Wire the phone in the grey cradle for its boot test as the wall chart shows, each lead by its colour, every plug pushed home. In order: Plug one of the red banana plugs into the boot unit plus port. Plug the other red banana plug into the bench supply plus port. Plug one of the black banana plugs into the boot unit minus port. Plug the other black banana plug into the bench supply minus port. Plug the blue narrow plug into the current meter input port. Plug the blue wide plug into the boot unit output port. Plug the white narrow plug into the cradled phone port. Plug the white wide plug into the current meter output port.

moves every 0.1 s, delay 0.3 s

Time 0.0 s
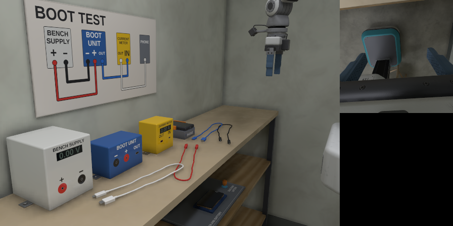C512 R593519504500600501555500584110e625411432

hold
R500502500
R500506500e500506500
R500512500e500513499
R500519500e500520499
R500524500e500522501
R500527500e499523502
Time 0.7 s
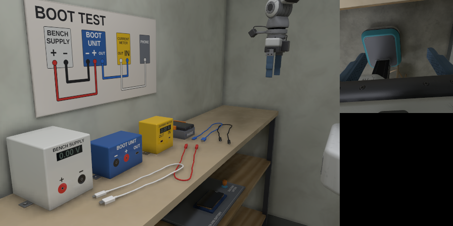C512 R593521504500600501555500584110e625412433

R500526500e499523502
R500524500e500523501
R500522500e500522500
R500521500e500522500
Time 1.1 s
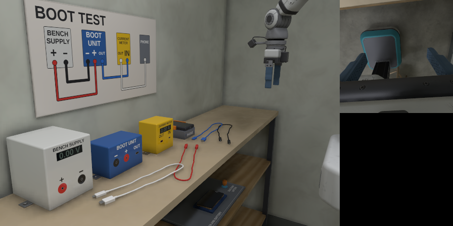C512 R593531504500600501555500584110e625421433

R500522500e500522500
R500522500e500522500
R500522500e500522500
R500521500e500522499
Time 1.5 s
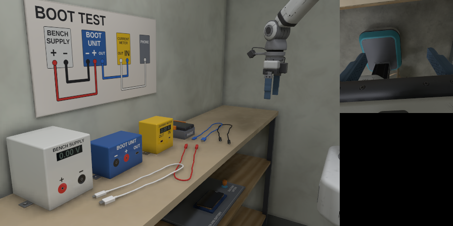C512 R593540504500600501555500584110e625430433

R500521500e500522499
R500521500e500522500
R500521500e500522500
R500521500e500522499
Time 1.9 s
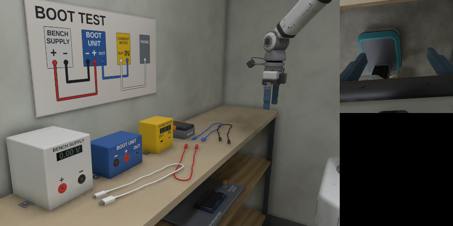C512 R593550504500600501555500584110e625439433

R500518500e501522497
R500512500e502518496
R500506500
hold
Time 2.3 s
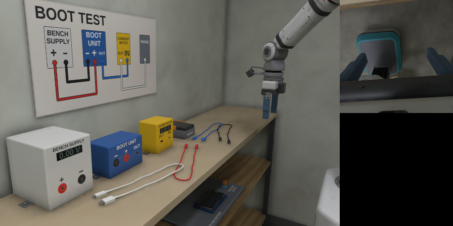C512 R593558504500600501555500584110e625448433

hold
R487499493502500503500
R473496486504500506500
R459494478506499509500
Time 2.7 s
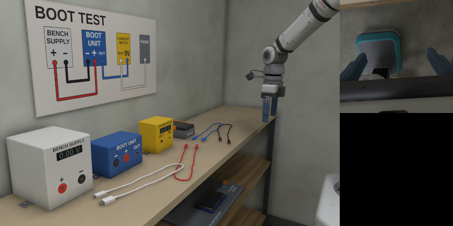C512 R593560504500600501555500584110e625453432

R451494475507499511500
R447493473508499513500
R446492472508500513500
R446493473507500513500
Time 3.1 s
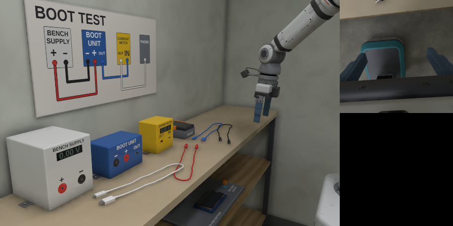C512 R581559498491599507554499584110e626452428

R447493474507499513500
R456494478506499511500
R467495483505499509500
R482498491
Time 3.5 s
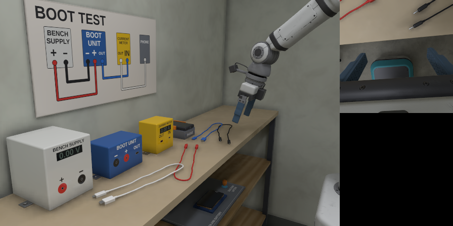C512 R562556488476596516554499584110e629451421

R493499496
hold
hold
R494501503500505501460
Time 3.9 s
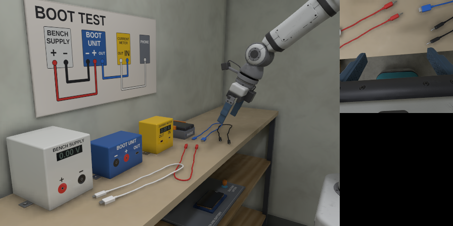C512 R547555481465591523554500584110e629451420

R488502506501511501460
R482503508501515501460
R479505508501518501460
R478506509501520501460
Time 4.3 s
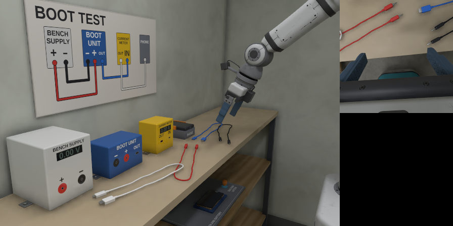C512 R546554482465590524557500582109e629451420

R478507509501521501460
R479507509501521501460
R479509509502520501460
R479510509502520501462
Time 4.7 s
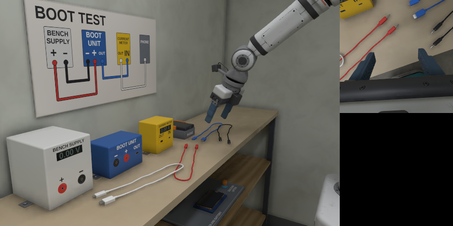C512 R537557485472590534576500565073e621452425

R480511509502520501500
R481512508502521501500
R481513508502521501500
R481514508501520501500
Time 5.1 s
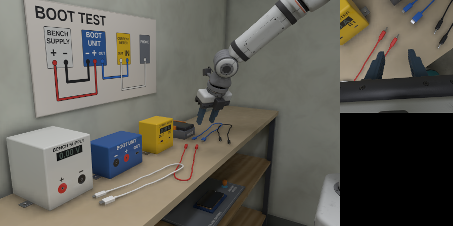C512 R529560489482589542591500540037e609454430

R481514508501520500500
R482515507502520500500
R483515506502519500500
R486513506502516500500
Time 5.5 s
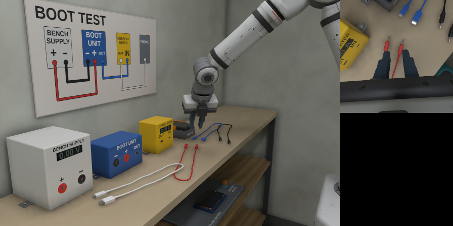C512 R521566492494588547599500513022e595459434

R489509505501512500500
R494505502501507500500
hold
hold
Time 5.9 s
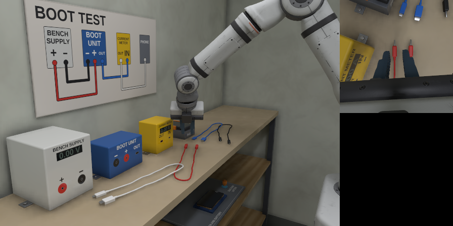C512 R514571495507587549599500487022e582466438

hold
R501511502496498501500
R501523503492496502500
R501529503493496502500
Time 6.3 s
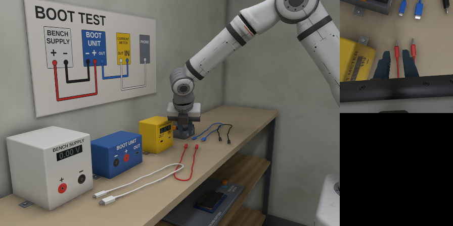C512 R514572495509587549599500483022e579468439

R500526501496497501500
R500520499498498500500
R500514500
R501508500
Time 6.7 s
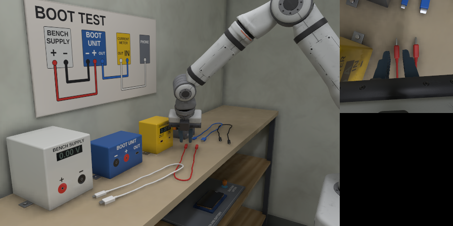C512 R514581496505590543599500487022e578470442

hold
hold
R500502500500500500478
hold
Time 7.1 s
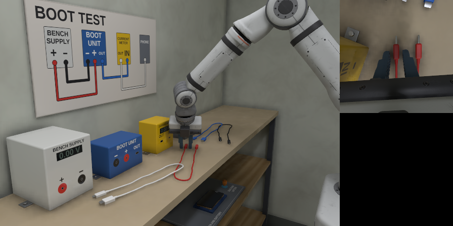C512 R514586496504591542599500489022e575472443

hold
hold
hold
hold
hold
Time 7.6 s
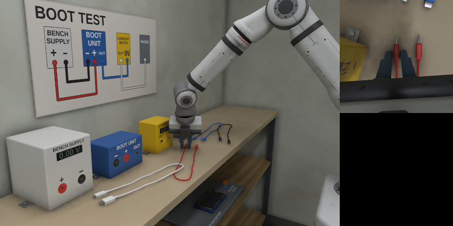C512 R514586496504591542599501489011e575472443

hold
R501488499500499499500
R500473499500497499500
R498455497500492500500
R498447496500489500500
R497443495500487500500
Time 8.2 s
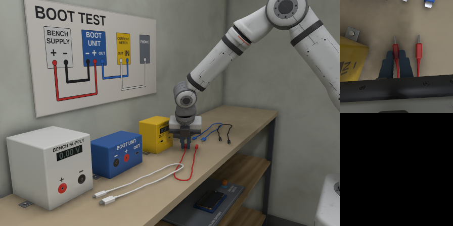C512 R514585496504591542599500489010e576472443

R497443495500486500500
R496443494499486500500
R495444492499486500500
R490450484500484500500
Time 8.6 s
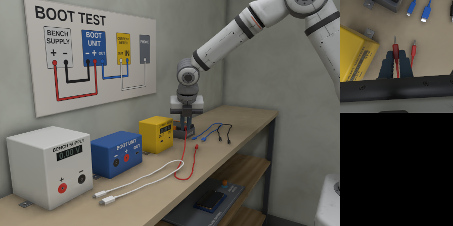C512 R513564494498591542600500503010e587464438

R484459474500482500500
R477477463500482500500
R472495456500483500500
R470510452500484500500
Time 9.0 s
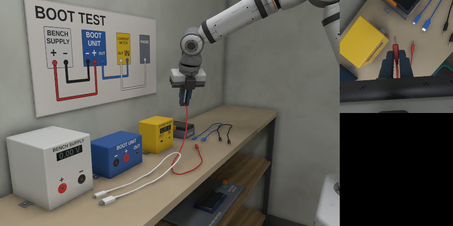C512 R511542491489591540597501524010e597458433

R470515452500485500500
R471517452500486500500
R471518452499486501500
R472520454499486501500
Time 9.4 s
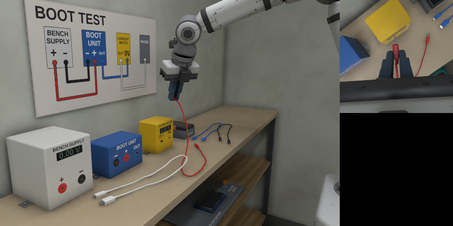C512 R500538474480591537588500547010e597458428

R474522458499486500500
R477526464500487500500
R481530470500487500500
R486535479500488501500
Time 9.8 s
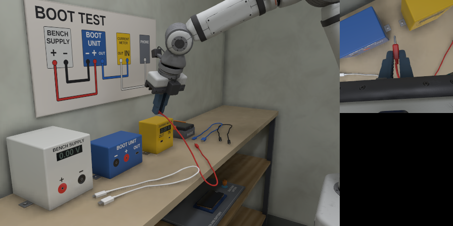C512 R488545454473591532577500563010e590460424

R489538485499489501500
R492539491499490500500
R494537493500491500500
R495533497500493500500
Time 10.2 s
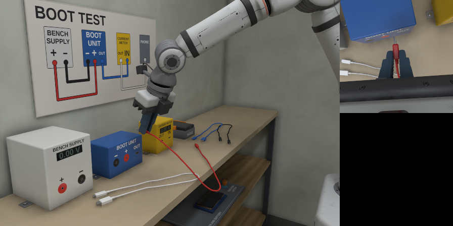C512 R481555442468591528566500575010e582464421

R495526499
R497515501
R499505500500499500500
hold
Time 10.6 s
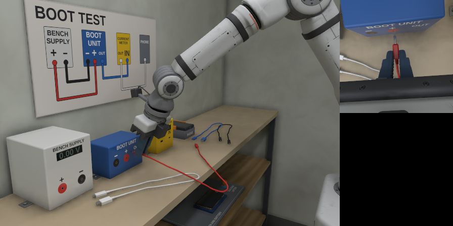C512 R477571439465591523555500583010e575468421

hold
R498500502499500498500
R496500503497500496500
R494500504497500496500
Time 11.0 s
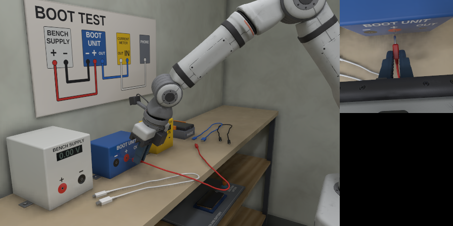C512 R476576439464591522553500585010e573470422

R494500504498500497500
R493500504
R492499504
R490500506
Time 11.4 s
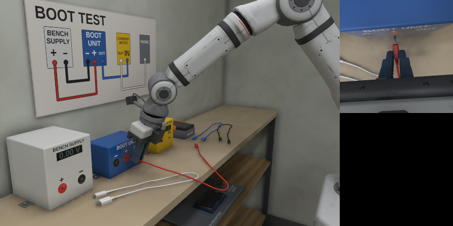C512 R475576440468593519553501585010e571471423

R490501506
R490501506
R487501508
hold
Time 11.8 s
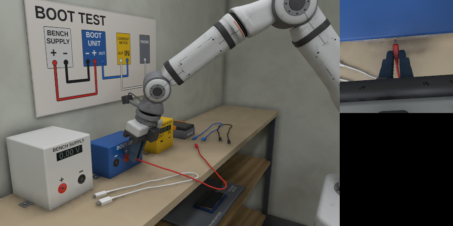C512 R473576441469593519553500585010e569473424

hold
R487502508502500505500
R487502508503500507500
R487501508504499508500
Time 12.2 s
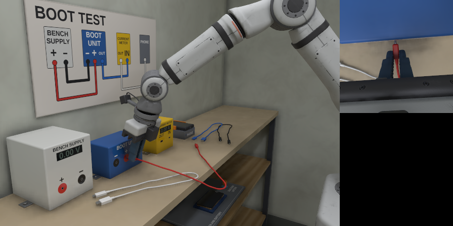C512 R472576441472594518553500585010e568474424

R487501507504499507500
hold
hold
hold
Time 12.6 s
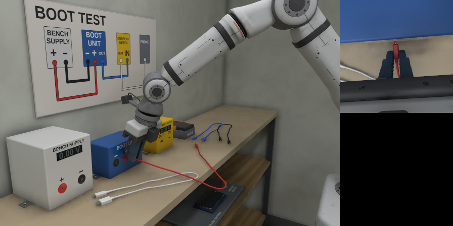C512 R472576441468593519553500585010e569474424

R497499502
R501499500
R501499500501500502500
hold
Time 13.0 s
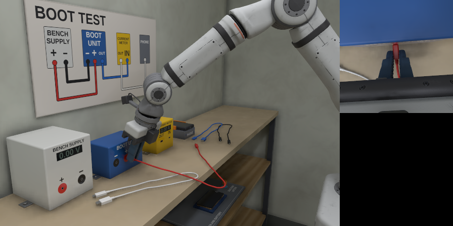C512 R471576442466592521553500585010e569473423

hold
R501499499500500500513
hold
hold
hold
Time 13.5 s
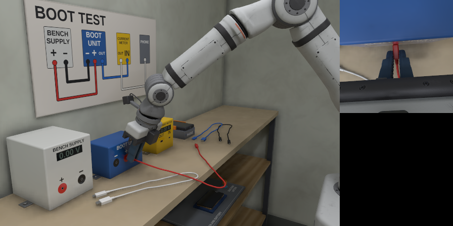C512 R471576442464591522553500585010e570473423

hold
hold
R502497500
R507488501500502500500
R514478504500505500500
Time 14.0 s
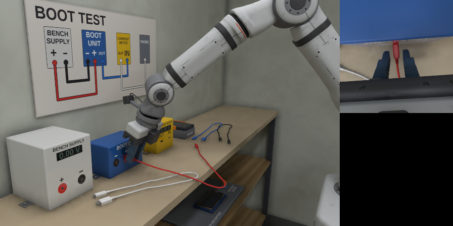C512 R471576442464591522553500585023e570473423

R524476515500511500500
R533481528500517500500
R538489538500520500500
R539494541500520500500
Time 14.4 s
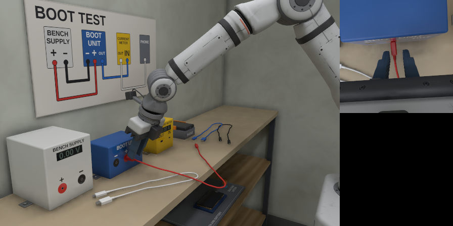C512 R474572442465591523555501583023e573470423

R539498543500519500500
R539500544501519500500
R540500544501520499500
R540500544500520499500
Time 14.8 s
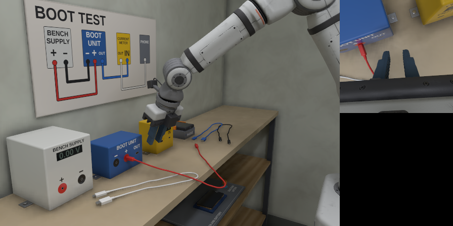C512 R488566456471591531574501567023e583464426

R539500544500520500500
R538502543500520500500
R536506541501519499500
R534510538501518499500
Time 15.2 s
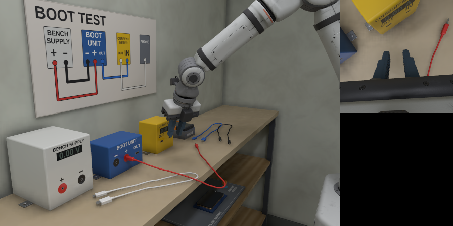C512 R504566474481591537590501544023e589461430

R527514529500516500500
R518515520500512500500
R509511510
hold
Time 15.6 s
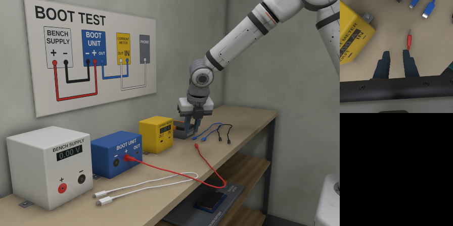C512 R519569491492591541598501519023e592461436

hold
hold
R500500500500501500500
hold
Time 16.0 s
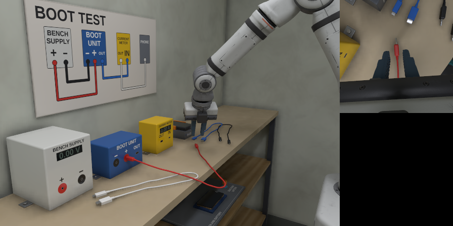C512 R524573496496591542600501508023e591462439

R500505501
R499515503
R499524504
R499526503
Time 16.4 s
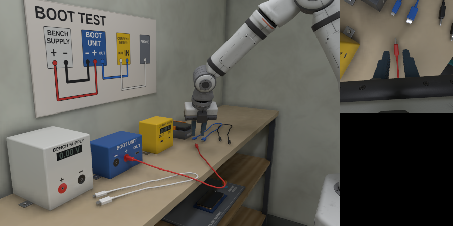C512 R524573496496591542600501507023e591462439

R500521501
R500516500
R500510499
hold
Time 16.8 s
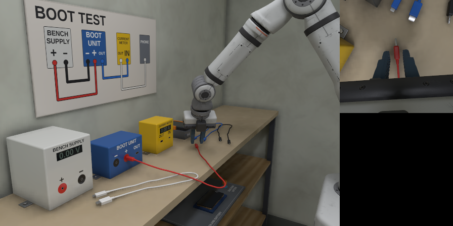C512 R524582497496591542600501507023e586465442

hold
hold
R500501500500500500477
hold
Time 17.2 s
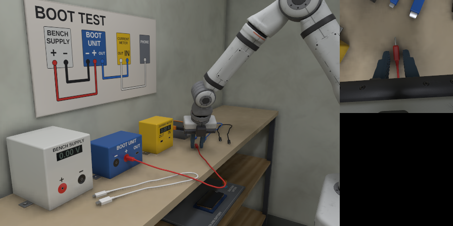C512 R524586497496591542600501507023e584467443

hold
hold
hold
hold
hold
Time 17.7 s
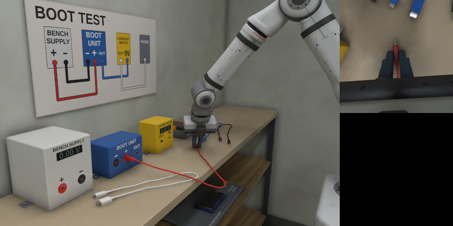C512 R524586497496591542600501507010e584467443

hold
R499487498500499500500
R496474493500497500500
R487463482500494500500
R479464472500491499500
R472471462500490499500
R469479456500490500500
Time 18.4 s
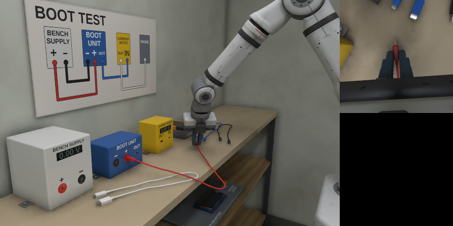C512 R523581496495591542600501509010e587465441

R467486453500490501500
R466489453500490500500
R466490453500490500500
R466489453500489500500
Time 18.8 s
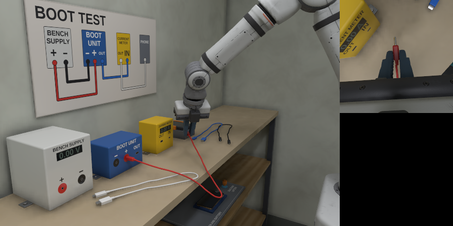C512 R515570484491591541598500520010e589462433

R467489453499489500500
R466490453499490500500
R466490453500490500500
R466489452500490501500
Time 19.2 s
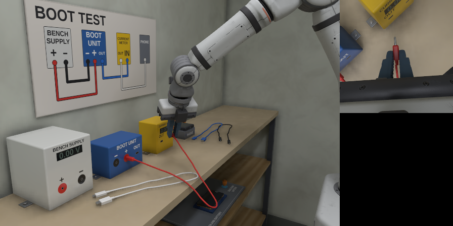C512 R499564463485590540593500536010e586462426

R466489452500490501500
R466490453499490500500
R466490453499490500500
R466489453500490501500
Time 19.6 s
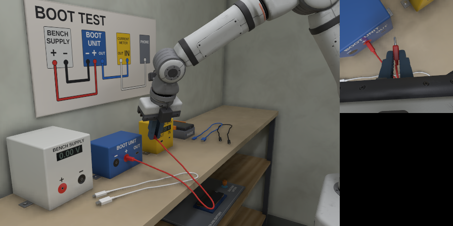C512 R485560443479590537587500549010e580465419

R466489453500490501500
R466490453500490500500
R467491454500490500500
R468495454500490500500
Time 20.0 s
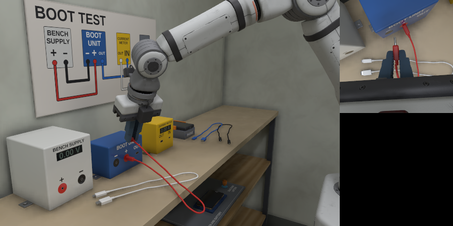C512 R473556426475591534581500559010e573470412

R470504458499489501500
R472514464500489501500
R479525474500490501500
R485534483500491500500
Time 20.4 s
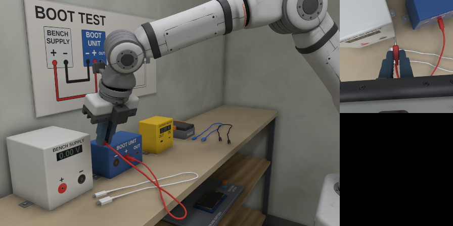C512 R458552405470591530570500571010e564478405

R491538490499492500500
R493538493499493500500
R494534496500495500500
R495527499
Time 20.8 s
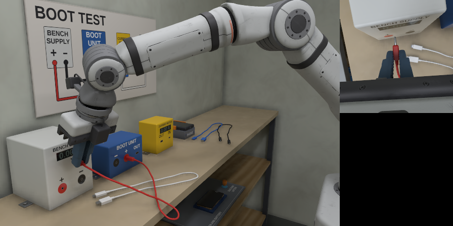C512 R448561393466590526560500580010e556487400

R497516501500499500500
hold
hold
hold
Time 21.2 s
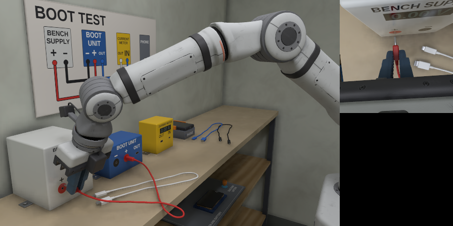C512 R446575391464591523554500584010e552493399

R497499502
R494499505500499501500
R492500507
R492500506
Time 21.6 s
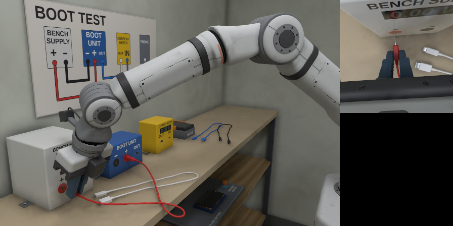C512 R445576391464591523553500585010e552493399

R491499505
R490498506
R490499506500500501500
R489499507
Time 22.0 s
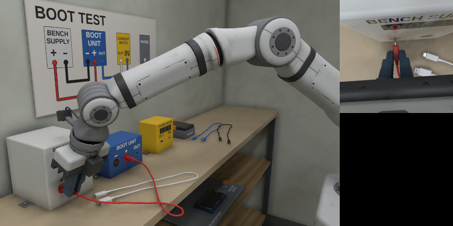C512 R443576393464590522553500585010e550495400

R490499506
hold
hold
R497499502
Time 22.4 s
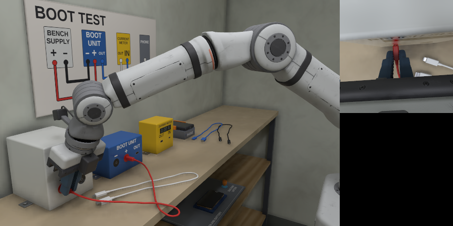C512 R441576395465591522553500585010e548498401

R500499500
R501499499
hold
hold
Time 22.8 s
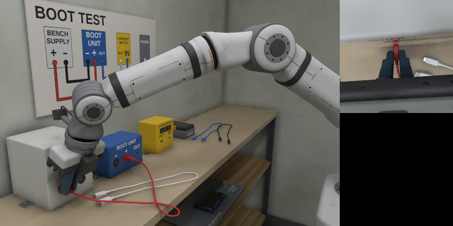C512 R441576395464591522553500585010e548498401

R501499499500500500513
hold
hold
hold
hold
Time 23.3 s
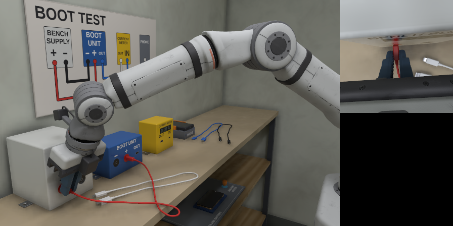C512 R441576395463590522553501585010e549497401

hold
R501498500
R506488501500498500500
R514478504500494500500
R524474516500489500500
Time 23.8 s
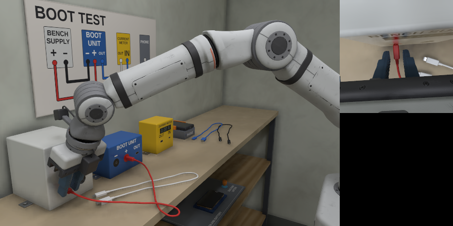C512 R441576394463590522553501585023e549496401

R532480529500484500500
R536488539500481500500
R537494542500481500500
R536498543500481499500
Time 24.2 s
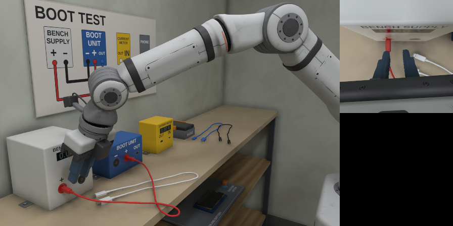C512 R448568398461590518543500590023e555488403

R536500544500481499500
R536500544500481500500
R536500544500482500500
R536499544501482499500
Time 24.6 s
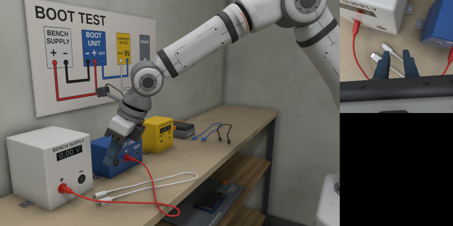C512 R463566416457590507517500598023e569473414

R536500544501481499500
R536500544501480499500
R536500544500480499500
R536500544500481500500
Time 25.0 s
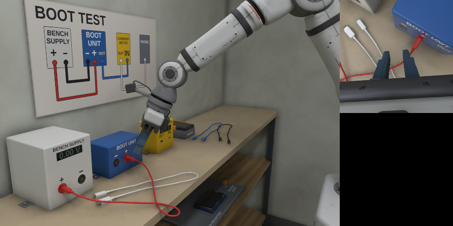C512 R477566434457590497492500600023e580466424

R536500544500481500500
R536501544501481500500
R536501544501480499500
R536500544501480499500
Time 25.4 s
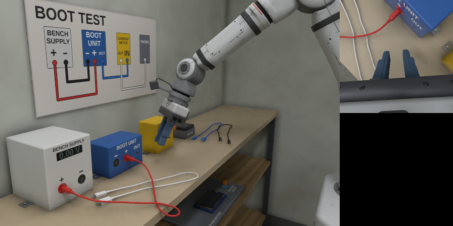C512 R492566452459590485465500594023e588462433

R536500544500481499500
R537500544500481500500
R537501545500481500500
R537501545501480499500
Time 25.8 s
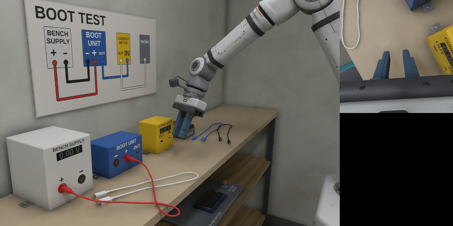C512 R505566468464590477444499583023e592462442

R536501545501480499500
R536500544500481500500
R537500545500481500500
R537501545500481499500
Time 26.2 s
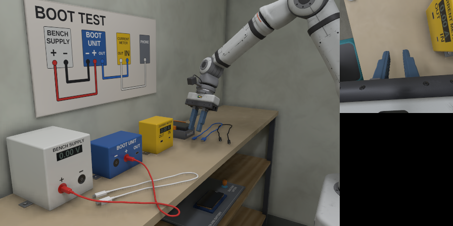C512 R522567488473591467421499562023e595464452

R536503544501480499500
R534506542501480500500
R532510539500481500500
R525515531500485499500
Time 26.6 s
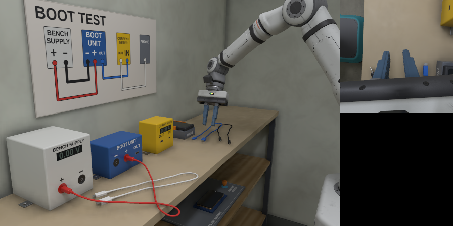C512 R537567506483591461408499538023e596469463

R517517522500489499500
R509511510501493500500
R503504503
hold
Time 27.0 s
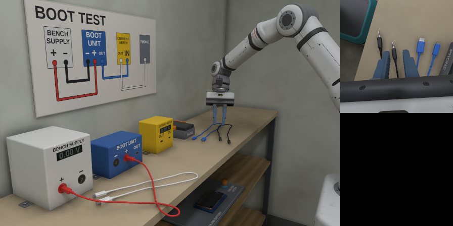C512 R549572521493591459401499515023e597476474

hold
R499510497500501499500
R498520493
R498525493
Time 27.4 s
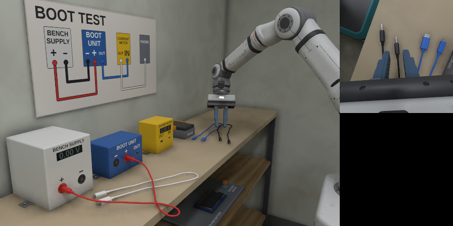C512 R550573523495591459401499511023e597478476

R499523496
R500519498
R500514499
R500507500
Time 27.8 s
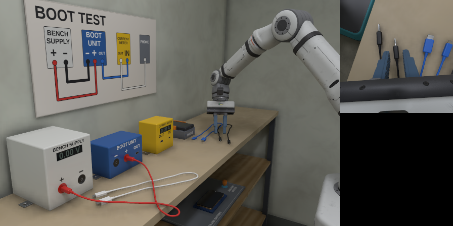C512 R550581521495591459401500511023e595479477

hold
hold
R500501500500500500477
hold
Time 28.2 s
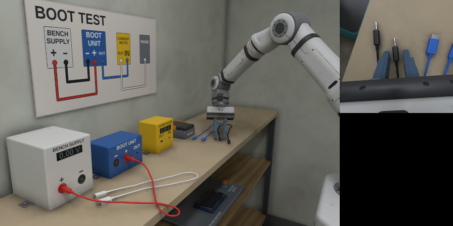C512 R550586520495591459401500511023e594481479

hold
hold
hold
hold
hold
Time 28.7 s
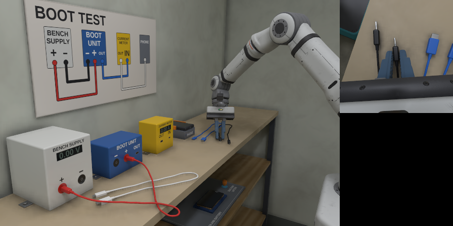C512 R550586520495591459401500511012e594481479

hold
R497488502500501501500
R493474506500502502500
R487460512501504505500
R481454516501505507500
R477451519501506508500
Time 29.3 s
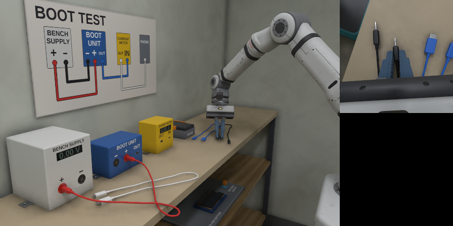C512 R549583521494591459401499512010e594481479

R476450520501507508500
R476450520501507508500
R476450520502507509500
R476451520502506509500
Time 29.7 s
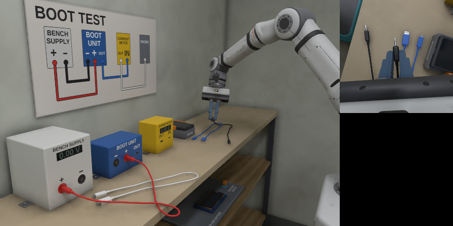C512 R541564528483590461402490519010e596478477

R476450520502506508500
R476450520502507508500
R475451518503507508500
R473452511503509507500
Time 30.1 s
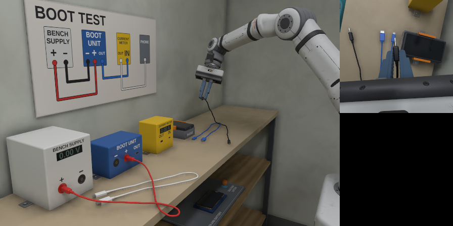C512 R532543536469589466406478527010e597478477

R469455501502511506500
R467465483501514504500
R467477467500516501500
R471489455499516498500
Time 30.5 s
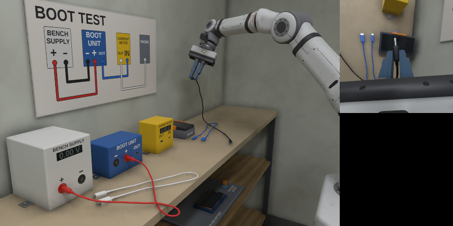C512 R523526542458586472412469535010e595481479

R474495451498515497500
R475499450498515497500
R475499450498515496500
R475500449497515496500
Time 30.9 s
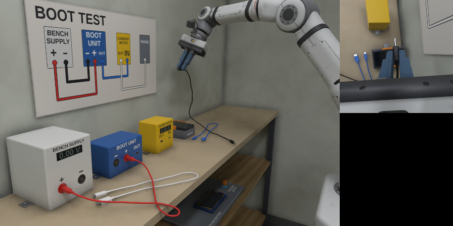C512 R508515528452586483423468555010e594473468

R475500450496515497500
R475499450496515498500
R475499450497515498500
R474499450497515498500
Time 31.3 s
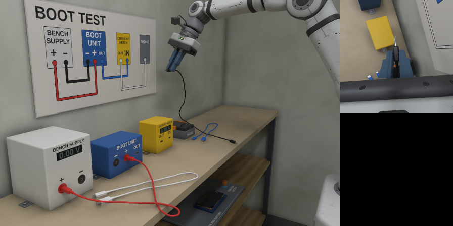C512 R499515510453587489434473570010e594465453

R474500449496515498500
R476503449495515498500
R479508449495516498500
R482515451495517498500
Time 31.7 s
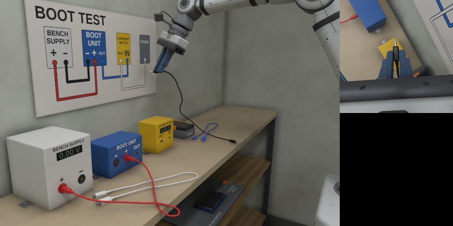C512 R487515487454588496452479585010e594462442

R486522452495518499500
R490529455496519499500
R495534458496519500500
R497538460496519500500
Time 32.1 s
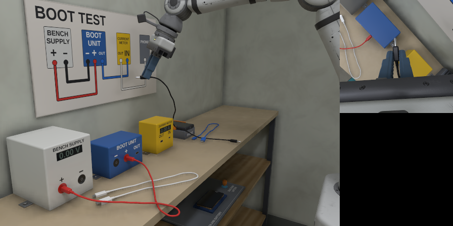C512 R479520466456590500472486595010e591461434

R499540461495519500500
R499541462495519500500
R499541463496519500500
R498541466496519500500
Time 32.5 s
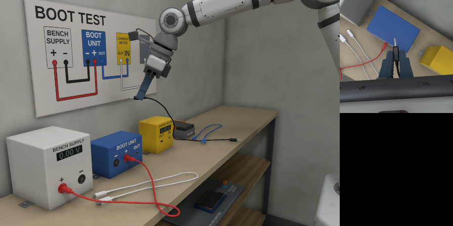C512 R476534449457590507499492600010e590460428

R496541470497518501500
R494540478497517501500
R493539485498516501500
R491539493499515500500
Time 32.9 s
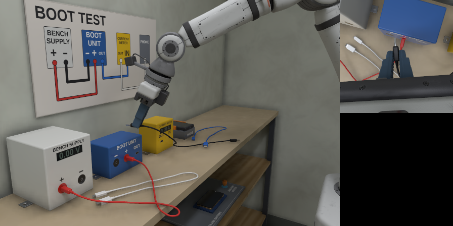C512 R475551435459590513525498597010e586462422

R489537498499514500500
R490532502499510500500
R492525503500506500500
R496514502
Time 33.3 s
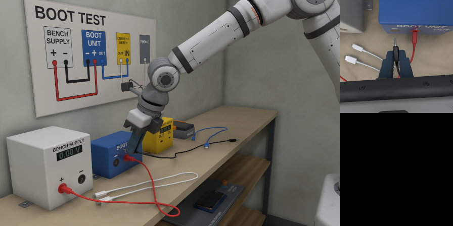C512 R472567429462591519546500589010e576468418

hold
hold
hold
hold
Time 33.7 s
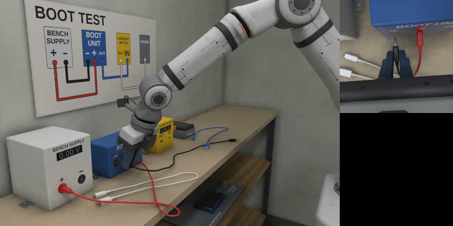C512 R469576430464591522553500585010e569473418

hold
hold
hold
R498500502501500502500
R495501503502501504500
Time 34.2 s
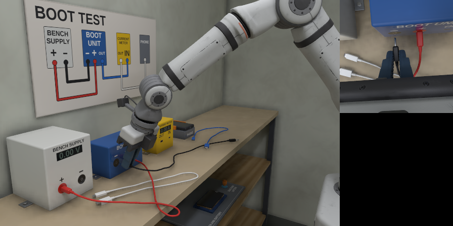C512 R469576430464591522553500585010e569473418

R493501504
R492500505
R491499506
R490499506
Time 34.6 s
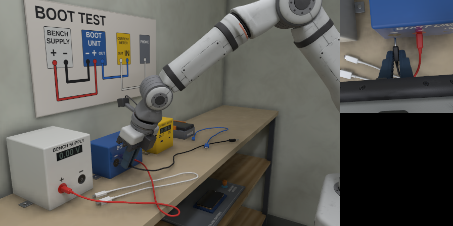C512 R468576431462589523553501585010e568473418

R489499507
R489499507
R490499507
hold
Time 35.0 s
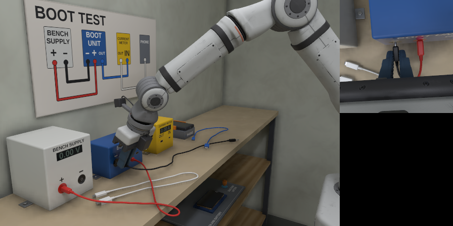C512 R465576432462589524553500585010e566475419

hold
R497499502
R501500500
hold
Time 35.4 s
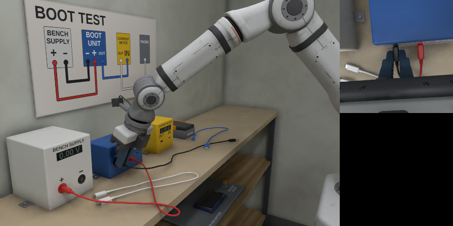C512 R464576433463590523553500585010e565476419

R502500500
hold
hold
hold
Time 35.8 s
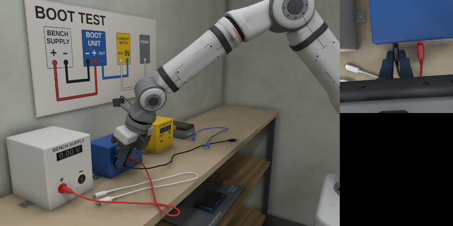C512 R464576433461589524553501585010e566475419

hold
hold
hold
R501499500500500500500
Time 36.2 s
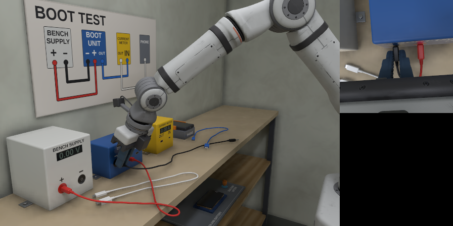C512 R464576433461589524553501585010e566475419

R501499500500500500513
hold
hold
R501500499
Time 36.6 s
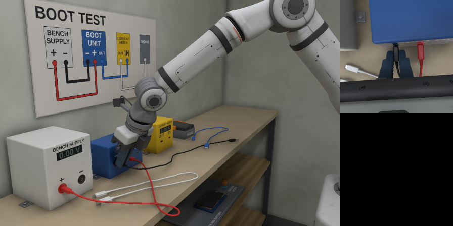C512 R464576433461589524553501585010e566475419

R502497499500501500500
R508487500500504500500
R515478502500508500500
R522477508500513500500
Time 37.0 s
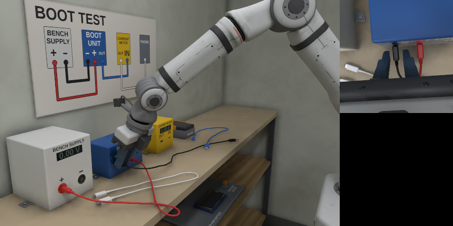C512 R465576433461589524553501585023e566475419

R526483516500518499500
R528489522500520499500
R529494525500521500500
R529497526500521500500
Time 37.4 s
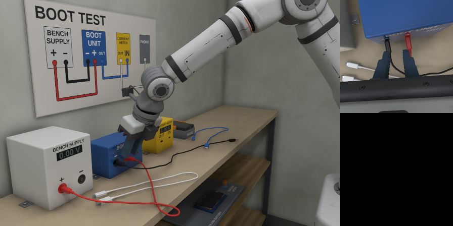C512 R470570434463589527562501579023e571471418

R529499527500520499500
R529500527500520499500
R530499527500520500500
R530500528500521500500
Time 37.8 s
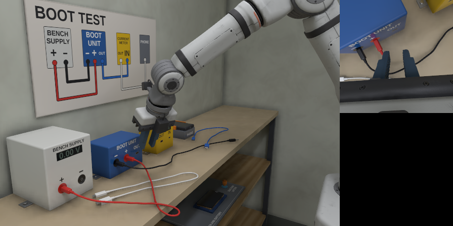C512 R483567445474589537584501555023e577467420

R530500528500521499500
R529500527500521499500
R530499527500520500500
R530500527500520500500
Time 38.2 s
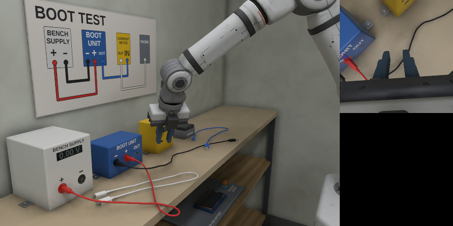C512 R495567457486590542596501528023e581465423

R530500528500520500500
R529500527499520500500
R530499527499520499500
R530500527500521499500
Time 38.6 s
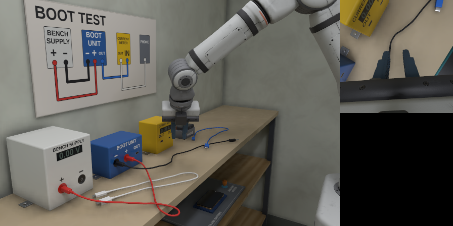C512 R507567468499590544600501500023e584464427

R529500527500521500500
R529500527500521500500
R530499528500520500500
R529500528500520500500
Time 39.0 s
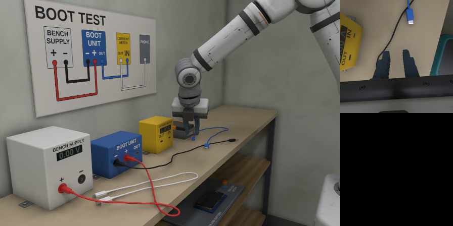C512 R520567479512590542596501471023e586463431

R530500527500520500500
R530500527500520499500
R529500527500520499500
R529500528500521500500
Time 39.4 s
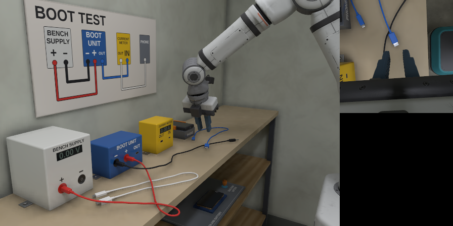C512 R530567489521591537586501448023e589463437

R529501527500521500500
R529502527500520500500
R528504526500520500500
R527508525500520500500
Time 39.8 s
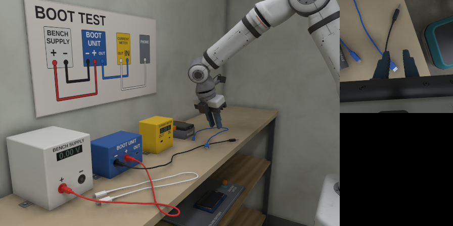C512 R544567501532591527564500423023e590463443

R524511522500519500500
R518513516500515500500
R512512511500511500500
R505507505
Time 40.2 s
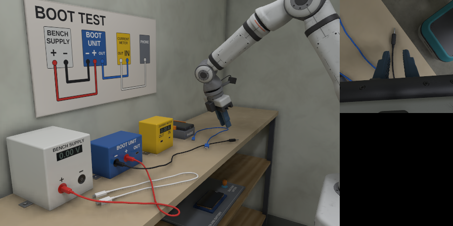C512 R555569512538591517540500408023e592465451

R502502502501502500500
hold
hold
R502511500
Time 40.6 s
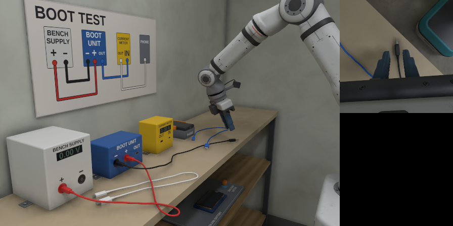C512 R559573516540591511527500404023e591468457

R504521500
R504526500
R503523500500501500500
R501518500
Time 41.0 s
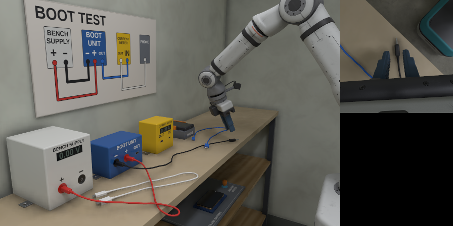C512 R560576516540591512527501404023e591468457

R500513500
R500507500
hold
hold
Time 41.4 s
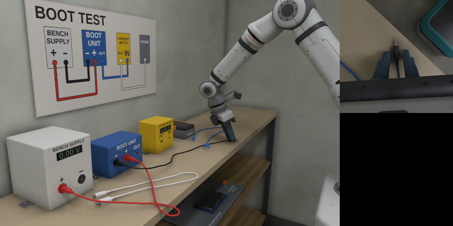C512 R561585516540591511526501403023e588471460

R501501500499500500477
hold
hold
hold
hold
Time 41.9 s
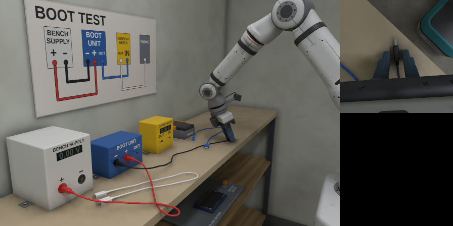C512 R561586516540591511526500403021e588472461

hold
hold
hold
R499487498500498500500
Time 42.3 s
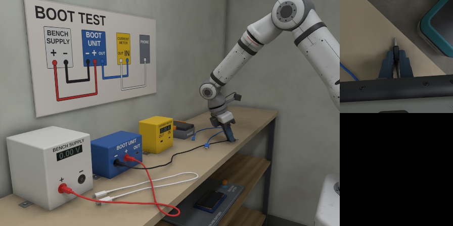C512 R561586516540591511526500403010e588472461

R497471497500495500500
R492454495500490500500
R489447493500485500500
R486444492500482500500
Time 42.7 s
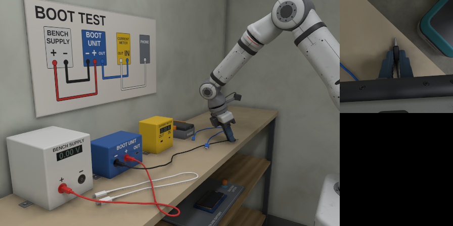C512 R561584516540591511527500404010e588471460

R486444489500482500500
R482449485500482499500
R478455479500481499500
R473464471500480500500
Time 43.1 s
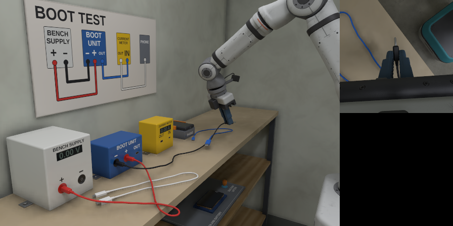C512 R556564513537591519545501411010e595464450

R470473465500479500500
R466482460500479500500
R464488457500480500500
R463491455499480500500
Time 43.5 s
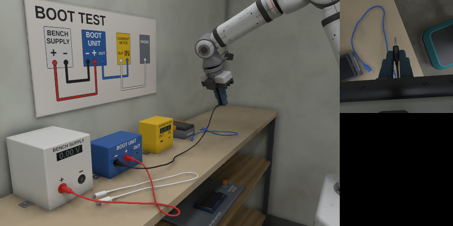C512 R548545505531591529567501426010e601458439

R463491455499480500500
R462492455499480501500
R462492454500480501500
R463491454500480500500
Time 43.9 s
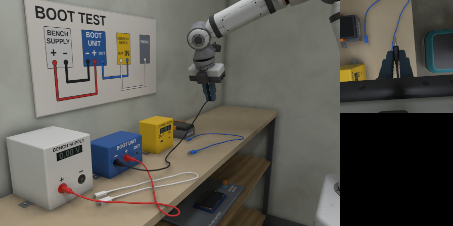C512 R533539488522590537586500449010e601457431

R463491454499480500500
R462491455499480500500
R462491455499480501500
R462491454500479501500
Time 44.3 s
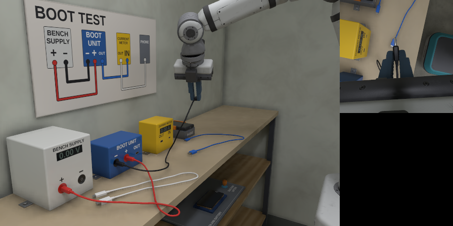C512 R518536469510590541597500475010e599457425

R463491454500479500500
R463491454500480500500
R462492455499480500500
R462491455499480501500
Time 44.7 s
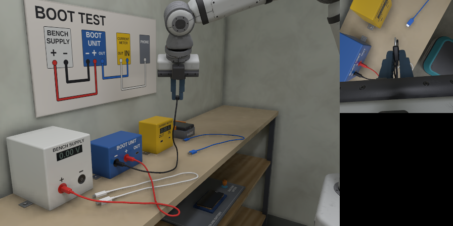C512 R503532450498591542600500504010e594458420

R463491454500479501500
R463491454500479500500
R463491454500480500500
R462493455499480500500
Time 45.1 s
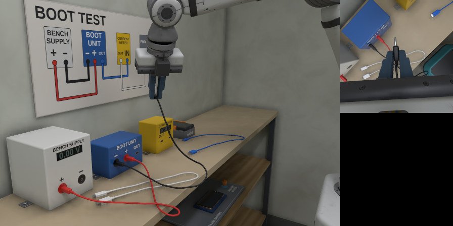C512 R487528432486591540595500532010e587462415

R463496457499480501500
R466507462500481501500
R470520469500482501500
R477532481500486500500
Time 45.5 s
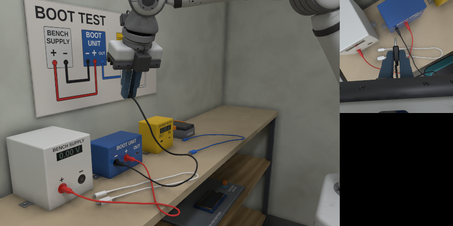C512 R472525413476591534582500558010e577467409

R485538492499490500500
R492540500499494500500
R496541503500495500500
R496541505500496500500
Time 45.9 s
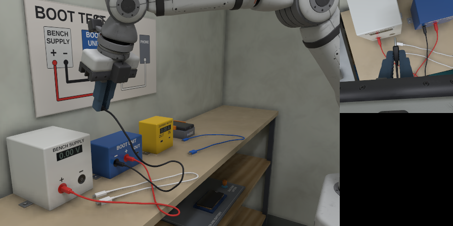C512 R460531400468591528565500576010e569474404

R496540505500496501500
R496540504500496501500
R497540504500496500500
R497540504500496500500
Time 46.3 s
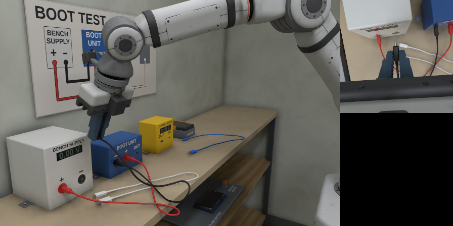C512 R457546400466591525559500580010e566477404

R496539505500496500500
R496534504
R496527503
R498516502500499500500
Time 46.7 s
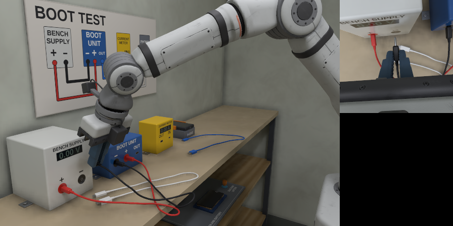C512 R455565402464591523554500584010e562480405

hold
R500500500
hold
hold
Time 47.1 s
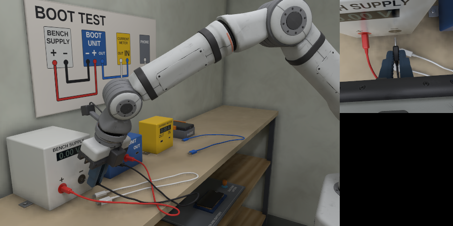C512 R453576403464591522552500585010e558485405

hold
R498499501502500504500
R497500502504500507500
R496500502504500508500
R495500503504500507500
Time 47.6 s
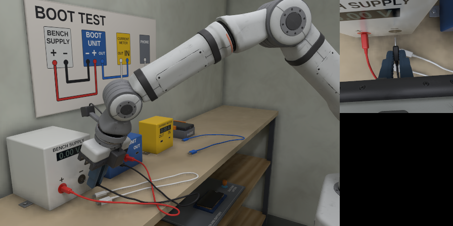C512 R453576403464591522552500586010e558485405

R493499504
R493500505
R492500506
R488500508
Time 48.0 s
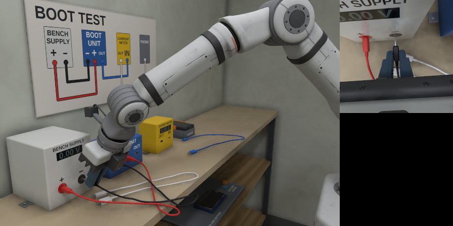C512 R452576404455585526552501586010e559484404

R485500510
R482501512
R481501512
hold
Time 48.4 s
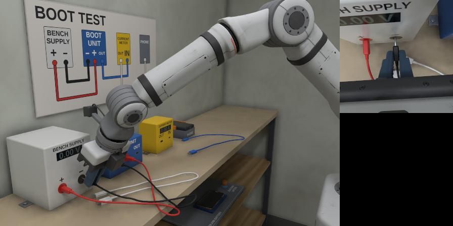C512 R451576405456586527552500586010e558485405

hold
R485500510502499506500
R485500509503499507500
R486499509504500507500
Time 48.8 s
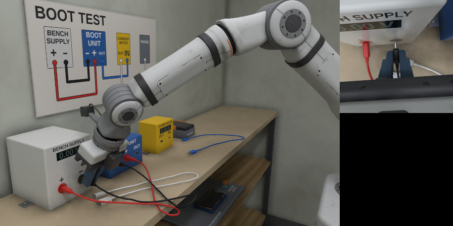C512 R450576405457587526552500585010e556486405

R486499509503500507500
hold
hold
hold
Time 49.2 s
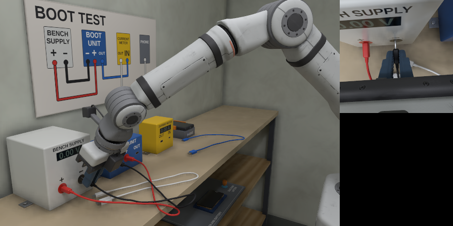C512 R450577405454584528552500585010e557486404

R486498509503500505500
R486498509504500507500
R486498509504500507500
R486497509503499507500
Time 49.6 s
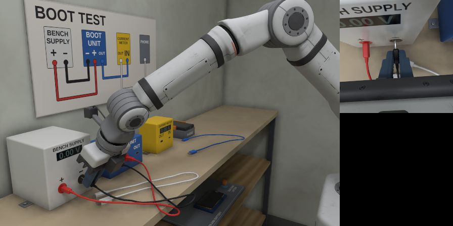C512 R450577405452583528552500586010e557485404

hold
hold
hold
R486497509503500506500
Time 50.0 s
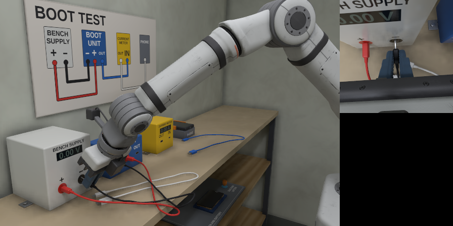C512 R450577405449580531552500585010e558485404

R486497509504500508500
hold
R487496508
R487496508501500504500
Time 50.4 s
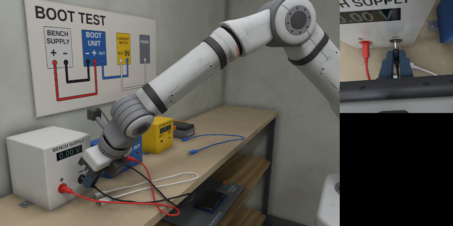C512 R450577405448579531552500586010e558485403

hold
hold
R487496509503500506500
R487496508504500508500
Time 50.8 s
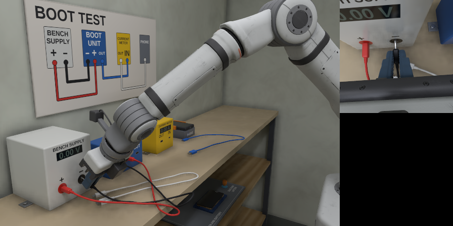C512 R449577406445576533552500586010e558484403

hold
hold
hold
hold
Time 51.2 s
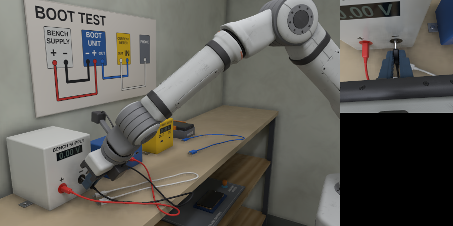C512 R449578406442574535552500586010e559484402

R494496504501499502500
R499498500499500500500
R503500499497500496500
R504500498495501492500
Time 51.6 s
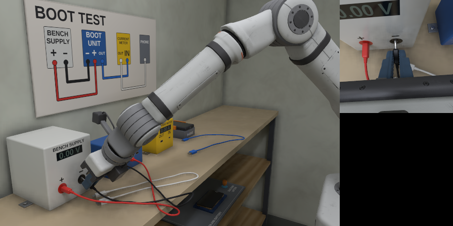C512 R449578406442573535552500585010e559484402

R504499499493500489500
R502499499492500486500
R501499500491500485500
R501498500491501485500
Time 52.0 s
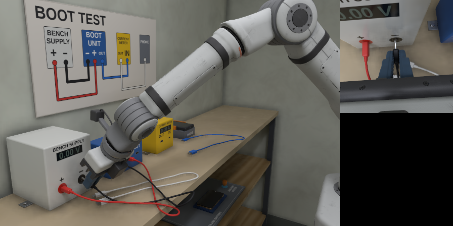C512 R450577405447579532552501585010e559483403

R501498499492500488500
R501499499495500491500
R501500500497500495500
hold
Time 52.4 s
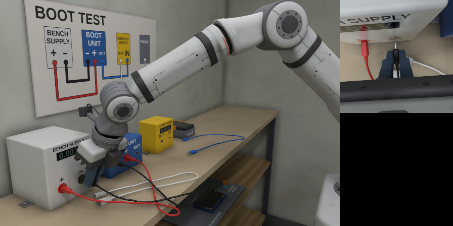C512 R451576405464591522553501585010e556486406

hold
R500499500
hold
hold
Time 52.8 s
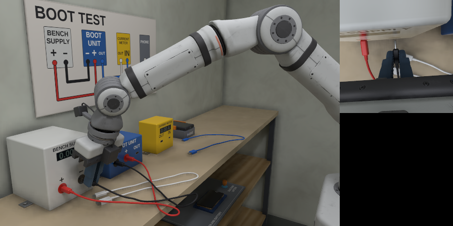C512 R451576405470594518552501585010e554488407

hold
R500499500
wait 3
R498500501501500501500
R495500502501499502500
R493500504501499502500
R493500505501500502500
R491499505
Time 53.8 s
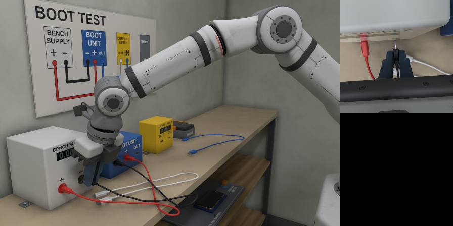C512 R450576405469593519552500585010e554488407

R490499505501500502500
R490499506501500503500
R488499507
hold
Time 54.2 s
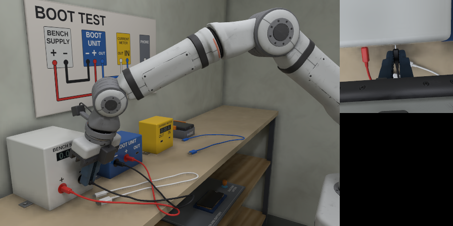C512 R448577407468593519552500585010e553490407

R491499505501499503500
hold
hold
R491499505502499505500
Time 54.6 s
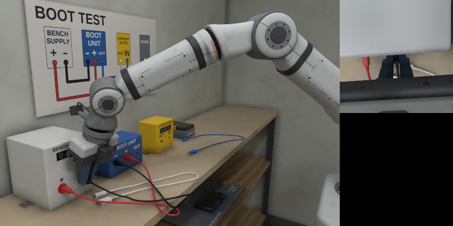C512 R447577407468593520552500585010e552491408

R490499505503499506500
hold
hold
R493499504501499503500
R496499502500499502500
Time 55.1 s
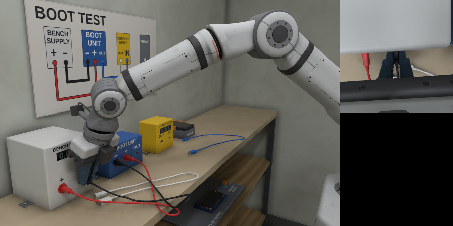C512 R447577407466592521552500585010e552491408

R499499500499500500500
R501499499499500499500
hold
R502499499
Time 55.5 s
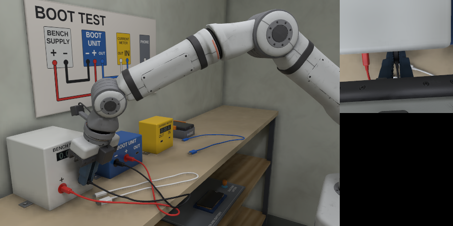C512 R447577407466592520552500585010e552490408

hold
hold
R501499499499500500513
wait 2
R501499499
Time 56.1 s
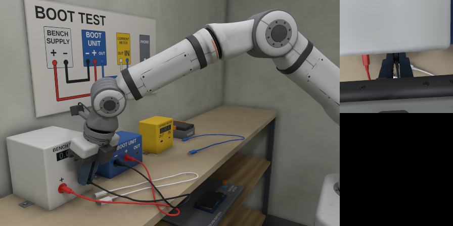C512 R447577407467592520552500585010e552490408

R502498500
R507488500500498499500
R514478502500494499500
R523475513500489499500
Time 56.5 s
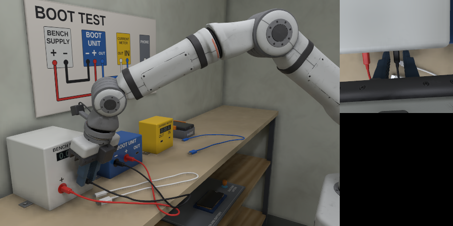C512 R447576407467593519552501585023e553490408

R529480525499484498500
R531487536499481497500
R530493542499481497500
R529498546499481496500
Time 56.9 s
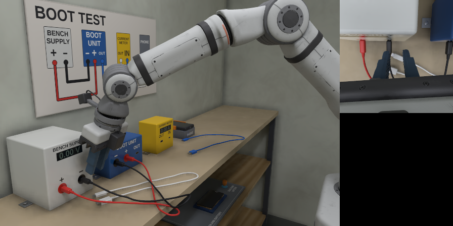C512 R454569410466593515542500591023e558483410

R529499547499481496500
R529500547500480497500
R528500547500480497500
R528500548501480497500
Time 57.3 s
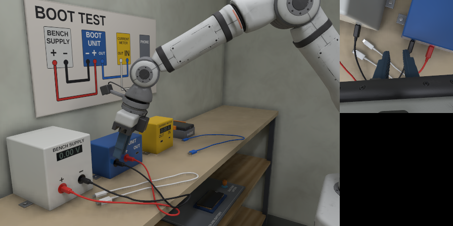C512 R466566428468594505516501599023e569473420

R528500548501481497500
R529500548501481497500
R528500548501481496500
R528500548501480496500
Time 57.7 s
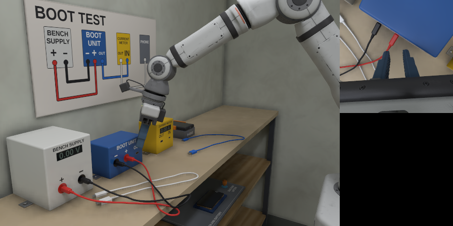C512 R478566447471596497489500599023e575469430

R528500547501480497500
R528500547502480498500
R528500548502481497500
R528500547502481497500
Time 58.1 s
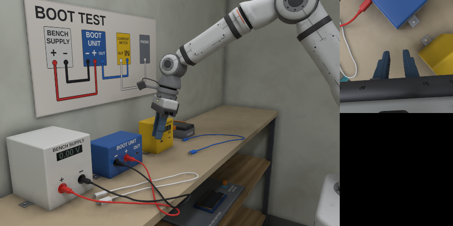C512 R489566467477597491462500593023e579469439

R527500548502481497500
R527501547502480498500
R526503547503480498500
R523508545503481498500
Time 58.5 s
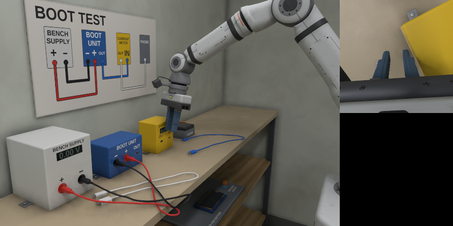C512 R501566486483598487438500579023e582470448

R519513543503482498500
R512516534502485498500
R507516523502489499500
R502511512501494499500
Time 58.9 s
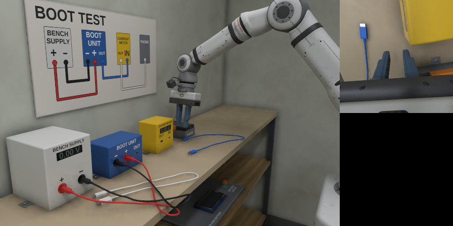C512 R511568505490599487419499559023e583473457

R501504504
hold
hold
hold
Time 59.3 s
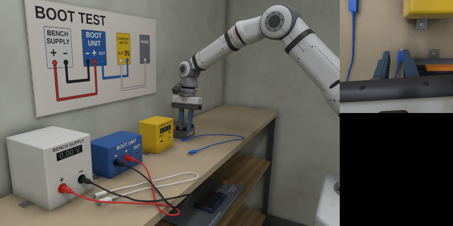C512 R514574514493599487412500547023e581478464

R497510503
R496520506500502500500
R496527507
R498524505
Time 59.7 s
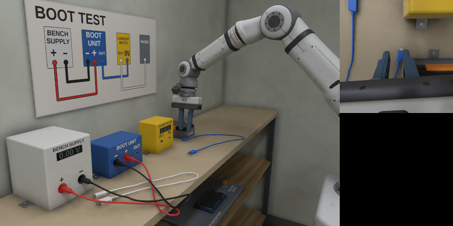C512 R514574513493599488412500547023e581478464

R500518501
R502513499500500501500
R507507495499498502500
R512502493497496502500
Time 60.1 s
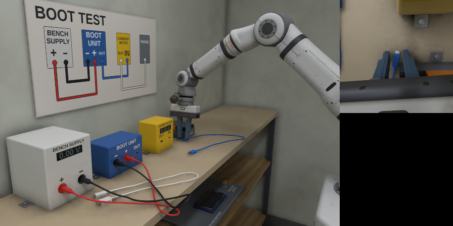C512 R512584516493599488413500549023e577483468

R515500492495495502500
R515500493495496502500
R514500498493496503500
R513500503491496503500
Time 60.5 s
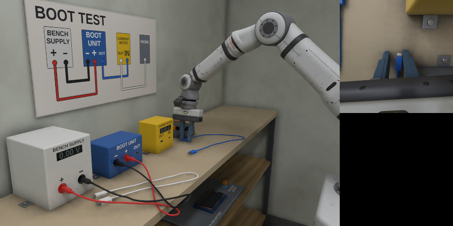C512 R515586514491598485411499546022e578482468

R511500508491496504500
R509500507492497503500
R506500505496498502500
hold
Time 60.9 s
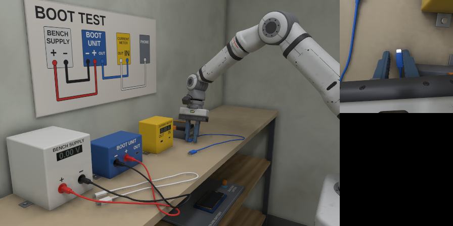C512 R520586513488596474409499541022e582482470

hold
hold
R501501503
R501501505
hold
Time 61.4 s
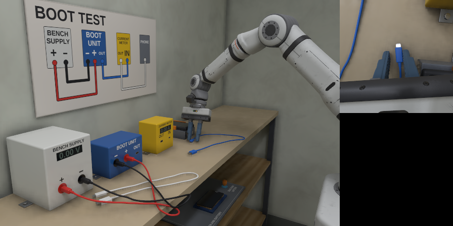C512 R522586515486594469408499538022e583483474

hold
hold
R500501501500500500477
hold
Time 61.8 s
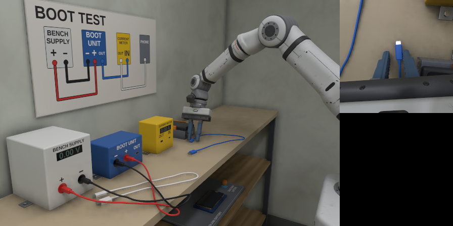C512 R522586516486594469408499538023e583484474

hold
hold
hold
hold
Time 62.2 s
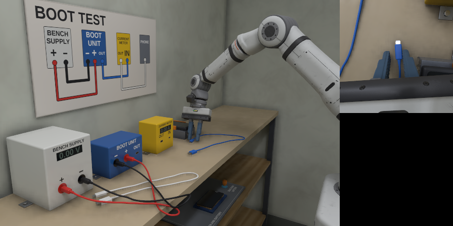C512 R522586516486594468408500539022e583484474

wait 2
R499492499501503500500
R498484498501507500500
R498480496500512500500
R497483494500516500500
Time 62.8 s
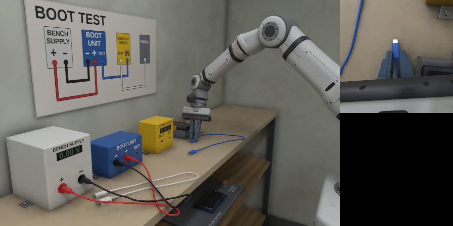C512 R523586516486594468408500539011e583484474

R497486494500519500500
R497485493500519500500
R497487494499519500500
R496489493499519500500
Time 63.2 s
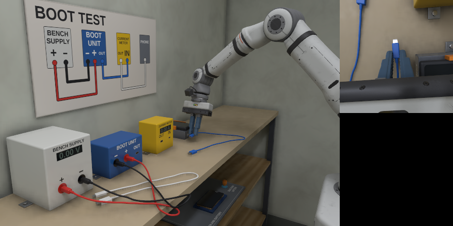C512 R522579515481594472417499555011e586479471

R496491492500519500500
R496491491501519500500
R495493490500519500500
R494494489500519500500
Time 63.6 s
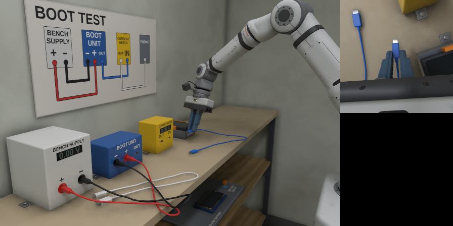C512 R520574512474594477435500576011e589474466

R494495489500519500500
R494495488500519501500
R494497488500519501500
R494498487500519500500
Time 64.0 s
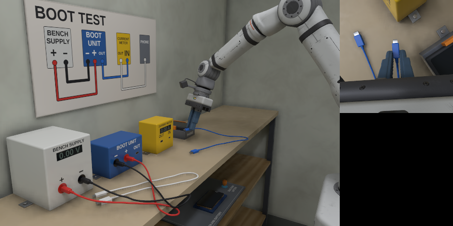C512 R518571508469594486457499590011e592469460

R493498487500519500500
R493498487500519500500
R494498487500519500500
R494499487500519500500
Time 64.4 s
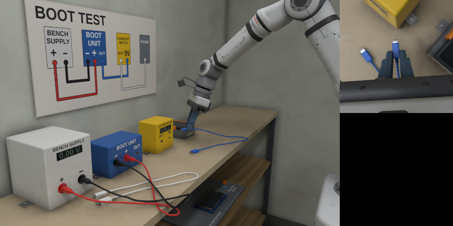C512 R515570503465594495483499599011e593466454

R493500487500519500500
R493500488500519500500
R493501488500519500500
R493503489500519500500
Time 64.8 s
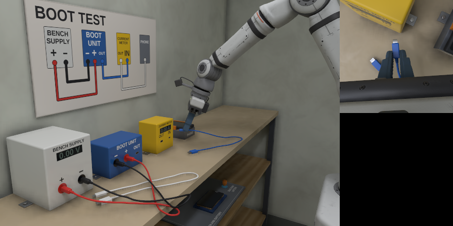C512 R513570497465594504511500599011e594463448

R492506490500519501500
R492509491499518501500
R493512493499514500500
R494514497500509500500
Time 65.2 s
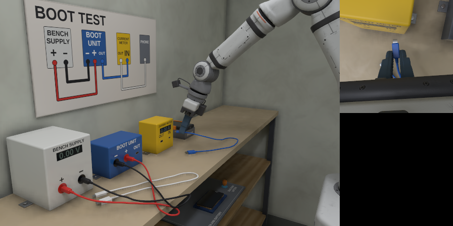C512 R510570493467594512534500594011e593463444

R496510499500505500500
hold
R500500500500500500500
hold
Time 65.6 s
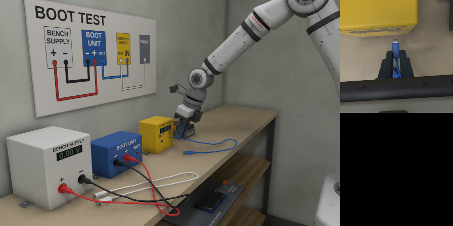C512 R507575490469593518552500585011e589464443

R499500501
R496500503
R493500505
R492500506
R492500506
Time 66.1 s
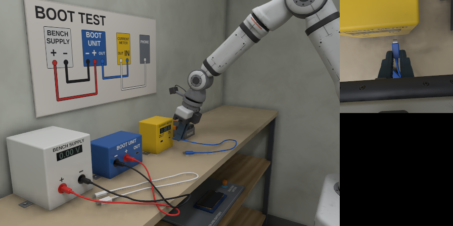C512 R506576491470593518553501585011e588465443

R492499506
R490500506501501501500
R491500506
hold
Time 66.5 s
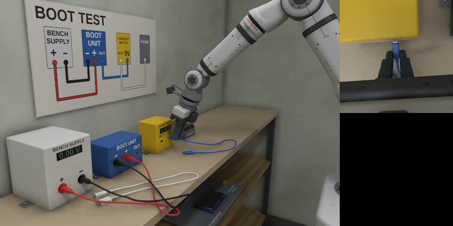C512 R504576492470594518553501585011e586466445

hold
R497500502
R501500500
hold
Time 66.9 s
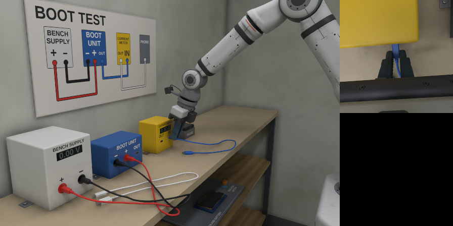C512 R503576493471594518554500584011e585467445

R501499499
hold
hold
R501499500500499500513
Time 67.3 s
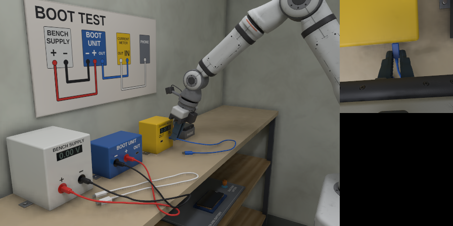C512 R503576493470593519554500584011e586466445

hold
R501499499500500500500
hold
R502496498500499500500
R507488496500496500500
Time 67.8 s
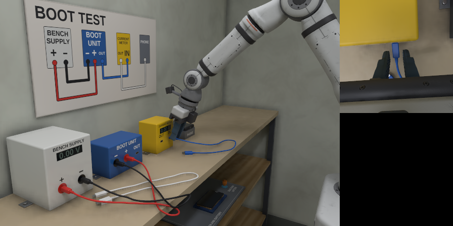C512 R503576493470593519553500585024e586466445

R511482493501491501504
R514483491501486502500
R514488490501483502500
R515493489501482502500
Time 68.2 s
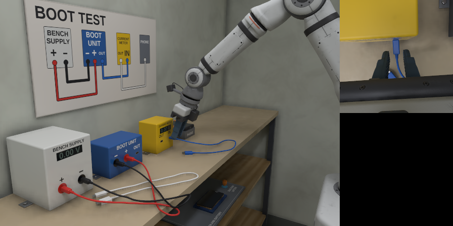C512 R505573492469593518550500587024e588465444

R515497489501482502500
R515501489500482502500
R514505490500481502500
R513508490500481502500
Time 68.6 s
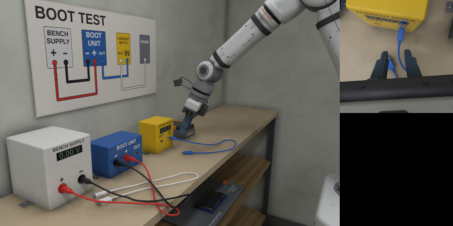C512 R511569487463592512528499596028e595461441

R512509491500484502500
R510508493500487501500
R506505495500492501500
R503503498500496500500
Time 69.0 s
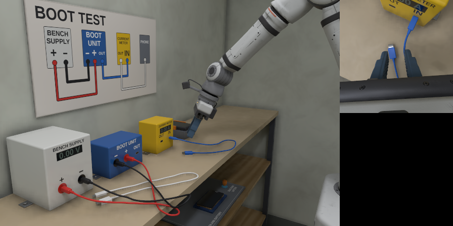C512 R517571483458591502503500600028e599459441

hold
R500500500
hold
R498505499500500500496
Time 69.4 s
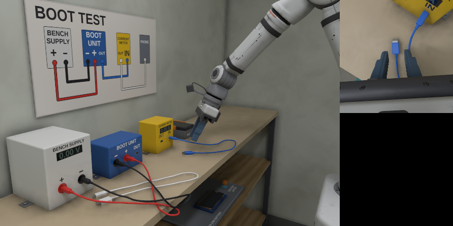C512 R519573482457590498493499600028e600459441

R495516498500501500500
R493524498
R494525498
R497521499
R499516500
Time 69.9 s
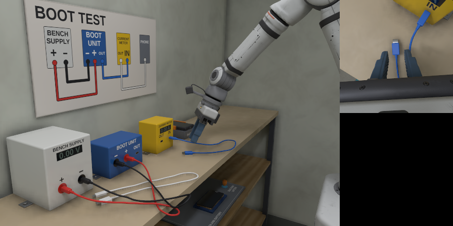C512 R518575481457590498493499600025e598460442

R500510500
R500505500
R501501500
hold
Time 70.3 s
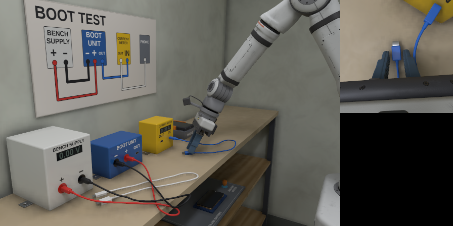C512 R516585481458591498494500600024e592463446

hold
hold
R500501500500500500476
hold
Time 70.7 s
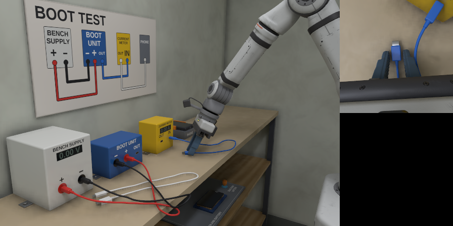C512 R516586481457590498494500600024e592464446

hold
hold
hold
hold
hold
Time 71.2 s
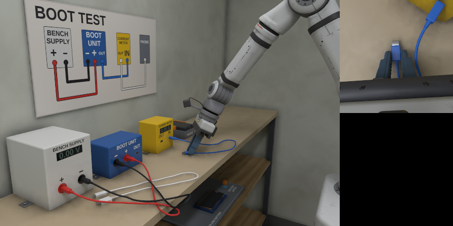C512 R516586481457590498494500600016e592464446

hold
R498489500501502500500
R495477497501505500500
R488467489500510500500
R480467481500514500500
R472474473500517500500
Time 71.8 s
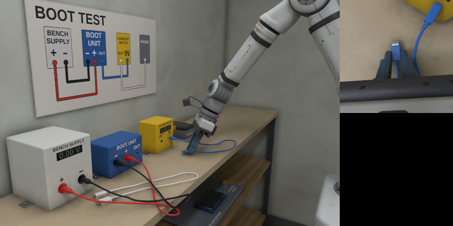C512 R516583481457590499496499600016e592463446

R467483468500518501500
R464491466499518501500
R463496466499517501500
R465498467499516500500
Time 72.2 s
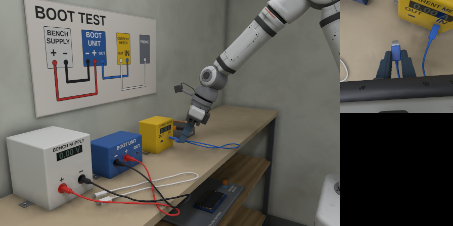C512 R507571472458590508516499599016e596460437

R466500469499516500500
R469504473499515501500
R472509478500513501500
R480515486500509501500
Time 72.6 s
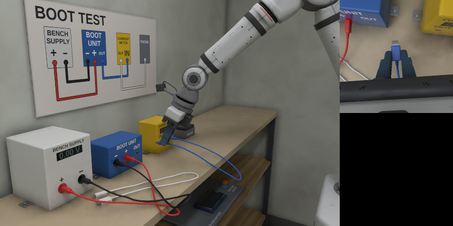C512 R492569458460590516538500592016e589461430

R487517494500505500500
R494512499
hold
hold
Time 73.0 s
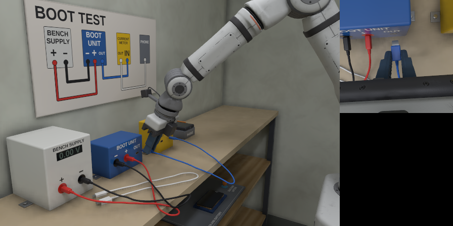C512 R482574450463590522552501585016e579466426

hold
R497500503
R493500506
R491500507
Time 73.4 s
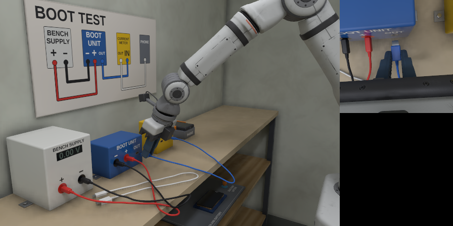C512 R481576450463590522553501585016e576468426

R491500506
R491499505
R490500507500501501500
R491500506
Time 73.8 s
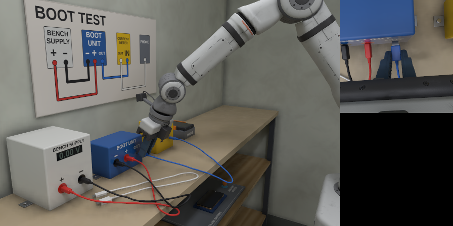C512 R479576452463590522553501585016e575469427

hold
hold
R498500502
R501499500
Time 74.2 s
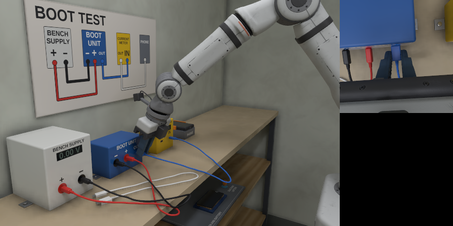C512 R477576453464591521553501585016e573470428

R502499499
hold
hold
R502499499500500500513
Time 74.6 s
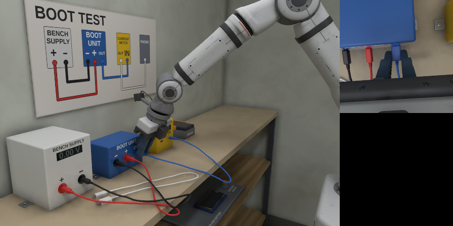C512 R477576453463590522553501585016e574470428

hold
hold
hold
R500499500
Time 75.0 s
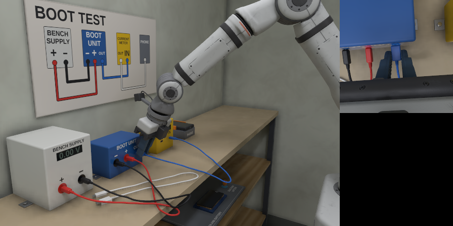C512 R477576453463590522553501585016e574470428

R502491496500497500500
R504482491500494500500
R502479485500489500500
R498482481500484500500
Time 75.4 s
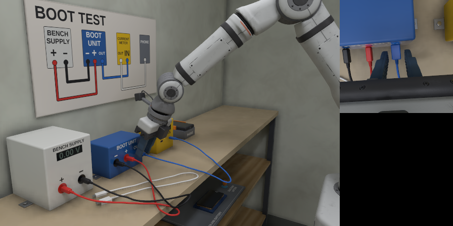C512 R477575453463590522553501585029e574470428

R493489479500482500500
R491492478500481500500
R489496476500481500500
R489498475500481500500
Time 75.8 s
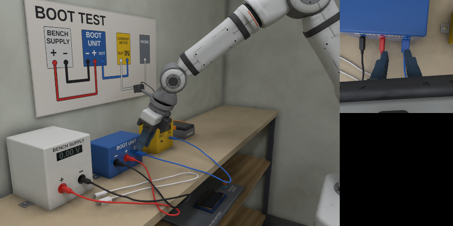C512 R478568446460590515537501593029e579466426

R488498475500482500500
R488498476500482500491
R488500476500481500500
R488501475500481500500
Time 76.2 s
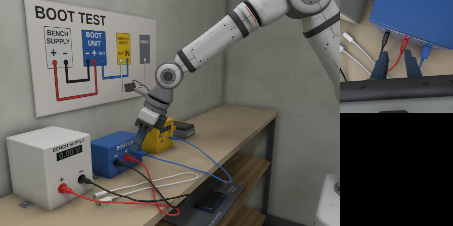C512 R473566437457590505512500599029e578467425

R488502475500481500500
R489502476500482500500
R489504477500482500500
R489505477500481500500
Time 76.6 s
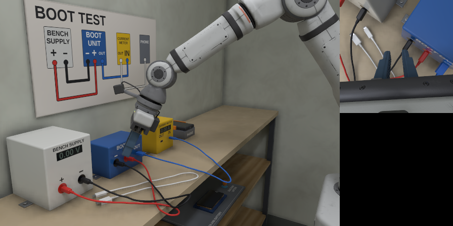C512 R468566427457590494485500599020e575469423

R489508478500481500500
R490510481500482500500
R493512485500486500500
R496510490500490500500
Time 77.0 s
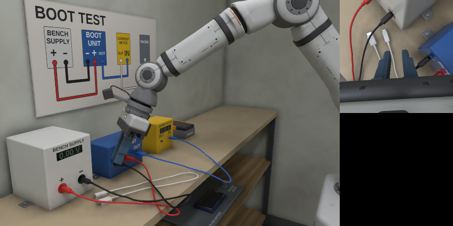C512 R464568417461590483460499592020e570472422

R498506495500494500500
hold
R500500500
hold
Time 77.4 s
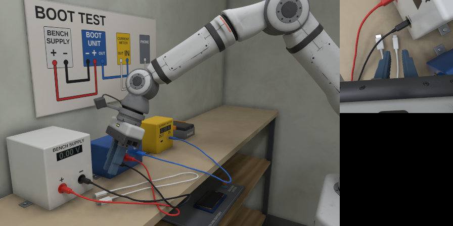C512 R461572412464591477444499583020e564477421

R500501500
R496508498
R493517496500499500500
R493522495
R495521496
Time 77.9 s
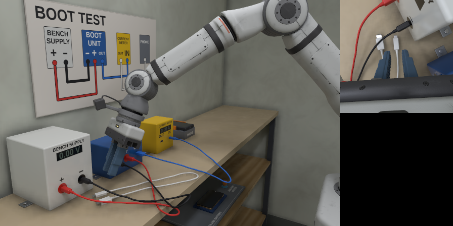C512 R461573411465591476443499582020e564478422

R495514495
R493510495
R494509496
R498510499
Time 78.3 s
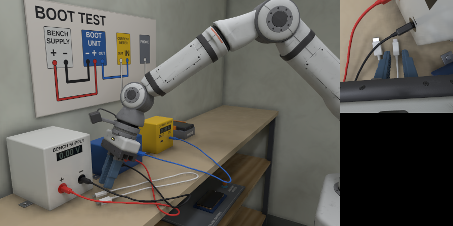C512 R458581410465591476442499582020e559482421

R500507500
hold
hold
R500501500500499500480
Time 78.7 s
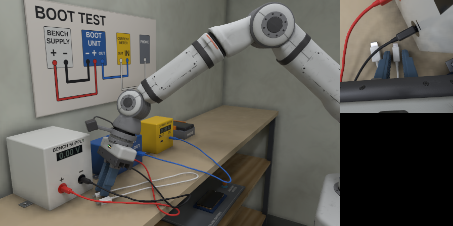C512 R456585408465591476442499582020e556485420

hold
R500501500500500500500
hold
hold
hold
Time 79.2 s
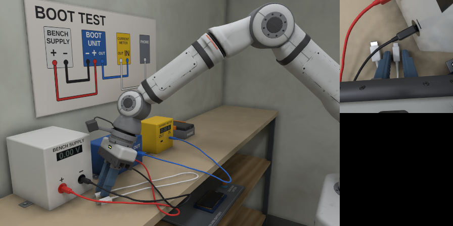C512 R456585408465590476442499581020e556485421

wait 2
R507496506
R514489510
R518474510500502500500
R517461506500505500500
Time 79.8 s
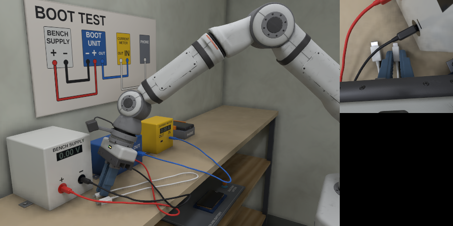C512 R456585408465590475442500581011e556485421

R516452504500506500500
R516448503500507500500
R515447502500507500500
R515447501500507500500
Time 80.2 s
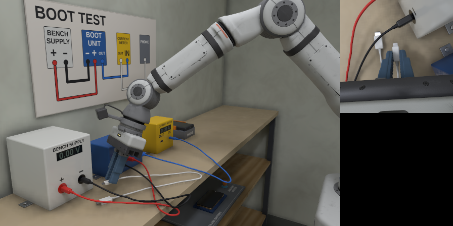C512 R462576412464590477445499583011e564477422

R515447501500507499500
R515447502500507499500
R515447502500506500500
R515447502500506500500
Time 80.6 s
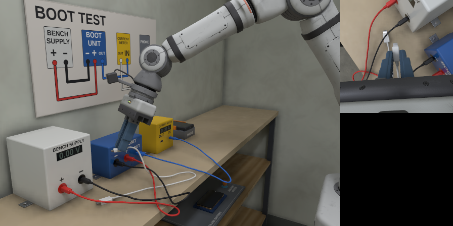C512 R468558413462590480452499588011e577467421

R515446501500507500500
R514447501500507500500
R514448502500507500500
R514451502500507499500
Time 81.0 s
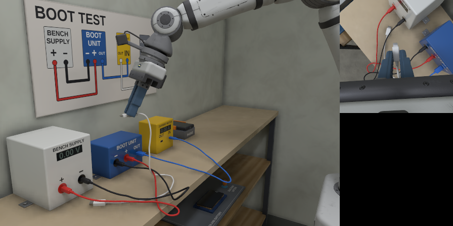C512 R475533413460590484461499592011e589461420

R512459502500505499500
R509469501500504500500
R504483501
hold
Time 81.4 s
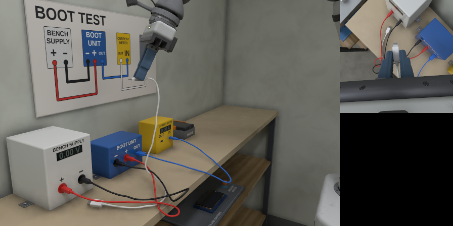C512 R481512414459590488471500596011e598457419

hold
hold
hold
hold
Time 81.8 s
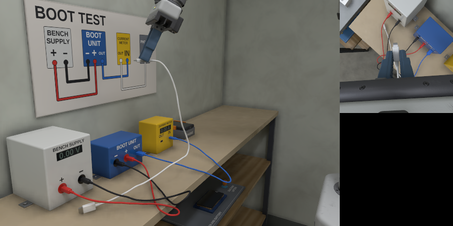C512 R484504414458590489474500597011e600456419

hold
R500501500
hold
hold
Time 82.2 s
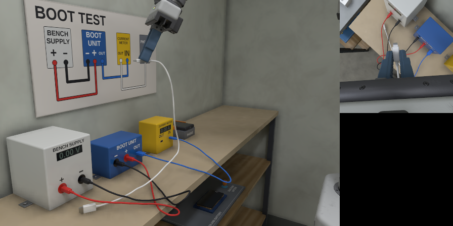C512 R483504414458590489474500597011e600456419

hold
hold
hold
hold
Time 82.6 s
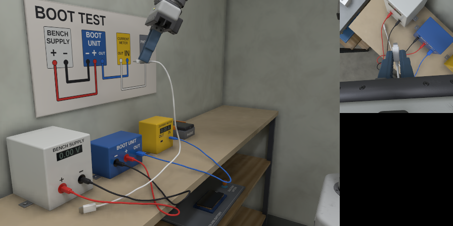C512 R483504414458590489474500597011e600456419

hold
R506497513500503500500
R513495528500506500500
R520493543500508500500
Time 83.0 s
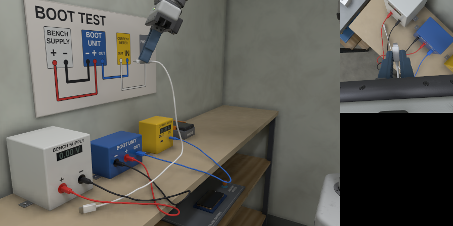C512 R483504414458590489474500597011e600456419

R522493550500510500500
R523492554500511500500
R525491556500511499500
R525491555501511499500
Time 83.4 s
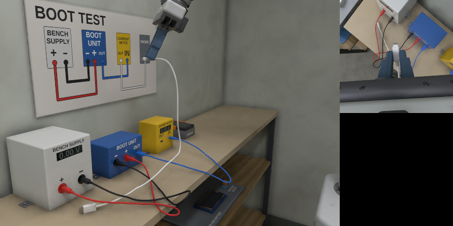C512 R488502424457590492481500598011e605455420

R524491555501511500500
R524492555501511500500
R524492556500511500500
R524491556500512499500
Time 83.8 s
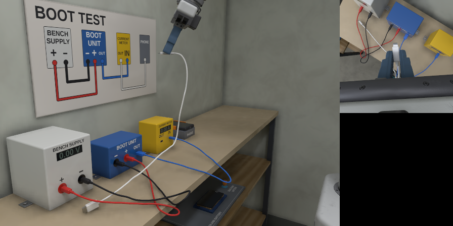C512 R498499446457590498496500600011e612453423

R524491556500512499500
R525491555501511500500
R524492555501511500500
R525491555501511500500
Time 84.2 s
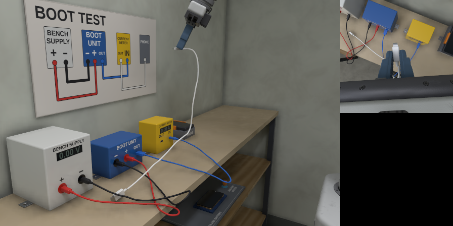C512 R507496469457590505512501599011e615453426

R524492556500511499500
R524492556500511500500
R524492556501511500500
R524493555501512500500
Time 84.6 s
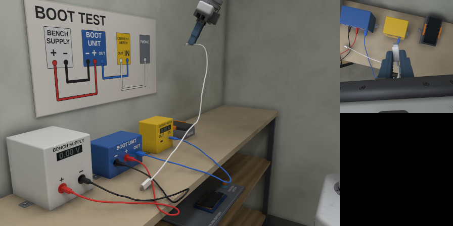C512 R516493489458590511525500597011e615453430

R523497553500511499500
R520509547500510499500
R516522538501508500500
R509533523501506500500
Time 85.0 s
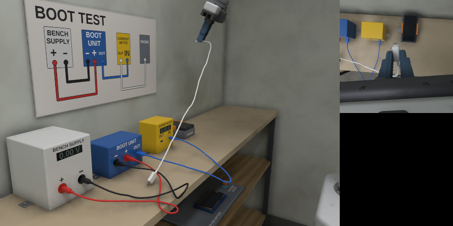C512 R528489514461590518542500591011e613455438

R503539511
R499542502
R498541498
R497540496
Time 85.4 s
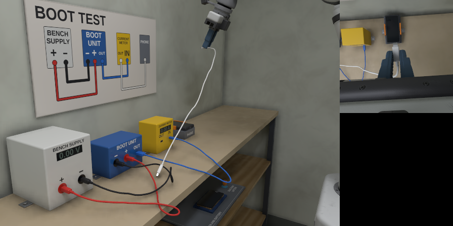C512 R534496530463590522552500585011e611457444

R497541496
R497541496
R498541496
R497540496
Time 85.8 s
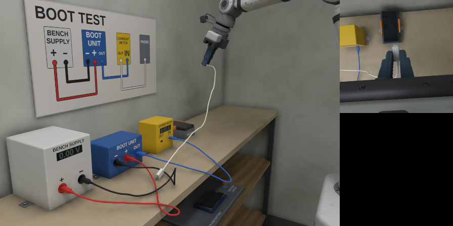C512 R533513530464590523553500585011e611457444

R497540496
R497540496
R497541496
R497541497
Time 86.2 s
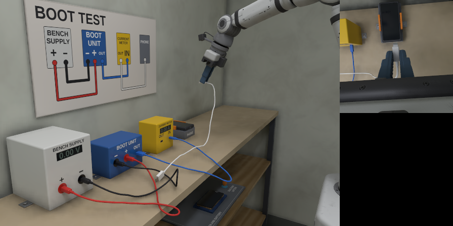C512 R532531529464590523553500585011e610457445

R497541497
R497541497
R497540496
R498540496
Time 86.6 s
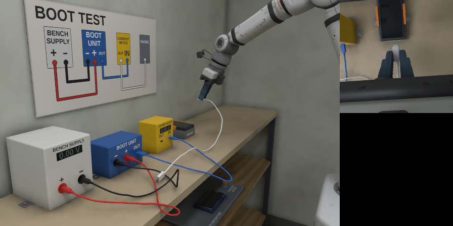C512 R531547527464590523553500585011e607459448

R498540497
R496535499
R496528500
R497515500
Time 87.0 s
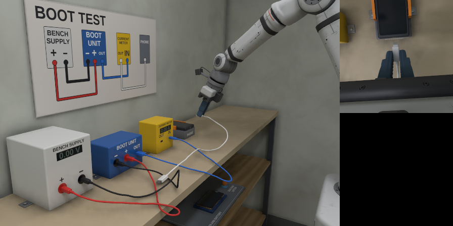C512 R529564526464590523553500585011e602462453

R499505500
hold
hold
hold
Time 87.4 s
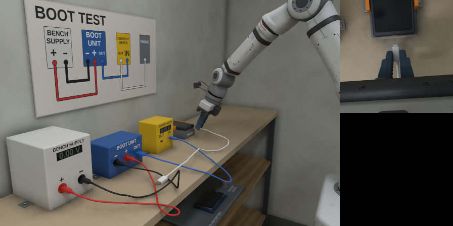C512 R528576526464590523553500585011e597466458

hold
hold
hold
hold
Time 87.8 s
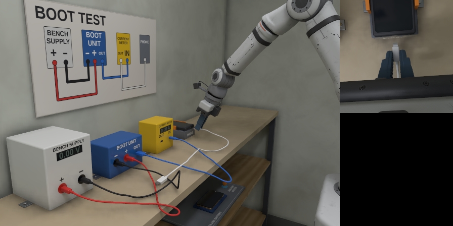C512 R528576526464590523553500585011e597466458

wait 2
R496500502
R492500504
R490500506
R491499506
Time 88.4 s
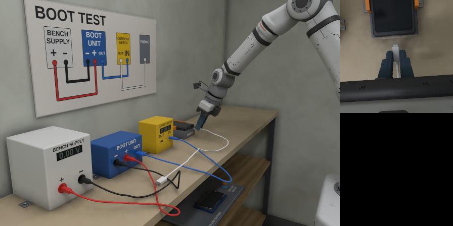C512 R528576526464590523553500585011e597466458

R492499505
R491500506
R492500505
hold
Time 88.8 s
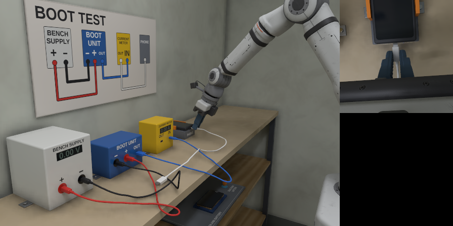C512 R525576528464591522553500585011e595468459

hold
hold
hold
R499500501
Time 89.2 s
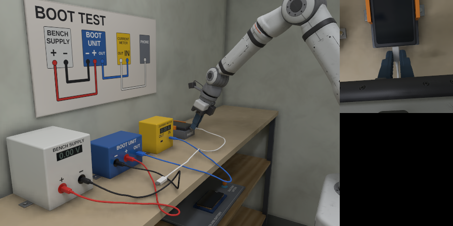C512 R524576528465591522553500585011e594468460

R501500500
R502500499
hold
hold
hold
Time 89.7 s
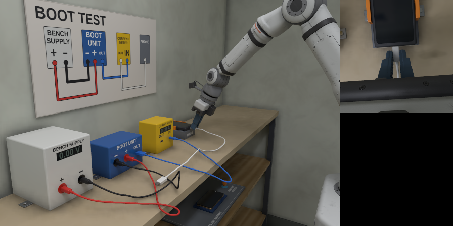C512 R524576528464590523553500585011e595468460

R502500499500500500513
hold
hold
hold
R500498499
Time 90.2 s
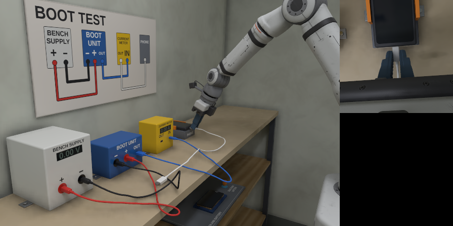C512 R524576528463590523553500585014e595468459

R503488494499498499500
R504478485499494499500
R500477471499488499500
R493482459499483498500
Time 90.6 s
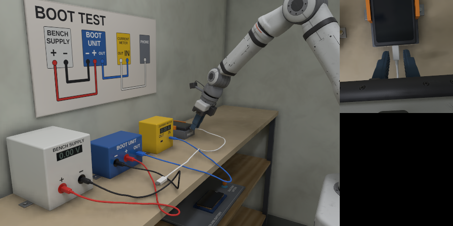C512 R524576528463590523553500585024e595468459

R487490452499481498500
R486495450499480498500
R485498448499479498500
R483499448500479497500
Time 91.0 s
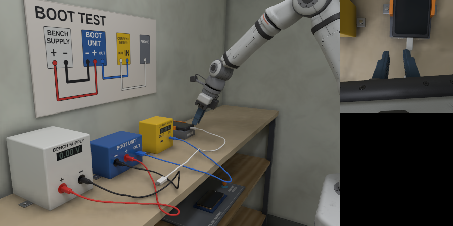C512 R524568520462591518543500590024e599463452

R483500447500480497500
R483500448499480497500
R484500448499480498500
R483500448500480498500
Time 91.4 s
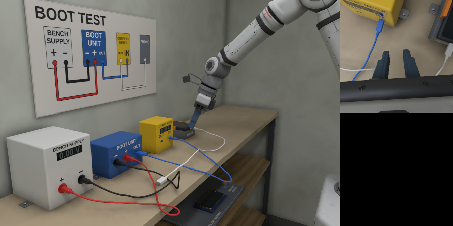C512 R518566497462593505512499599024e599461445

R484500448500480498500
R483499448500480498500
R483499448500480498500
R483500448501480498500
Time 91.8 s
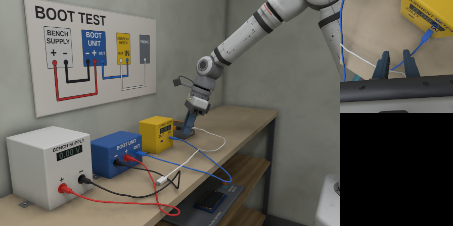C512 R511567475466594495484499599024e597460439

R484501449501480498500
R484503449501480498500
R485506451501480498500
R486510455501481498500
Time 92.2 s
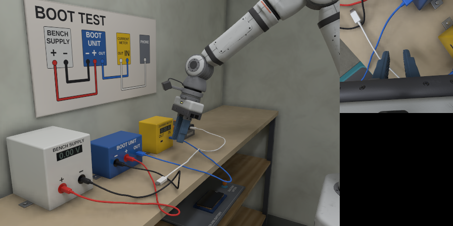C512 R504566454472595488457499590024e593460433

R489514465501484498500
R492516476500488499500
R496511488500493500500
hold
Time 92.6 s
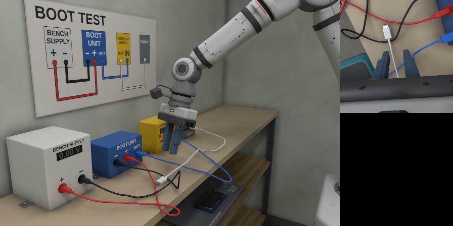C512 R498568436478596483436499577024e586463428

hold
hold
hold
hold
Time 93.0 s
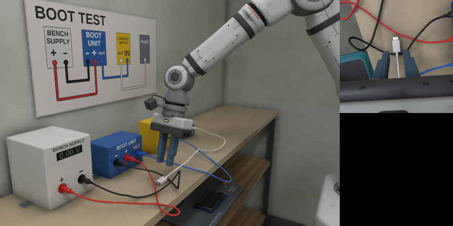C512 R495574427482597481425499566024e581465426

R497507497500499500500
R494515493501499499500
R493521492501499499500
R495521495501499499500
R497518498
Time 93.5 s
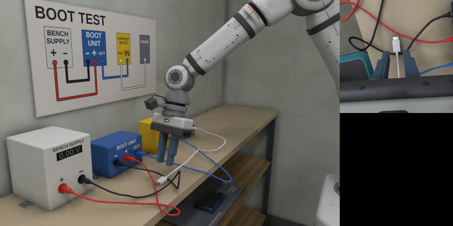C512 R495574427482596481425499566024e581465426

R499516499
R502511501
R504507503
R503503503
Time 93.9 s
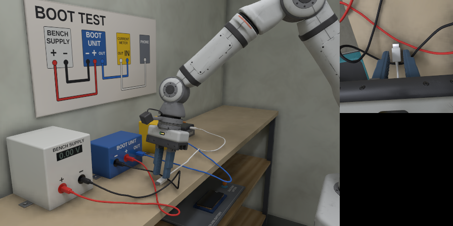C512 R493582425484597482424499565024e575469426

hold
hold
hold
hold
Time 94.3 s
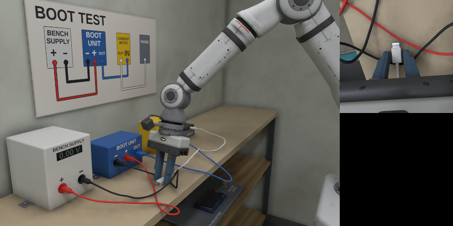C512 R493586426484597482424499565024e574470426

hold
R500501501500500500490
R500501501500500500490
R500500500500500500490
R500500500500500500492
R500500500500500500492
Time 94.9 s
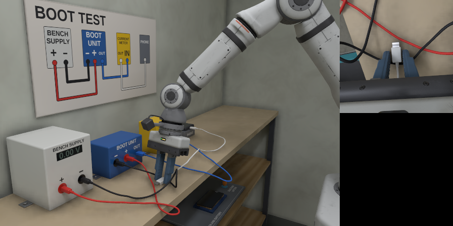C512 R494586426484597482424499565018e574470427

R500500500500500500492
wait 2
R500489502500503500500
R500478504500506501500
R501472508499511501500
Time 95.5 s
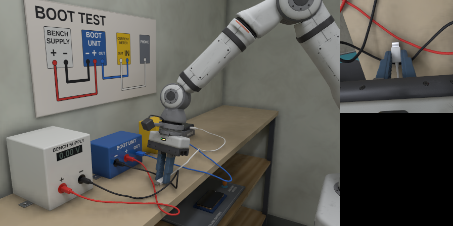C512 R494586426484597482424499565016e574470427

R502475512498516501500
R502480517498519501500
R503485520499519502500
R503489522499519502500
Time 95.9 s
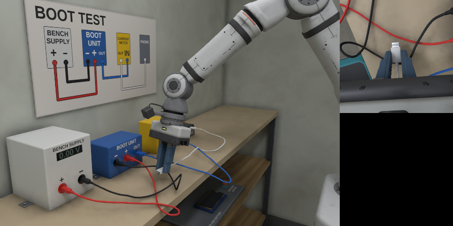C512 R494579427481597483430499571016e578467426

R504493524499519502500
R503495526500519502500
R504496527500518501500
R504498527500518501500
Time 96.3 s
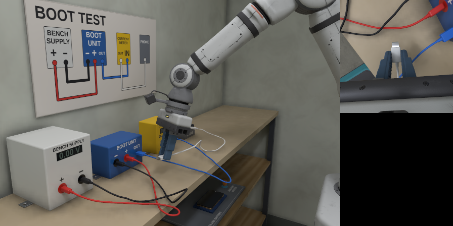C512 R495572435475596486451500587016e584464428

R504498528500519502500
R504499528500519503500
R504499529500519502500
R504499529500519502500
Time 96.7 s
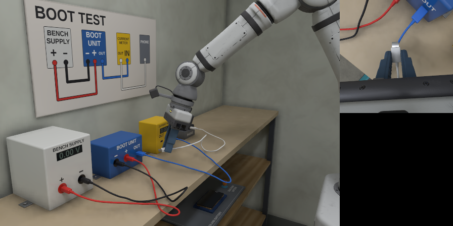C512 R496571446470595493476500597016e587462430

R503499529500519502500
R504500528500519502500
R503501528501519502500
R503501527501518502500
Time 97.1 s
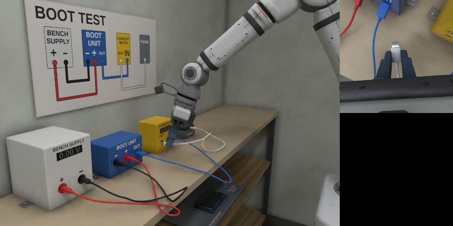C512 R498570458466594501503500600016e589462433

R503502527501518502500
R502505527501518502500
R500509524501518502500
R498514518501513501500
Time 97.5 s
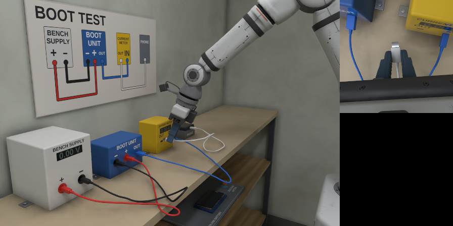C512 R499571469465593510529500596016e590462435

R497517512501508500500
R498511506
R499504502500501501500
hold
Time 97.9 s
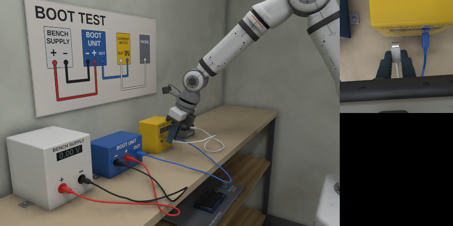C512 R499575479466592520551500586016e587464438

hold
R496500502
R492500504
R490500506
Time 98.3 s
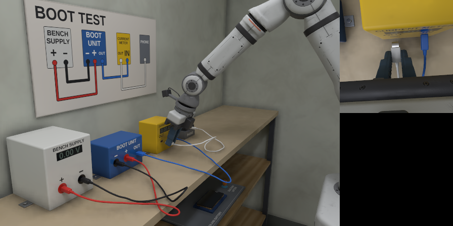C512 R499577481466592521553500585016e585465439

R491500506
R491499506
R489499507
R490500507
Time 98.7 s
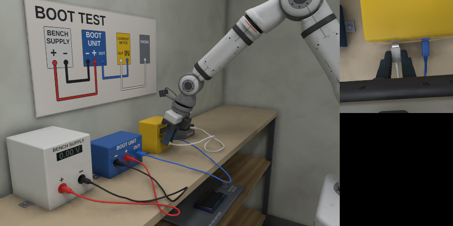C512 R496577482467592520553500585016e583467440

hold
hold
R497500502
R501500500
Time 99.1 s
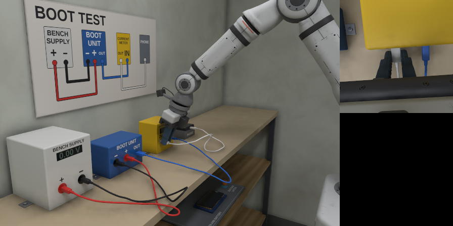C512 R495577483468593519553501585016e581468441

R501500499501500501500
hold
hold
R499500501500500501500
R496499503501500502500
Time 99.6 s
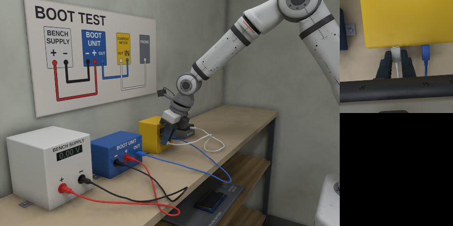C512 R495577483466592520553501585016e582467441

R493499505
R491499506502500503500
hold
hold
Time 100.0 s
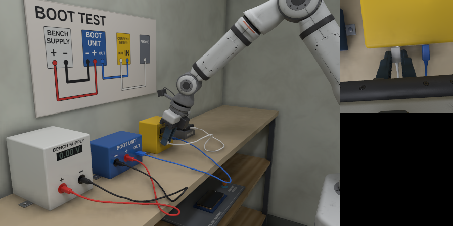C512 R495577483466592521553501585016e582467441

R491499506
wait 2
R494499505501500502500
R496499503500500501500
R499500501500500500500
R501500500500500499500
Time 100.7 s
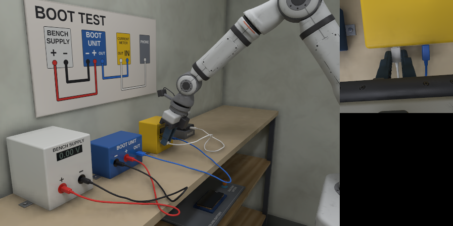C512 R495577483466592521553500585016e581468441

hold
R501500500
hold
hold
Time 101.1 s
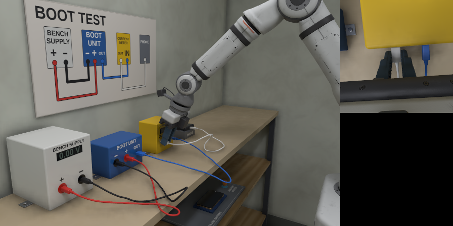C512 R495577483467592520553501585016e582467441

R501500500500500500513
hold
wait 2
R502494498
R506484496
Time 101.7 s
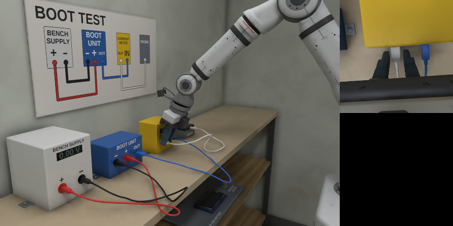C512 R495577483467592520553501585028e582467441

R511474493
R516468490
R522467486
R528467483
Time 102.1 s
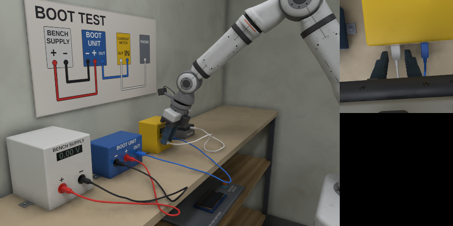C512 R496575482467592520553500585029e584466440

R532468480
R534468479
R530471481
R524478485
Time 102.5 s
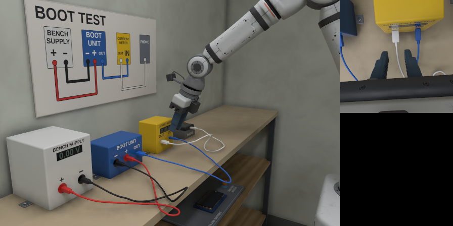C512 R503563478467592520553501585029e596459433

R515486491
R507494496
hold
hold
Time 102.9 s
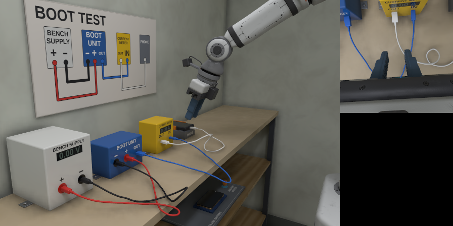C512 R517550469467592520553501585029e612453426

hold
hold
hold
hold
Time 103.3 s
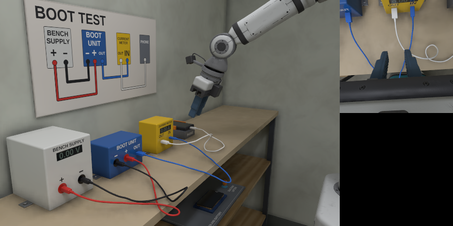C512 R518549468467592520553501585029e614453425

hold
hold
hold
hold
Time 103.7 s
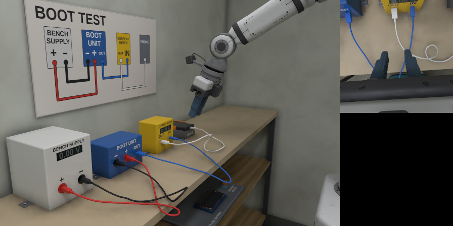C512 R518549468467592520553501585029e614453425

hold
hold
hold
hold
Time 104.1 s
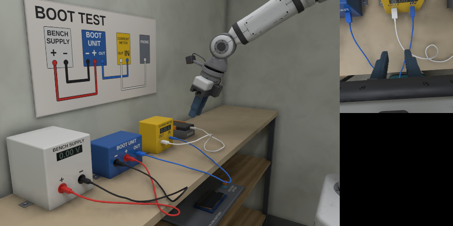C512 R518549468467592520553501585029e614453425

done
